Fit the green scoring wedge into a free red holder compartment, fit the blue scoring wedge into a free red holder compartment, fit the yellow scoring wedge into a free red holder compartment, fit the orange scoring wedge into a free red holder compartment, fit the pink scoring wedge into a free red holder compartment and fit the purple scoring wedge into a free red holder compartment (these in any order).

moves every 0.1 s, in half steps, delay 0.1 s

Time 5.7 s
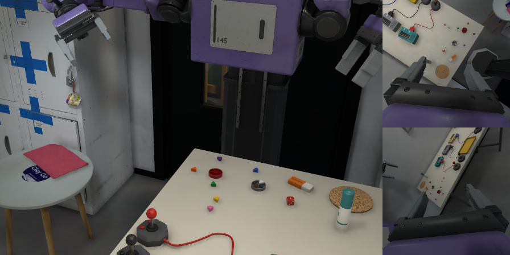C528 R437598518552547429416543467094e415588639 L582594472450586488498512599094e591520556

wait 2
R501506496503498506500
R505516491506496513500
R512530482511494523500
R519544475516492530500e490466457
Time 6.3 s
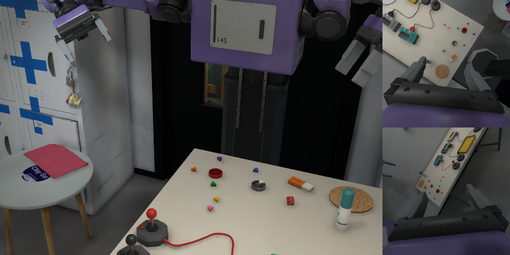C528 R438599517551550430415540467094e415587639 L582594472450586488498513599094e591520556

R532556466519486538500e490460439
R545568456522480544500e490460419
R564576445520474548500e493460396
R585584437519470550500e496474377
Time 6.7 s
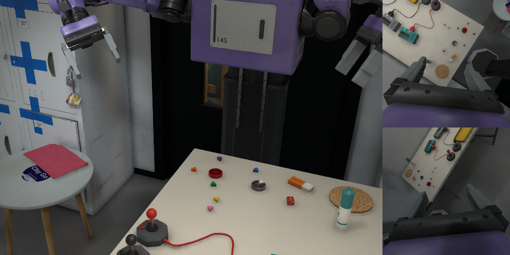C528 R443608512544567440411526463094e413581630 L582594472450586488498513599094e591520556

R608590434514464547500e503490365
R631594433509460541500e510516356
R651592434506458531500e518536355
R666588440501458524500e528562355
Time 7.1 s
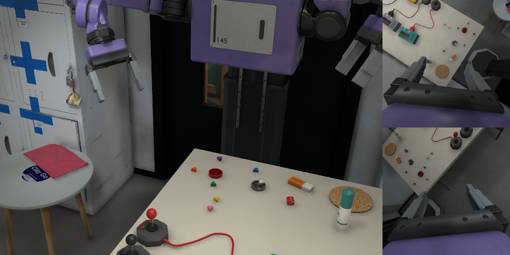C528 R459622502535581453415507447094e414578610 L582594472450586488498513599094e591520556

R675578449496462515500e536576368
R677564461493466505500e542588386 Le500502500
R668550470490472497500e546594405
R649536479491478493500e547590423
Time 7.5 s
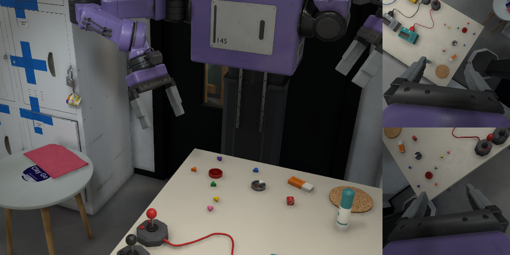C528 R489635494538583461429499430094e421591585 L582594472450586488498512599094e591520556

R625524484491484491500e543578442
R595516490493488491500e535562459
R566508494495492493500e525544475
R536504497497496494500
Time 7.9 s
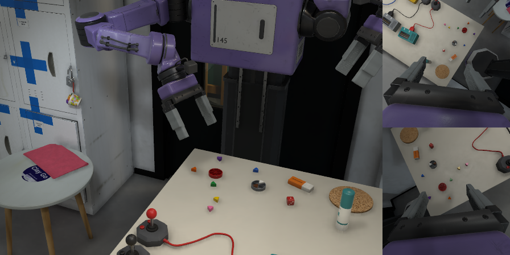C528 R505638492544581461434500425094e426600578 L582594472450586488498512599094e591520556

hold
hold
hold
R494522501500512500460
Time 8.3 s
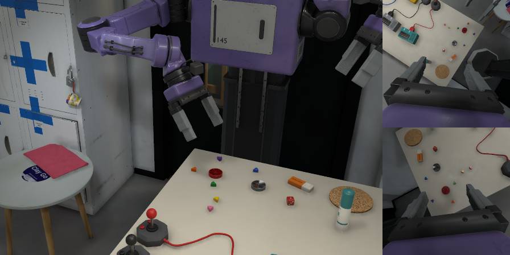C528 R508639492546579461435500424094e428604576 L582594472450586488498512599094e591520556

R488544500500526500460
R480570501500538500460
R476584501500542500500
R474586501500544500460
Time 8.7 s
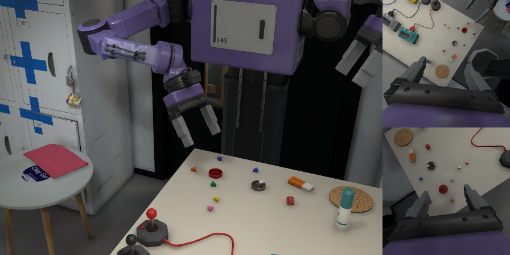C528 R506646492541580455426500433068e427606578 L582594472450586488498512599094e591520556

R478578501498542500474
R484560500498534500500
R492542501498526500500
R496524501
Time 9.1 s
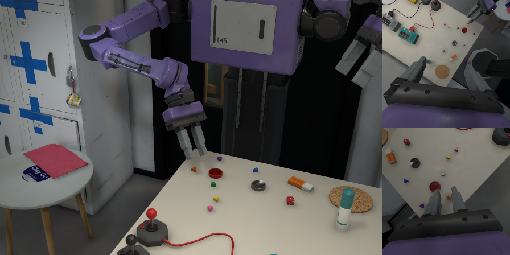C528 R503658492530579447412500452028e427612580 L582594472450586488498512599094e591520556

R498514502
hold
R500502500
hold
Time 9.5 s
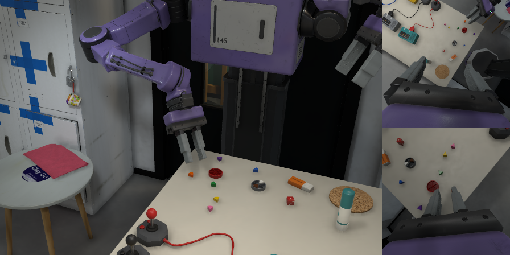C528 R503660492528579445411500455028e427612581 L582594472450586488498512599094e591520556

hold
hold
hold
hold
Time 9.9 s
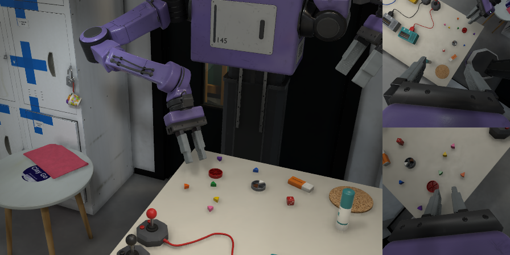C528 R503660492528579445411500455028e428612580 L582594472450586488498512599094e591520556

hold
R494492485500516500500
R490488467498530498500e516504480
R483488448498542498500e526508468
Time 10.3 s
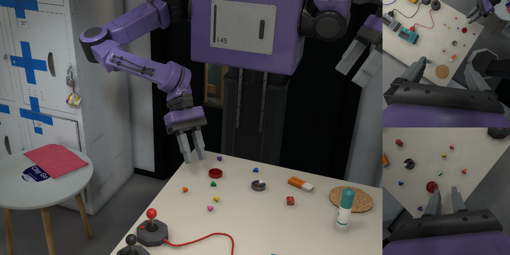C528 R502659490524579444408500460028e428612579 L582594472450586488498512599094e591520556

R479492434496546499500e533510461
R476496426496548501500
R476498424496548501500
R477500432496548501500
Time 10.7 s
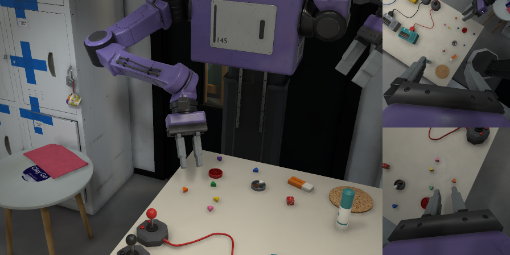C528 R499658481512578439402500481028e432614575 L582594472450586488498512599094e591520556

R481502446496548501500
R487508465496540501500
R493512481496530501500
R497512492
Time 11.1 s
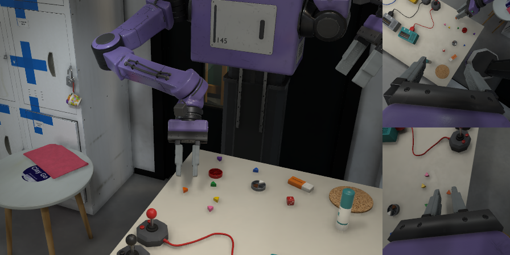C528 R497659472497577436400500505028e439613568 L582594472450586488498512599094e591520556

R498510498
hold
hold
hold
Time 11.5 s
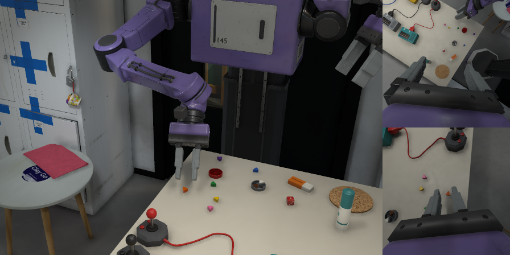C528 R496660472494576436401500510028e441614567 L582594472450586488498512599094e591520556

hold
R501490494500486500500
R500482488500472500500
R500484482498462500500
R500492482498458500500
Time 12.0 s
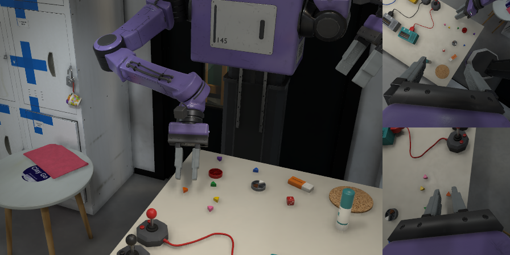C528 R496660471497577436400500505028e440614567 L582594472450586488498512599094e591520556

R500504488498464500500
R501512494498472500500
R502512498
R502510500500492498500
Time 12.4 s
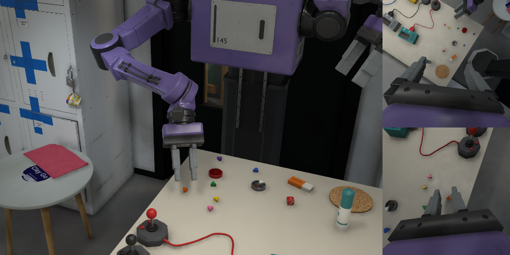C528 R496659469510576436401499485028e438614569 L582594472450586488498512599094e591520556

hold
hold
hold
hold
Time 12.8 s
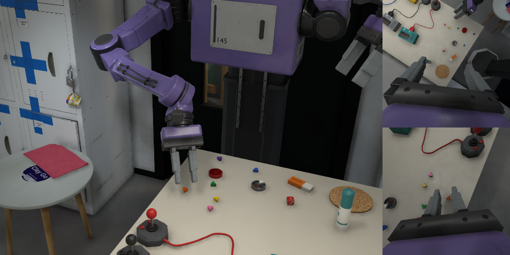C528 R497661469512576436402500481028e438615570 L582594472450586488498512599094e591520556

R500510500500498500500
R502520502500494500500
R502524502e505518505
R500520500
R500514500
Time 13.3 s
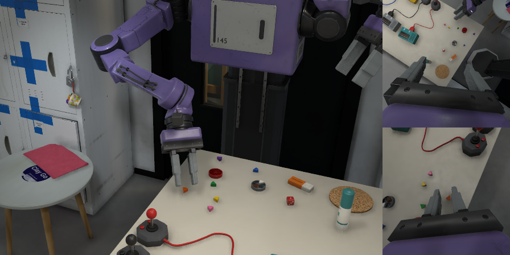C528 R497663469514576436402500479028e438616570 L582594472450586488498512599094e591520556

hold
hold
hold
R500500500500500500482
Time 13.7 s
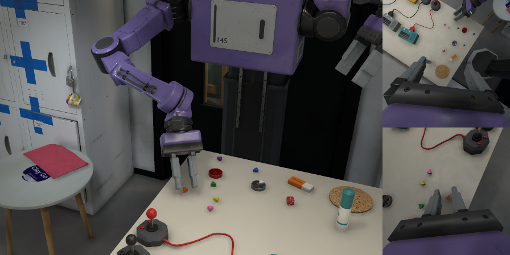C528 R497665469514576436402500479028e438617570 L582594472450586488498512599094e591520556

hold
hold
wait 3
R500488500500508500500
R500476502500516500500
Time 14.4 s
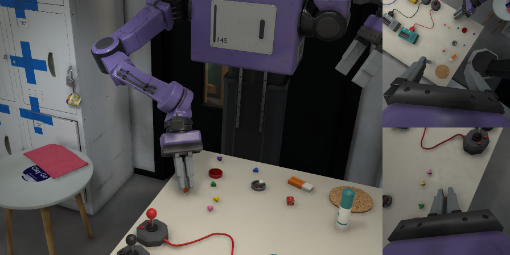C528 R497665469514576436402500479012e438617570 L582594472450586488498512599094e591520556

R507466505500528500500
R513464510500536502500
R526472517500544502500
R535484522500548500500
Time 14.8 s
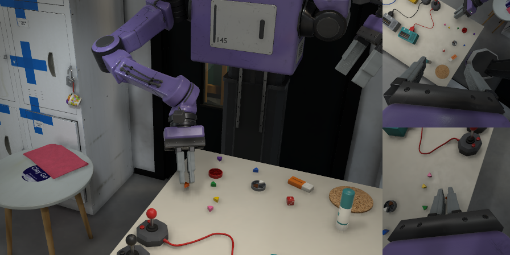C528 R498660470507576435400500490012e439615569 L582594472450586488498512599094e591520556

R546492526500550500500
R550496530500550500500
R554496531498550500500
R555498533500550500500
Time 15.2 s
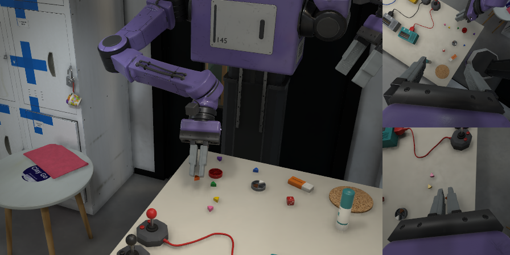C528 R505658474488576436402500519012e448613561 L582594472450586488498512599094e591520556

R553500534500550500500
R548498530500550500500
R540500527500550502500
R529500521500548502500
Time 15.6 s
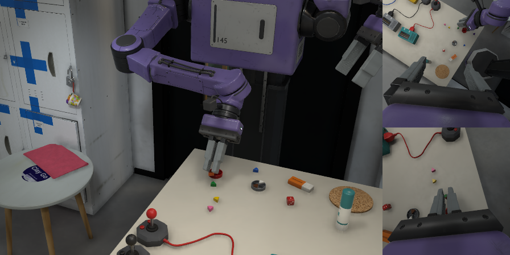C528 R512658478473576441409501542012e456611556 L582594472450586488498512599094e591520556

R518504514500540500500
R509510509500530500500
R502510504
R500510502
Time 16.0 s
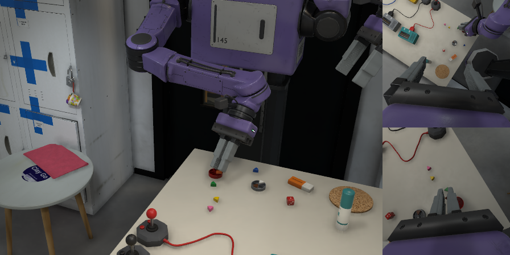C528 R516659481460576449421500562012e465609552 L582594472450586488498512599094e591520556

hold
hold
hold
hold
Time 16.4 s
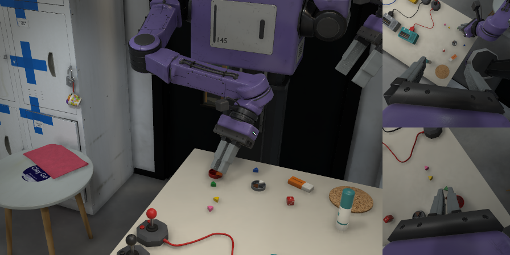C528 R516660481458576450424500564012e467609551 L582594472450586488498512599094e591520556

R500502512
R501502524
R502502534
R503502536e485504506
R502504530
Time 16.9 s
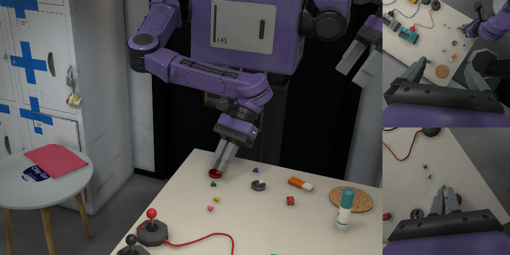C528 R516661485458576450423500564012e465609552 L582594472450586488498512599094e591520556

R501506520
R501506510
R501508506
R501510504
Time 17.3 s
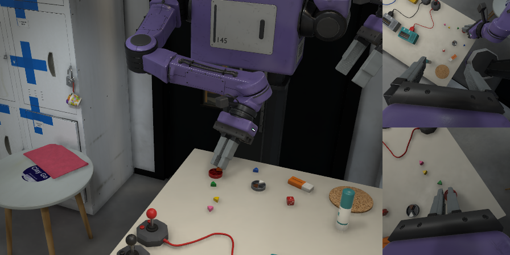C528 R516661488458576450423500564012e464610552 L582594472450586488498512599094e591520556

R500512502
R500512500
R500512500
hold
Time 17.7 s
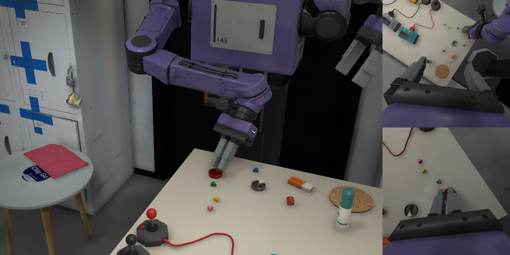C528 R516663488458576450423500564012e465611553 L582594472450586488498512599094e591520556

hold
hold
hold
R500500500500500500505
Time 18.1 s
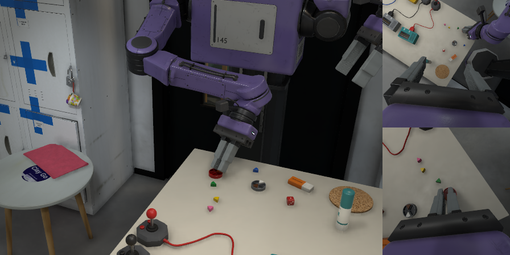C528 R516664488458576450423500564012e465611553 L582594472450586488498512599094e591520556

hold
hold
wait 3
R500488500500496500500
R499478496500490500512
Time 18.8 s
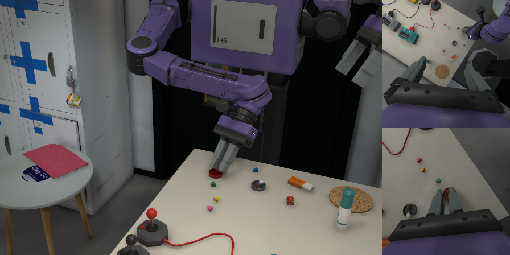C528 R516664488458576450423500564017e465611553 L582594472450586488498512599094e591520556

R497470478500484500500
R494470456498478500500
R491478429498474500500
R488486409498472502500
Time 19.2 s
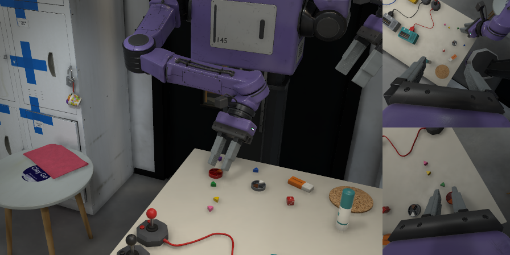C528 R516660484463576446418500557029e463610553 L582594472450586488498512599094e591520556

R487494397498472502500
R486498393498472500500
R488500405496472501500
R490504423496472501500
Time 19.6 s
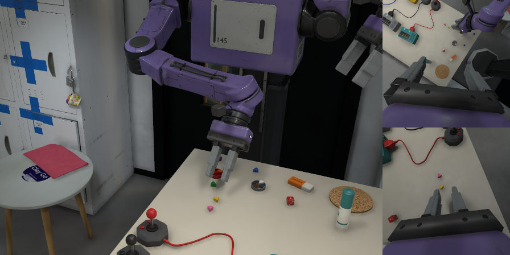C528 R514659467471575441410499543029e465611553 L582594472450586488498512599094e591520556

R493508448496476501500
R498514472498482500500
R500512488498488498500
R501510496
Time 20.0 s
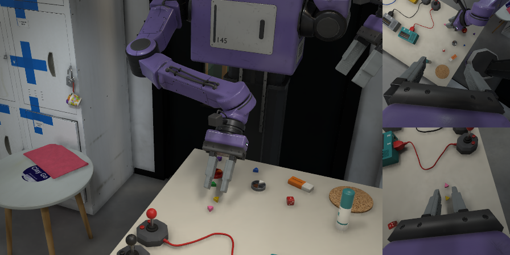C528 R513660460478574437406500533029e465613553 L582594472450586488498512599094e591520556

R500506500
hold
hold
hold
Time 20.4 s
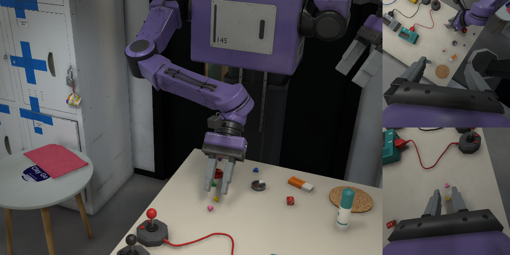C528 R513661460479574436405500532029e465614554 L582594472450586488498512599094e591520556

hold
R500508500500504500500
R498518500500506500500
R500522500
R500518500
R500512500
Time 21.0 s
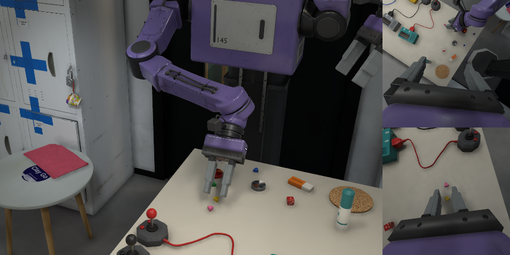C528 R513663460477574437406500534029e466615554 L582594472450586488498512599094e591520556

hold
hold
hold
R500500500500500500481
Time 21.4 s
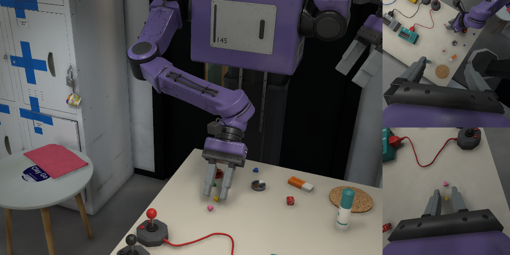C528 R513665460477574437406500534029e466615554 L582594472450586488498512599094e591520556

hold
hold
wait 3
R500488500500494500500
R501476504500484500500e477500507
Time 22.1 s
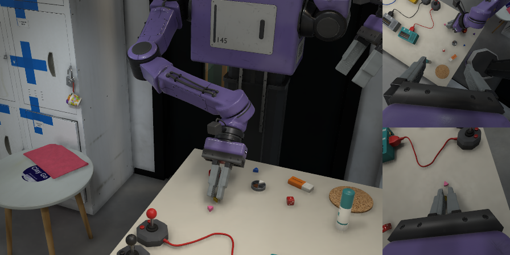C528 R513665460477574437406500534011e466615554 L582594472450586488498512599094e591520556

R499464522500470500500
R496464547500460500500
R490472576500452500500
R486484599500448500500
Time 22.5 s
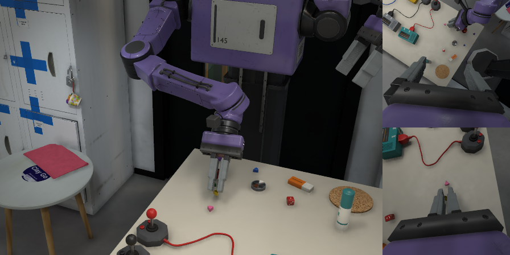C528 R513660463485574435402500522011e460615556 L582594472450586488498512599094e591520556

R484494613500446500500
R487500617500446500500
R487502604500446500500
R491502586500448500500
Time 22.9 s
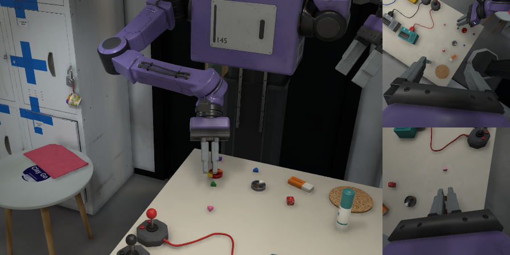C528 R510658481506574433400500491011e438616570 L582594472450586488498512599094e591520556

R495506557502456500500
R498510533502468500500e471506538
R500512514502480500500
R501510506
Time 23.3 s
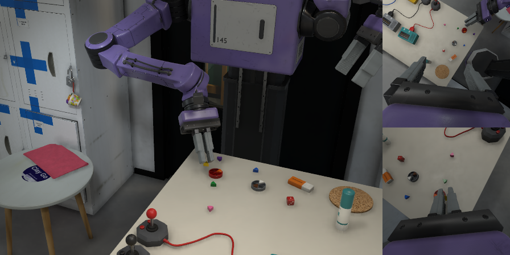C528 R509659489521574436405500469011e432616577 L582594472450586488498512599094e591520556

R500506502
R500504500
hold
R500502500
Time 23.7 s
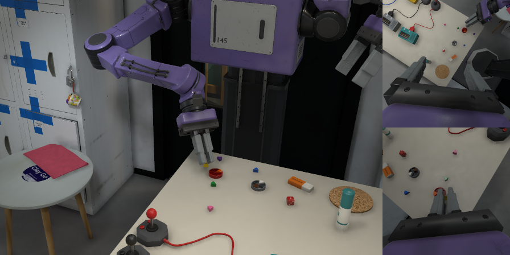C528 R509660490523574437406500466011e432616577 L582594472450586488498512599094e591520556

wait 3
R508500499500502500500
R516500496500504500500
R522502495500506500500
R524502495500506500500
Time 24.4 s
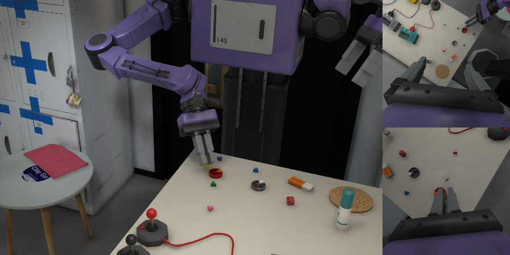C528 R511661490522574437406500467011e433617576 L582594472450586488498512599094e591520556

R520504495
R512504498
R506506499
R502508500
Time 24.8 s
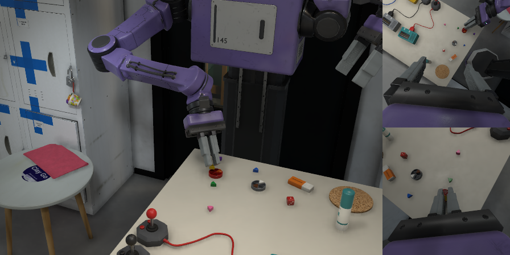C528 R513661489521574437405500469011e435617574 L582594472450586488498512599094e591520556

R502510500
R502510500
R500510500
R500508500
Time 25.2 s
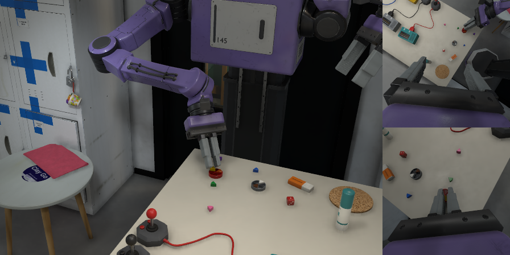C528 R514662489521574437405500469011e435618574 L582594472450586488498512599094e591520556

hold
hold
hold
hold
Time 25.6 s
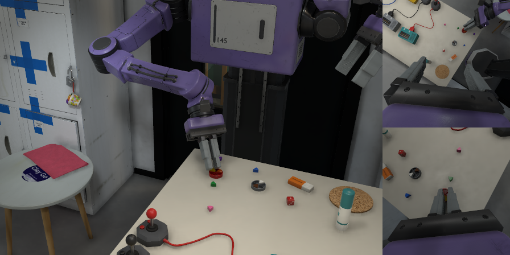C528 R514664489521574437405500469011e435618574 L582594472450586488498512599094e591520556

R500500500500500500505
hold
hold
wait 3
R500488500500498500500
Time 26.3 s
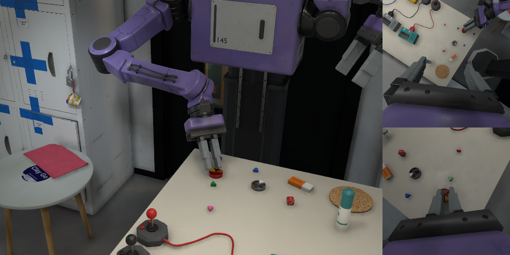C528 R514664489521574437405500469016e435618574 L582594472450586488498512599094e591520556

R503478506502494502512
R514472532506490503500
R526474565511486505500
R535482588513482504500
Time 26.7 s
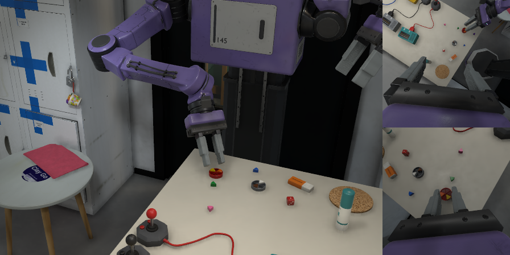C528 R515661491522576438406500466028e435617574 L582594472450586488498512599094e591520556

R536494594513482504500
R529506571511484505500
R517514542508488503500e499504504
R508514519
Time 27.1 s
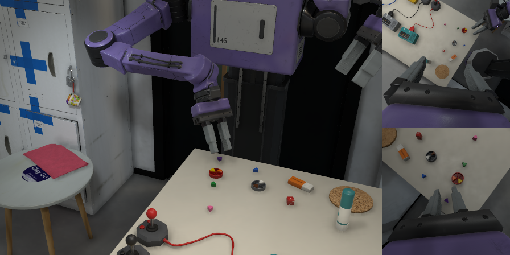C528 R520659504525580445409500458028e432614575 L582594472450586488498512599094e591520556

R503512508
R500506502
hold
hold
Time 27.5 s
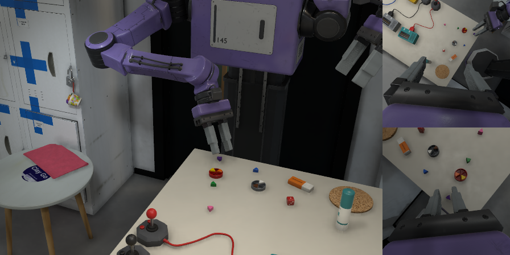C528 R520661505526581447410500455028e432615575 L582594472450586488498512599094e591520556

hold
R500510500
R500518500
R500522500
R500518500500502500500
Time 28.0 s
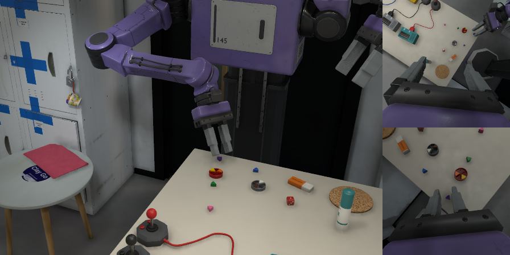C528 R520663505526581447410500455028e433616576 L582594472450586488498512599094e591520556

R500512500
R500508500
hold
hold
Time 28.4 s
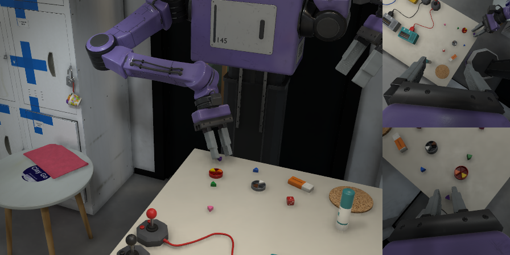C528 R520665505526581447410500456028e433616576 L582594472450586488498512599094e591520556

hold
R500500500500500500481
hold
hold
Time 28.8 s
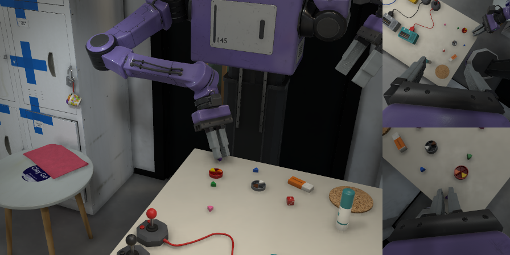C528 R520665505526581447410500456011e433616576 L582594472450586488498512599094e591520556

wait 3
R500486500500506500500
R498474500500514500500
R498464496500526500500
R495464495500538500500
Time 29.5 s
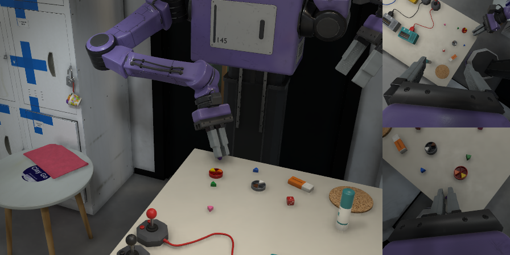C528 R520663505524581446408500460011e433615575 L582594472450586488498512599094e591520556

R495474489500544500500
R494484487500548500500
R492494483500548500500
R492498481500550500500
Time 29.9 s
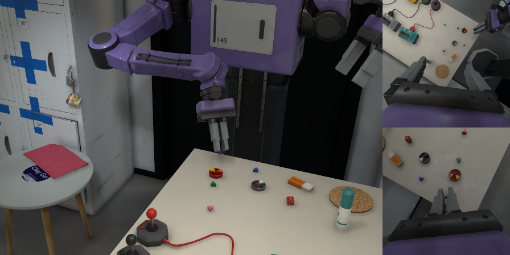C528 R519659504511581442402500482011e437614569 L582594472450586488498512599094e591520556

R491498479500548500500
R491500477500550502500e542496462
R491500477500548502500
R489500477500550500500
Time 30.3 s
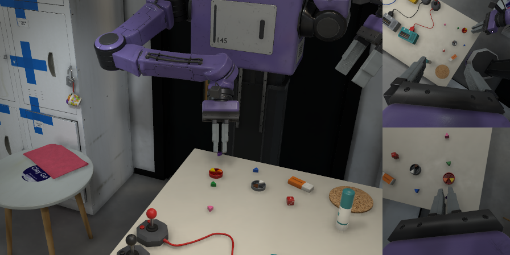C528 R518659501497581441400500505011e442613565 L582594472450586488498512599094e591520556

R489498477500550500500
R489498479500550500500
R492498483500548500500
R492500485500548500500
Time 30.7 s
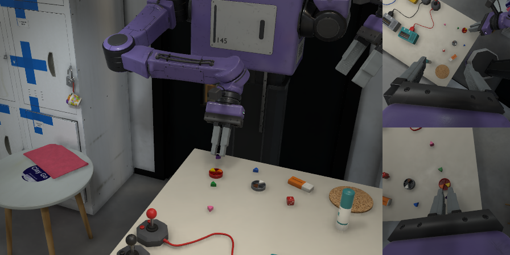C528 R516659497482581444405500532011e449612560 L582594472450586488498512599094e591520556

R493500489500548502500
R493500493500548502500
R496504497500540500500
R498508498498530500500
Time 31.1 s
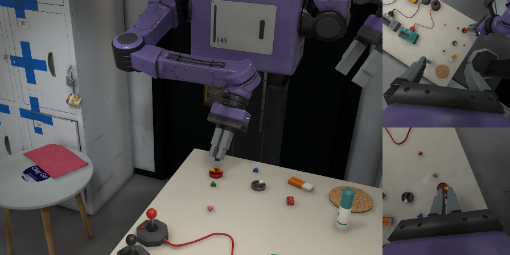C528 R515659495468581451417500555011e456609555 L582594472450586488498512599094e591520556

R500510500
R500510500
hold
hold
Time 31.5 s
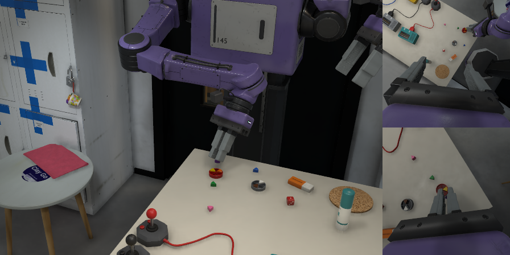C528 R515660495462581455424500565011e460609554 L582594472450586488498512599094e591520556

hold
hold
R496502484
R494502467
R492504453
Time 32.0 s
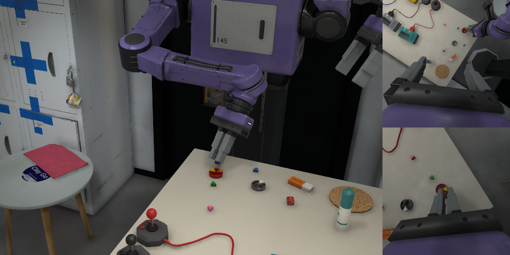C528 R515661494461581455425500566011e460609554 L582594472450586488498512599094e591520556

R492504451500498500500
R493504461
R494504472
R496506484
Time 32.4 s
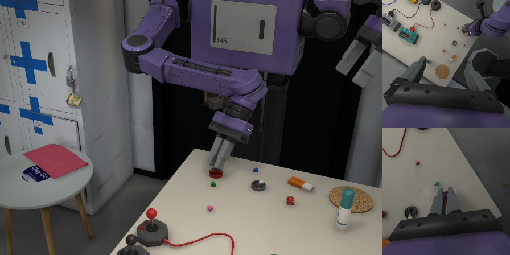C528 R514662486462581455424500565011e463610553 L582594472450586488498512599094e591520556

R499508492
R499510496
R500510500
R500508500
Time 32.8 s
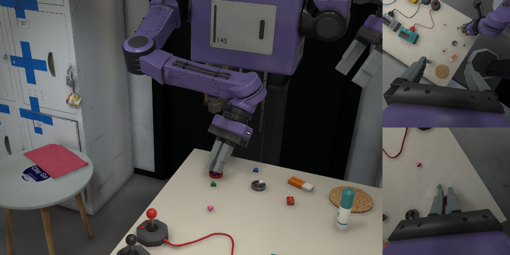C528 R513663485462581455424500565011e463611553 L582594472450586488498512599094e591520556

R500508500
hold
hold
hold
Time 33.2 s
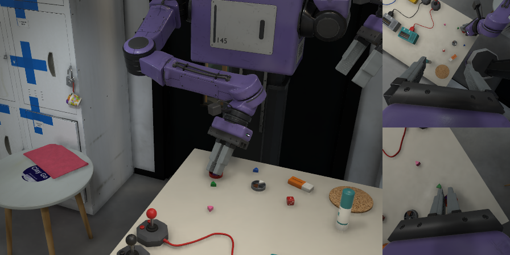C528 R513664485462581455424500565011e463612553 L582594472450586488498512599094e591520556

hold
R500500502500500500505
hold
hold
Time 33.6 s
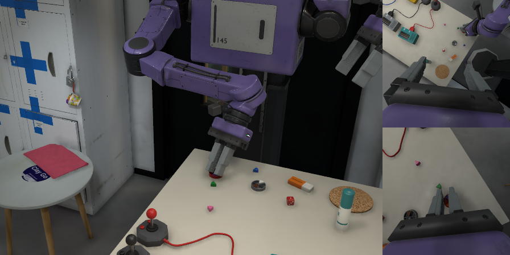C528 R513664485462581455424500565016e463612553 L582594472450586488498512599094e591520556

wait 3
R500488500500498500500
R499478496498494502512
R497470480496490502500
R493470463495486505500
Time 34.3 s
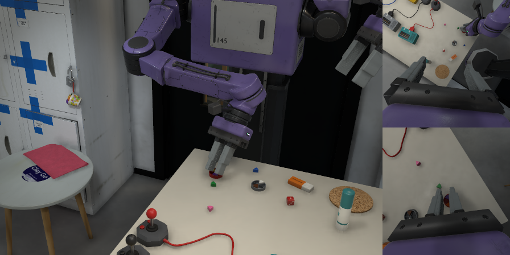C528 R513663485462581454423500564029e463611553 L582594472450586488498512599094e591520556

R491478449495484505500
R491490445493484505500
R495502458494486503500e504516503
R497512476494490503500
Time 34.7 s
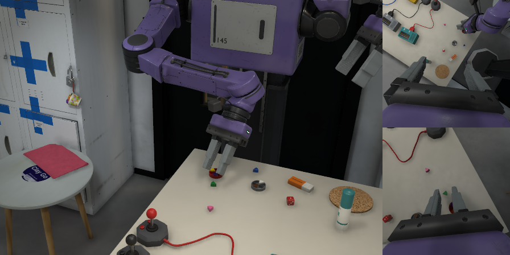C528 R512659478464578449419500558028e463610553 L582594472450586488498512599094e591520556

R499512492
R500510498
R500506500500498500500
hold
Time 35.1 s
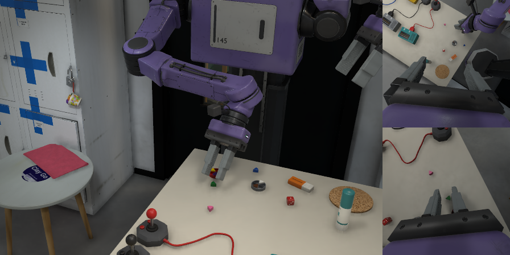C528 R512661475465577446416500555028e463612554 L582594472450586488498512599094e591520556

hold
hold
R500510500
R500518500
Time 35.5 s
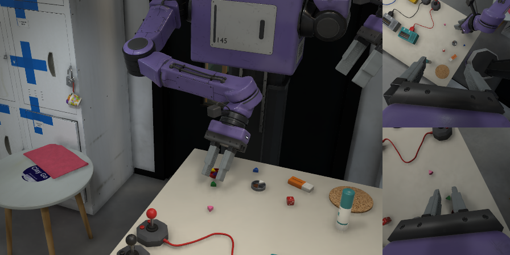C528 R512661475465577446416500554028e463612554 L582594472450586488498512599094e591520556

R500522500
R500518500
R500512500
R500508500
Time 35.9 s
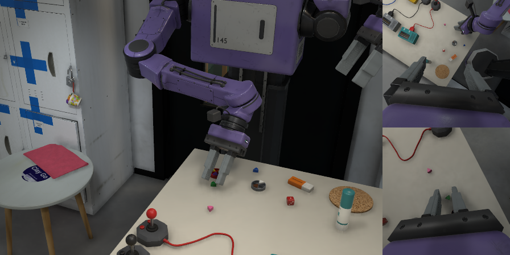C528 R512664475465577446416500554028e463614554 L582594472450586488498512599094e591520556

hold
hold
hold
R500500502500502500483
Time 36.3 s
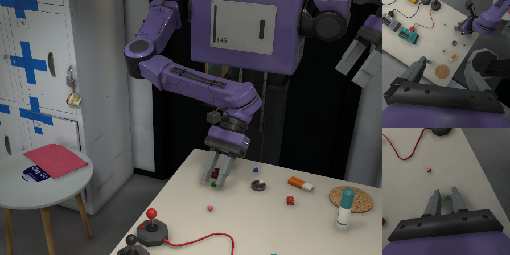C528 R512665475465577446416500554028e464614554 L582594472450586488498512599094e591520556

hold
hold
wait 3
R502486500500492500500
R502474500500484500500
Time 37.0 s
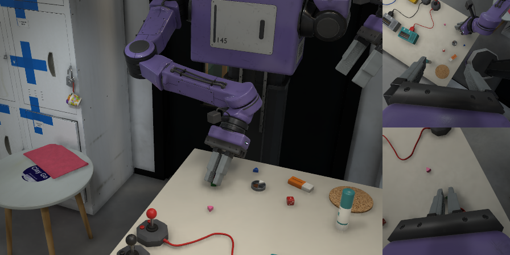C528 R512665475465577447416500555013e464614554 L582594472450586488498512599094e591520556

R501464504498472500500
R497464510500462500500
R496474519500456500500
R493484525500452500500
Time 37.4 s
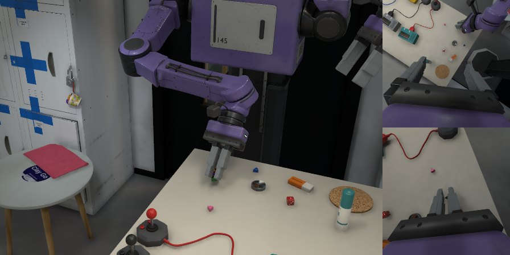C528 R512661476472577442410500544013e459613555 L582594472450586488498512599094e591520556

R492494533500452500500
R493498537500450500500
R493498541500450500500
R493500543500450500500
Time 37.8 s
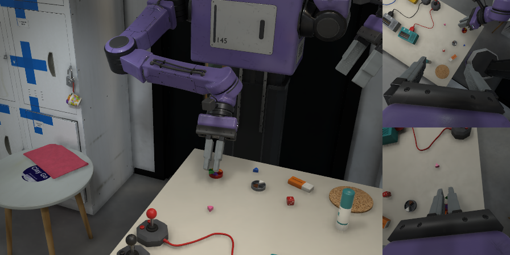C528 R511659481489577437401500516013e445614563 L582594472450586488498512599094e591520556

R493500541500452500500
R493500537500452498500
R494500531500452498500e452508552
R497500525500452498500e460508548
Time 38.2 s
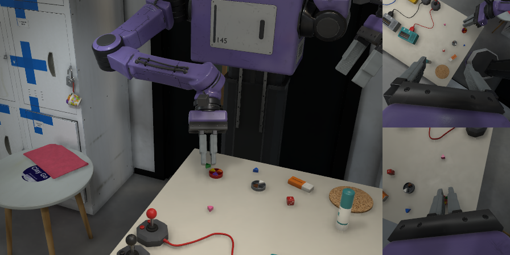C528 R510659487504577436400500493013e438614569 L582594472450586488498512599094e591520556

R498504514500460500500
R501508506500470500500
R500512502500482500500
R500510502
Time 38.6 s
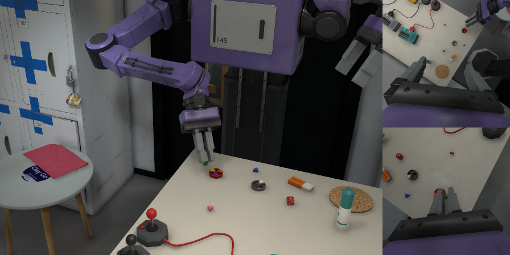C528 R510659490520577439405500469013e433615575 L582594472450586488498512599094e591520556

R500508500
hold
R500502500
hold
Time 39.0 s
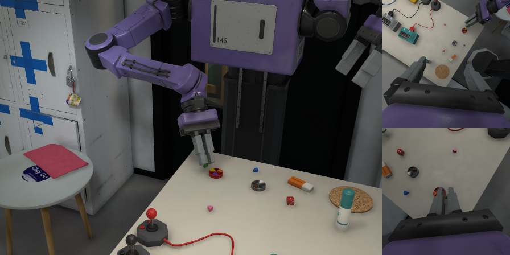C528 R510661490521577439406500467013e433616576 L582594472450586488498512599094e591520556

hold
R507502495
R517502488500502500500
R522502483
R524502483500504500500
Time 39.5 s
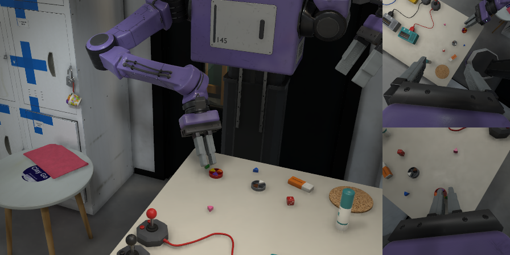C528 R511661489521577439406500467013e433616575 L582594472450586488498512599094e591520556

R520504485
R513504490
R507506495
R502508498
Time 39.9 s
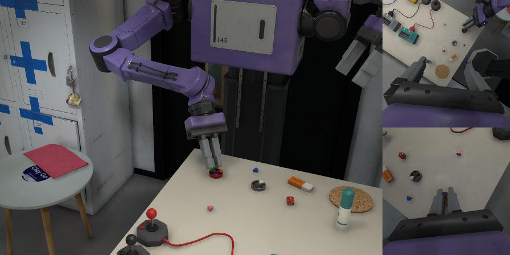C528 R514662486520577439405500469013e437616572 L582594472450586488498512599094e591520556

R502508500
R502506500
R500506500
hold
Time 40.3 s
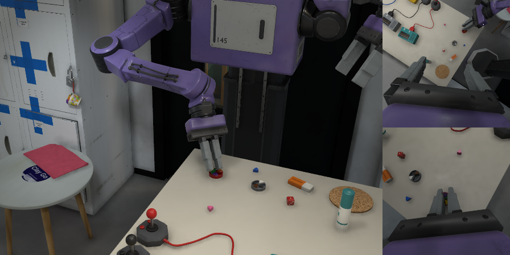C528 R514663486520577439405500469013e437617572 L582594472450586488498512599094e591520556

hold
hold
hold
R500500500500500500505
hold
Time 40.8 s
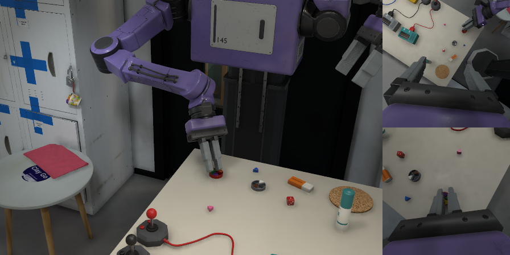C528 R514663486520577439405500469017e437617572 L582594472450586488498512599094e591520556

hold
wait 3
R502488502500498500500
R502478498498498500510
R499472474498496500500
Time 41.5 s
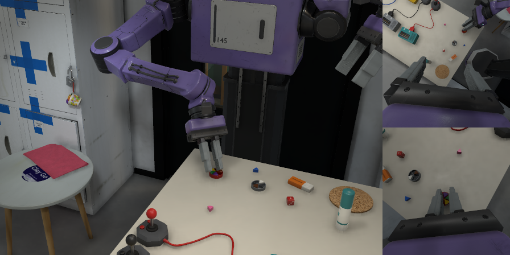C528 R514663486520577439405500468018e437617572 L582594472450586488498512599094e591520556

R495474446498496498500
R493482410496494499500
R491490384496494499500e547498458
R489494370496494499500e562500450
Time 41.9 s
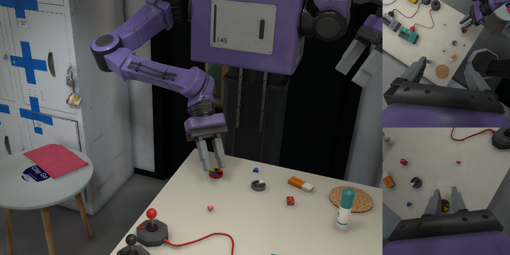C528 R514659480522576439406500466028e439615569 L582594472450586488498513599094e591520556

R489498366496494499500
R489500382496494499500
R492502402494496497500
R494508436
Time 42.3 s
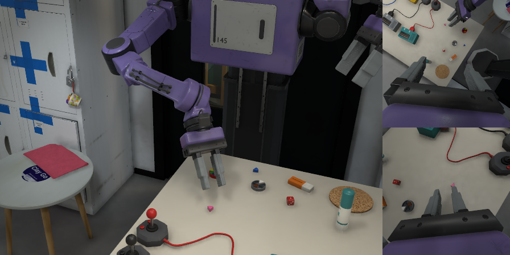C528 R513659458525575438407500463028e451614560 L582594472450586488498513599094e591520556

R496512466496498499500
R498514486
R499510496498498500500
hold
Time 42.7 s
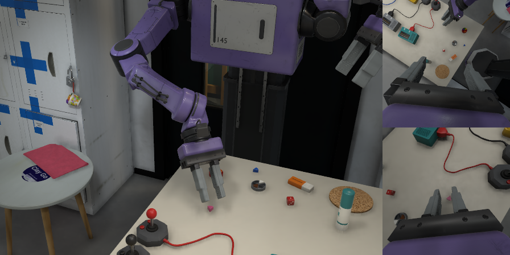C528 R512660452526573437408500461028e455615558 L582594472450586488498512599094e591520556

hold
hold
hold
R500510502500498500500
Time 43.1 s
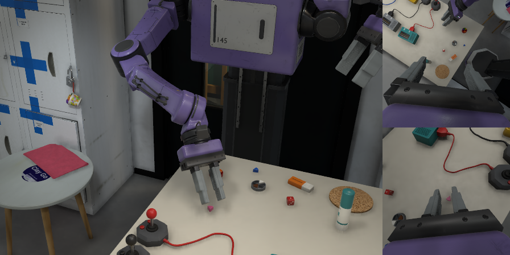C528 R512661451527573437408500461028e455615558 L582594472450586488498512599094e591520556

R500518502500496500500
R500522500
R500518500
R500512500
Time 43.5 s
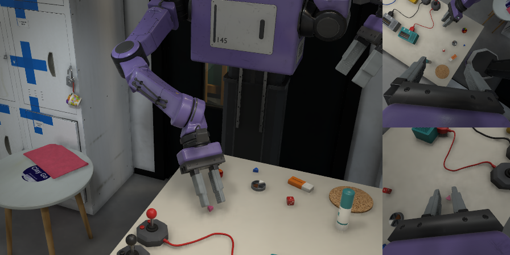C528 R512664452528573437409500459028e455616558 L582594472450586488498512599094e591520556

R500508500
hold
hold
hold
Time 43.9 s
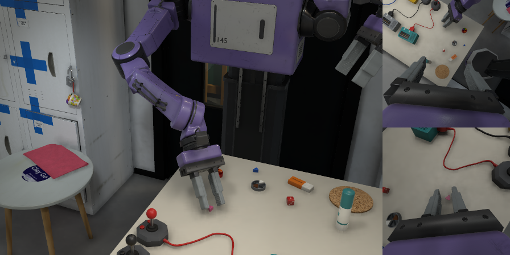C528 R512665452528573437409500459028e455617559 L582594472450586488498512599094e591520556

R500500500500500500482
hold
hold
R500500502500500500497
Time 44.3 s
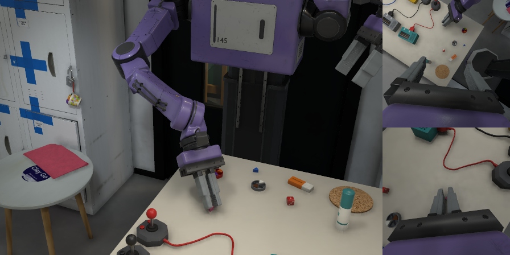C528 R512665452528573437409500459012e455617559 L582594472450586488498512599094e591520556

hold
hold
R500500500
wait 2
R500486500
R501474504500502500500
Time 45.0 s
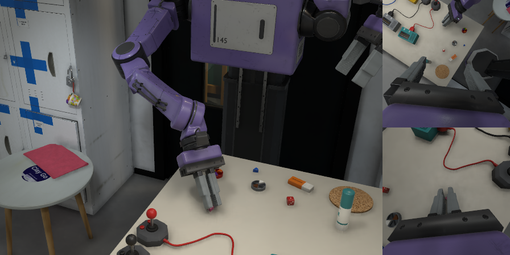C528 R512665452528573437409500459011e455617559 L582594472450586488498512599094e591520556

R504464518500504500500
R511464537
R520472562500506500500
R529484585500506500500
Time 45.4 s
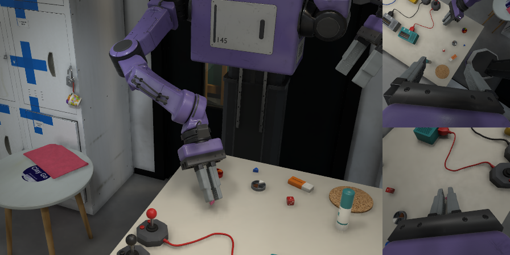C528 R513660454527573437408500461011e453615559 L582594472450586488498512599094e591520556

R535494600500506500500e456512534
R538500610500506500500e458516536
R539502612500506500500e464516535
R536500606500506500500
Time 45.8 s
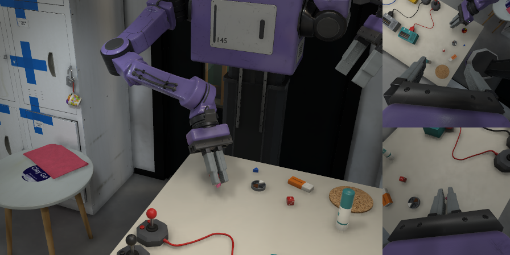C528 R517658468525573436407500464011e446616564 L582594472450586488498512599094e591520556

R530502591502506500500
R523502572502506500500
R516506546
R509512525
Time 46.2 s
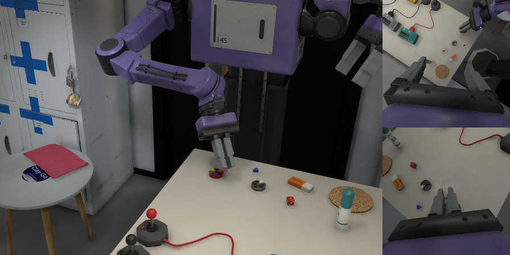C528 R522658483523573435406500467011e442617568 L582594472450586488498512599094e591519556

R503512510500502500500
R501510504
hold
R500504500
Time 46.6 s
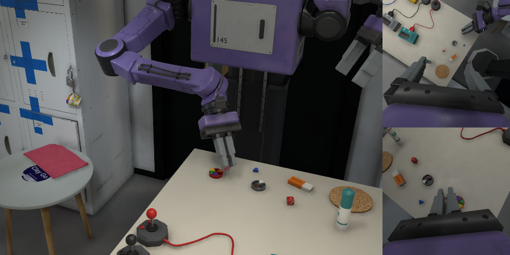C528 R523660486522573435405500468011e441618568 L582594472450586488498512599094e591519556

hold
hold
hold
R500492500
R500486502
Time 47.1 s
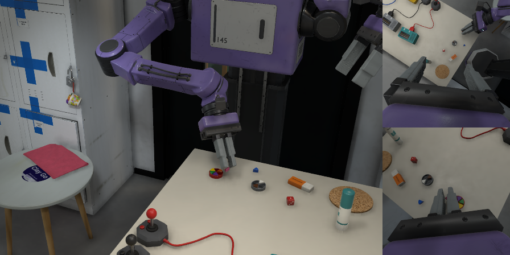C528 R523661486522573435405500468011e441618568 L582594472450586488498512599094e591519556

R500490500
R500500500
R500506500
R500508500
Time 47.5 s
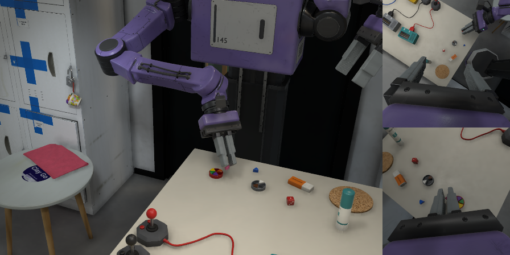C528 R523659486522573435405500468011e441618568 L582594472450586488498512599094e591519556

R500506500
hold
hold
hold
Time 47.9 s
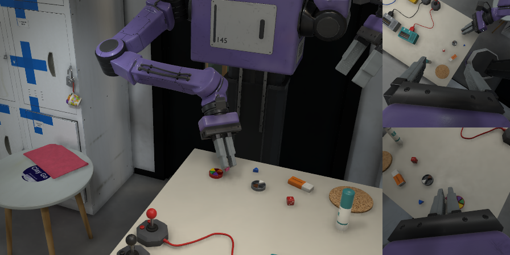C528 R523660486522573435405500468011e441618568 L582594472450586488498512599094e591519556

R500494500
R500488500
R500490500
R500500500
R500506500
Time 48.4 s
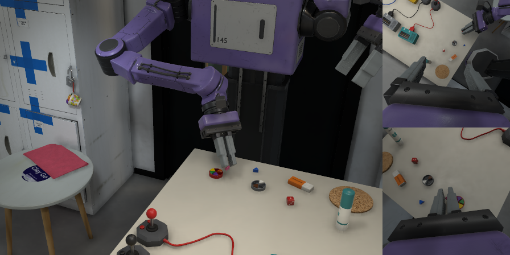C528 R523659486522573435405500468011e441618568 L582594472450586488498512599094e591519556

R500508500
hold
R500504500
hold
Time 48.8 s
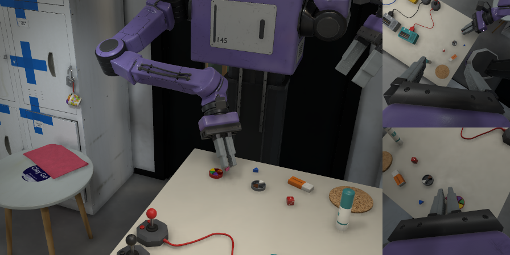C528 R523660486522573435405500468011e441618568 L582594472450586488498512599094e591519556

hold
hold
R500492502
R500486502
R500490500
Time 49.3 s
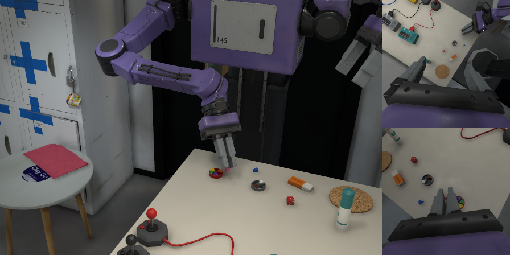C528 R523660486522573435405500468011e441618568 L582594472450586488498512599094e591519556

R500500500
R500508500
hold
R500506500
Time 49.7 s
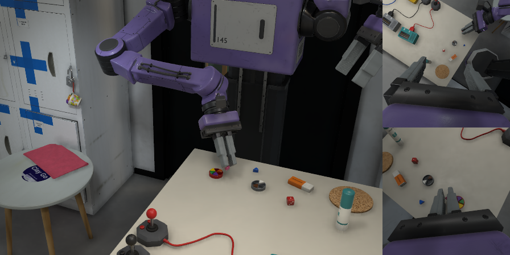C528 R523660486522573435405500468011e441618568 L582594472450586488498512599094e591519556

hold
hold
hold
R489502507
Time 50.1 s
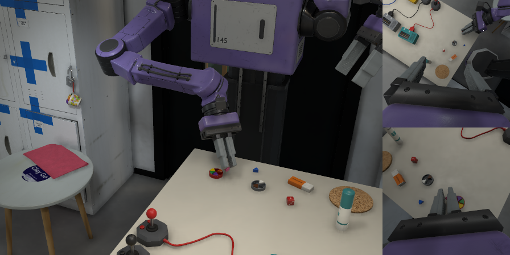C528 R523660486522573435405500468011e441618568 L582594472450586488498512599094e591519556

R480502515500498500500
R470502520
R468502520e473504528
R474504517
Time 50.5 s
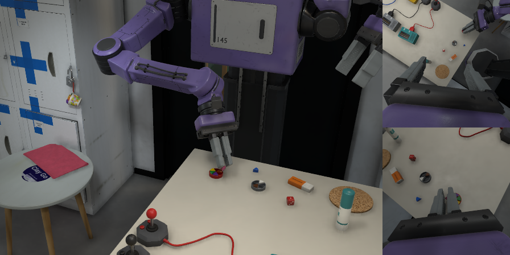C528 R520661488522573435405500467011e438618571 L582594472450586488498512599094e591519556

R483506512
R493508507
R496508502
R498508500
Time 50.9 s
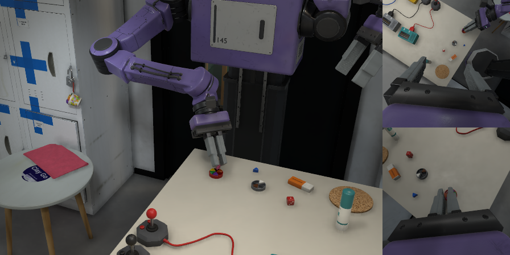C528 R517662490522573435406500467011e436619573 L582594472450586488498512599094e591520556

R498508500
hold
R500504500
hold
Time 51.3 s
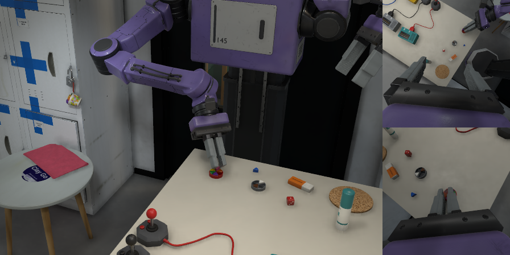C528 R517663490522573435406500467011e436619574 L582594472450586488498512599094e591520556

R500502500
hold
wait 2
R500500500500500500505
hold
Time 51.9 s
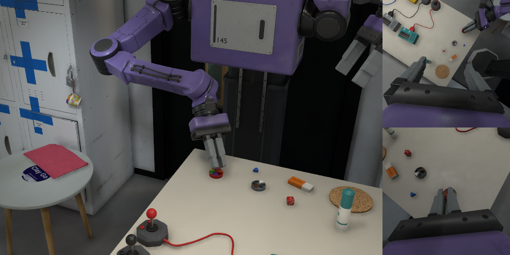C528 R517663490522573435406500467011e436619574 L582594472450586488498512599094e591520556

hold
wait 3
R500488500502496500500
R506478501502490500512
R531472502504484501500
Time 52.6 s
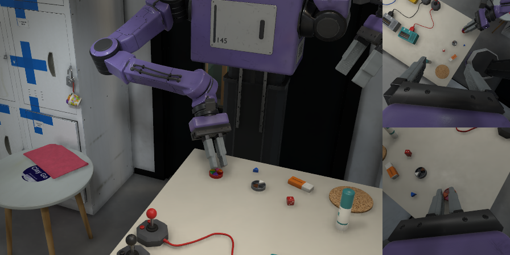C528 R517662490523573436406500466027e436618573 L582594472450586488498512599094e591520556

R561476504504478501500
R594484508506474503500
R612492510506472503500
R612498510506470503500e560498450
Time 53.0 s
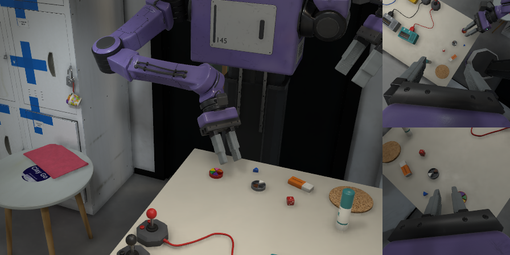C528 R527659491529575441410500456028e439616570 L582594472450586488498512599094e591520556

R600502509506470503500e557502458
R567508507504476503500
R539512505504482501500
R516512502
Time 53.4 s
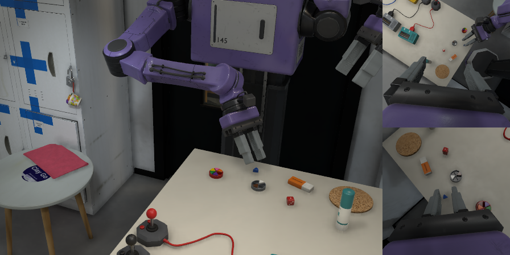C528 R542660492536578448418500442028e449616562 L582594472450586488498512599094e591520556

R504510501
hold
hold
hold
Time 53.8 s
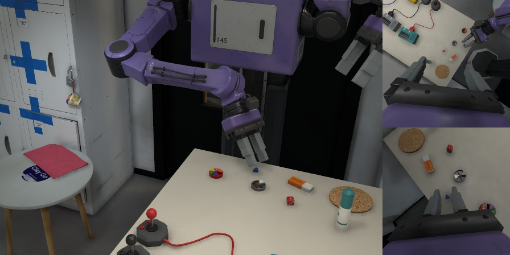C528 R542661492538578450420500440028e449617562 L582594472450586488498512599094e591520556

hold
R500508500
R498518500
R498522500
R500520502
R500514502
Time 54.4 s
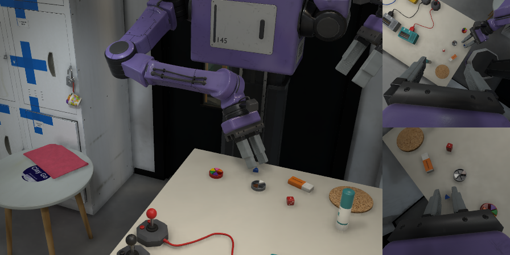C528 R542664492538578450420500440028e449618563 L582594472450586488498512599094e591520556

hold
hold
hold
R500500500500500500483
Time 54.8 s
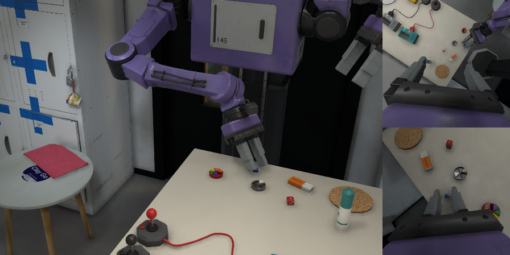C528 R542665493538578450420500440028e449619563 L582594472450586488498512599094e591520556

hold
hold
hold
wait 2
R500488500500508500500
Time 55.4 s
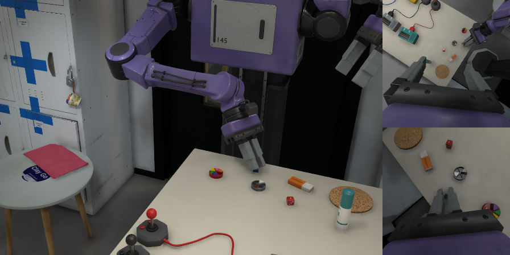C528 R542665492538578450420500440013e449619563 L582594472450586488498512599094e591520556

R498474498500516500500
R492464497498528500500
R485464496500536500500
R477474493500542500500
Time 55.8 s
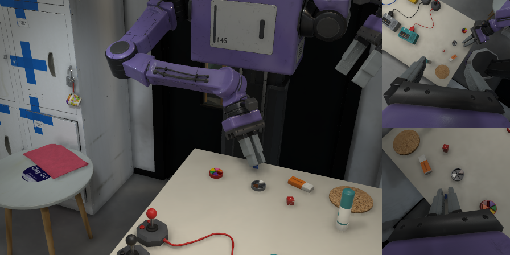C528 R542661492533578446414500448013e450617562 L582594472450586488498512599094e591520556

R470484490500546500500
R462494489500548500500
R456498489500548500500
R452498488500548500500
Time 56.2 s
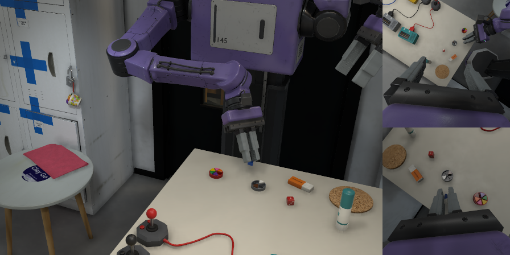C528 R537659491519578440404501470013e451615560 L582594472450586488498512599094e591520556

R452498488500548502500
R452498488500550502500
R452500488500550502500e513494490
R454500490500548500500
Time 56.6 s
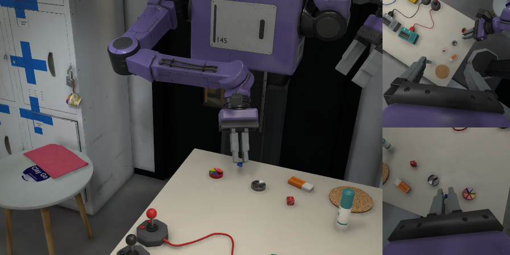C528 R529659488500578437400500500013e452613558 L582594472450586488498512599094e591520556

R459500491500548500500
R467500494498548500500
R473502495500548500500
R484504498500540500500
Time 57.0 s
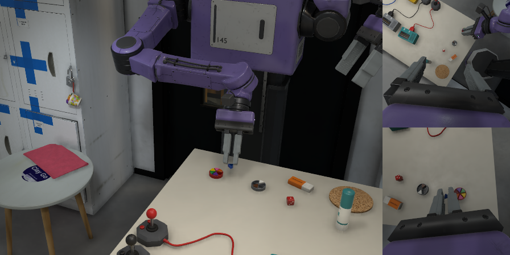C528 R523659487486578439403500522013e454613557 L582594472450586488498512599094e591520556

R492510499500528502500
R496510501500516502500
R498508500
R498506500500504500500
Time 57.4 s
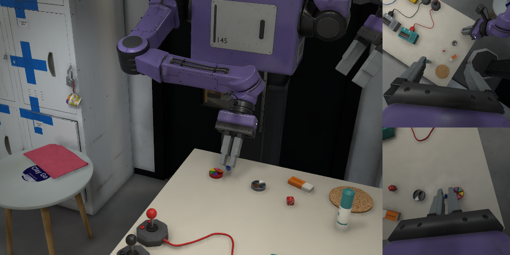C528 R522660487477578442407500537013e459611555 L582594472450586488498512599094e591520556

hold
hold
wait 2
R492500499
R482502500
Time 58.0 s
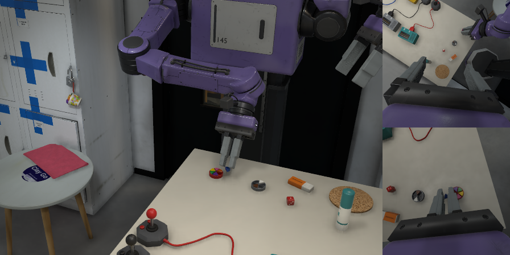C528 R522661487476578442407500538013e459612555 L582594472450586488498512599094e591520556

R476502499
R472502500
R478504499
R486506500
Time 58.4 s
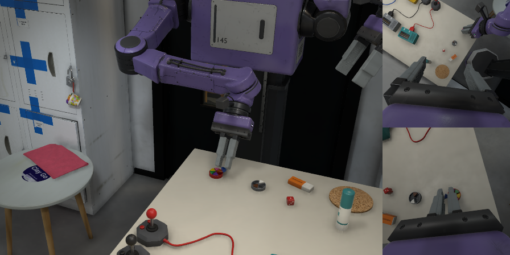C528 R518661487476578442407500538013e456612556 L582594472450586488498512599094e591520556

R492508499
R496508501
R498508500
R500508500
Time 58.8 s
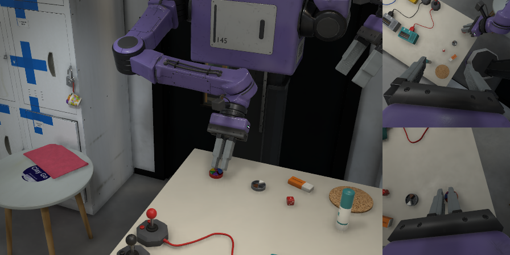C528 R517662487476578442407500538013e455613557 L582594472450586488498512599094e591520556

R500506500
hold
R500502500
hold
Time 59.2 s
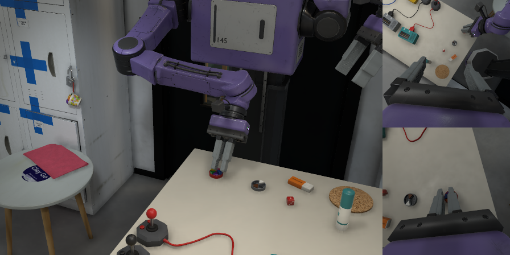C528 R517663487476578442407500538013e455613557 L582594472450586488498512599094e591520556

hold
hold
hold
R500498500500498500504
hold
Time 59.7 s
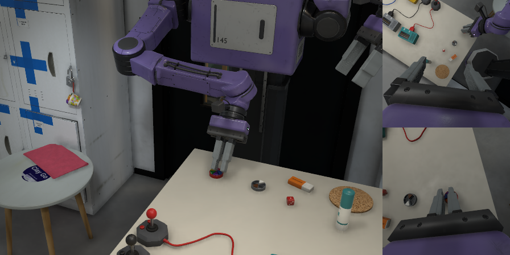C528 R517663487476578442407500538015e455613557 L582594472450586488498512599094e591520556

hold
hold
R500488500
R500474502500498500528
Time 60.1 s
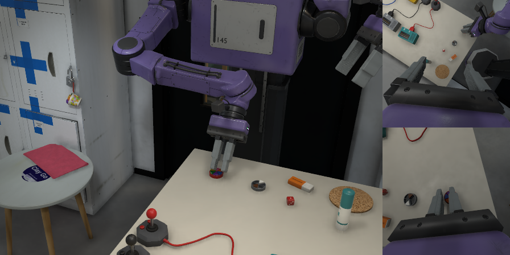C528 R517663487477578442407500537017e455613557 L582594472450586488498512599094e591520556

R500452516500486500500
R498436533500474500540
R495428557500462500540
R492430578500458500519
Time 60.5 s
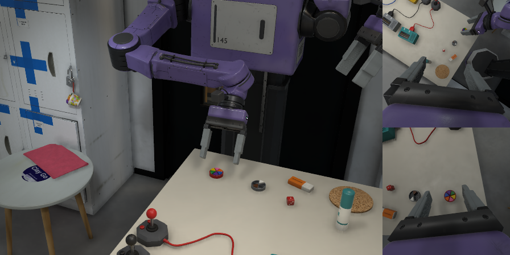C528 R517656489482578440404500529086e452610558 L582594472450586488498512599094e591520556

R492438592500454500500
R492450596500456500500e423488558
R493466584500464500500
R494478565500472500500
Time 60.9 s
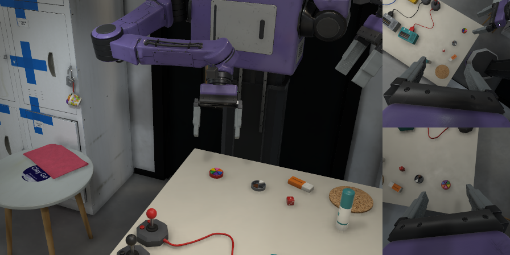C528 R515646503497578437400500506094e439606565 L582594472450586488498512599094e591520556

R495490543
R499496522
hold
hold
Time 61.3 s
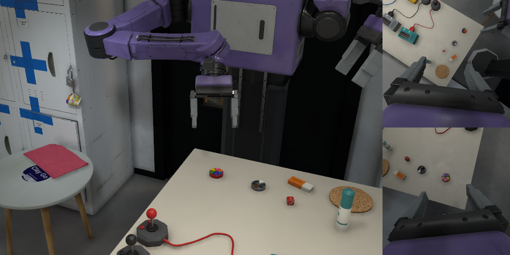C528 R514644510503577437400500496094e433606570 L582594472450586488498512599094e591520556

hold
hold
hold
hold
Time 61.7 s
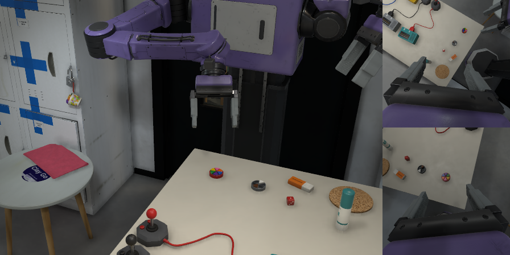C528 R514644510503578437400500496094e433606570 L582594472450586488498512599094e591520556

hold
hold
hold
hold
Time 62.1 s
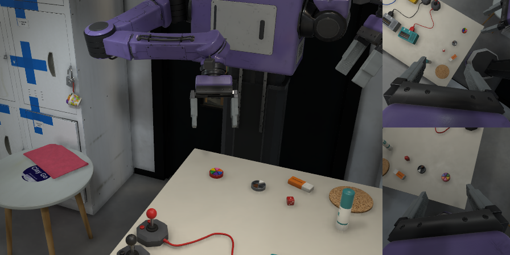C528 R514644510502578437400500497094e433606570 L582594472450586488498512599094e591520556

done
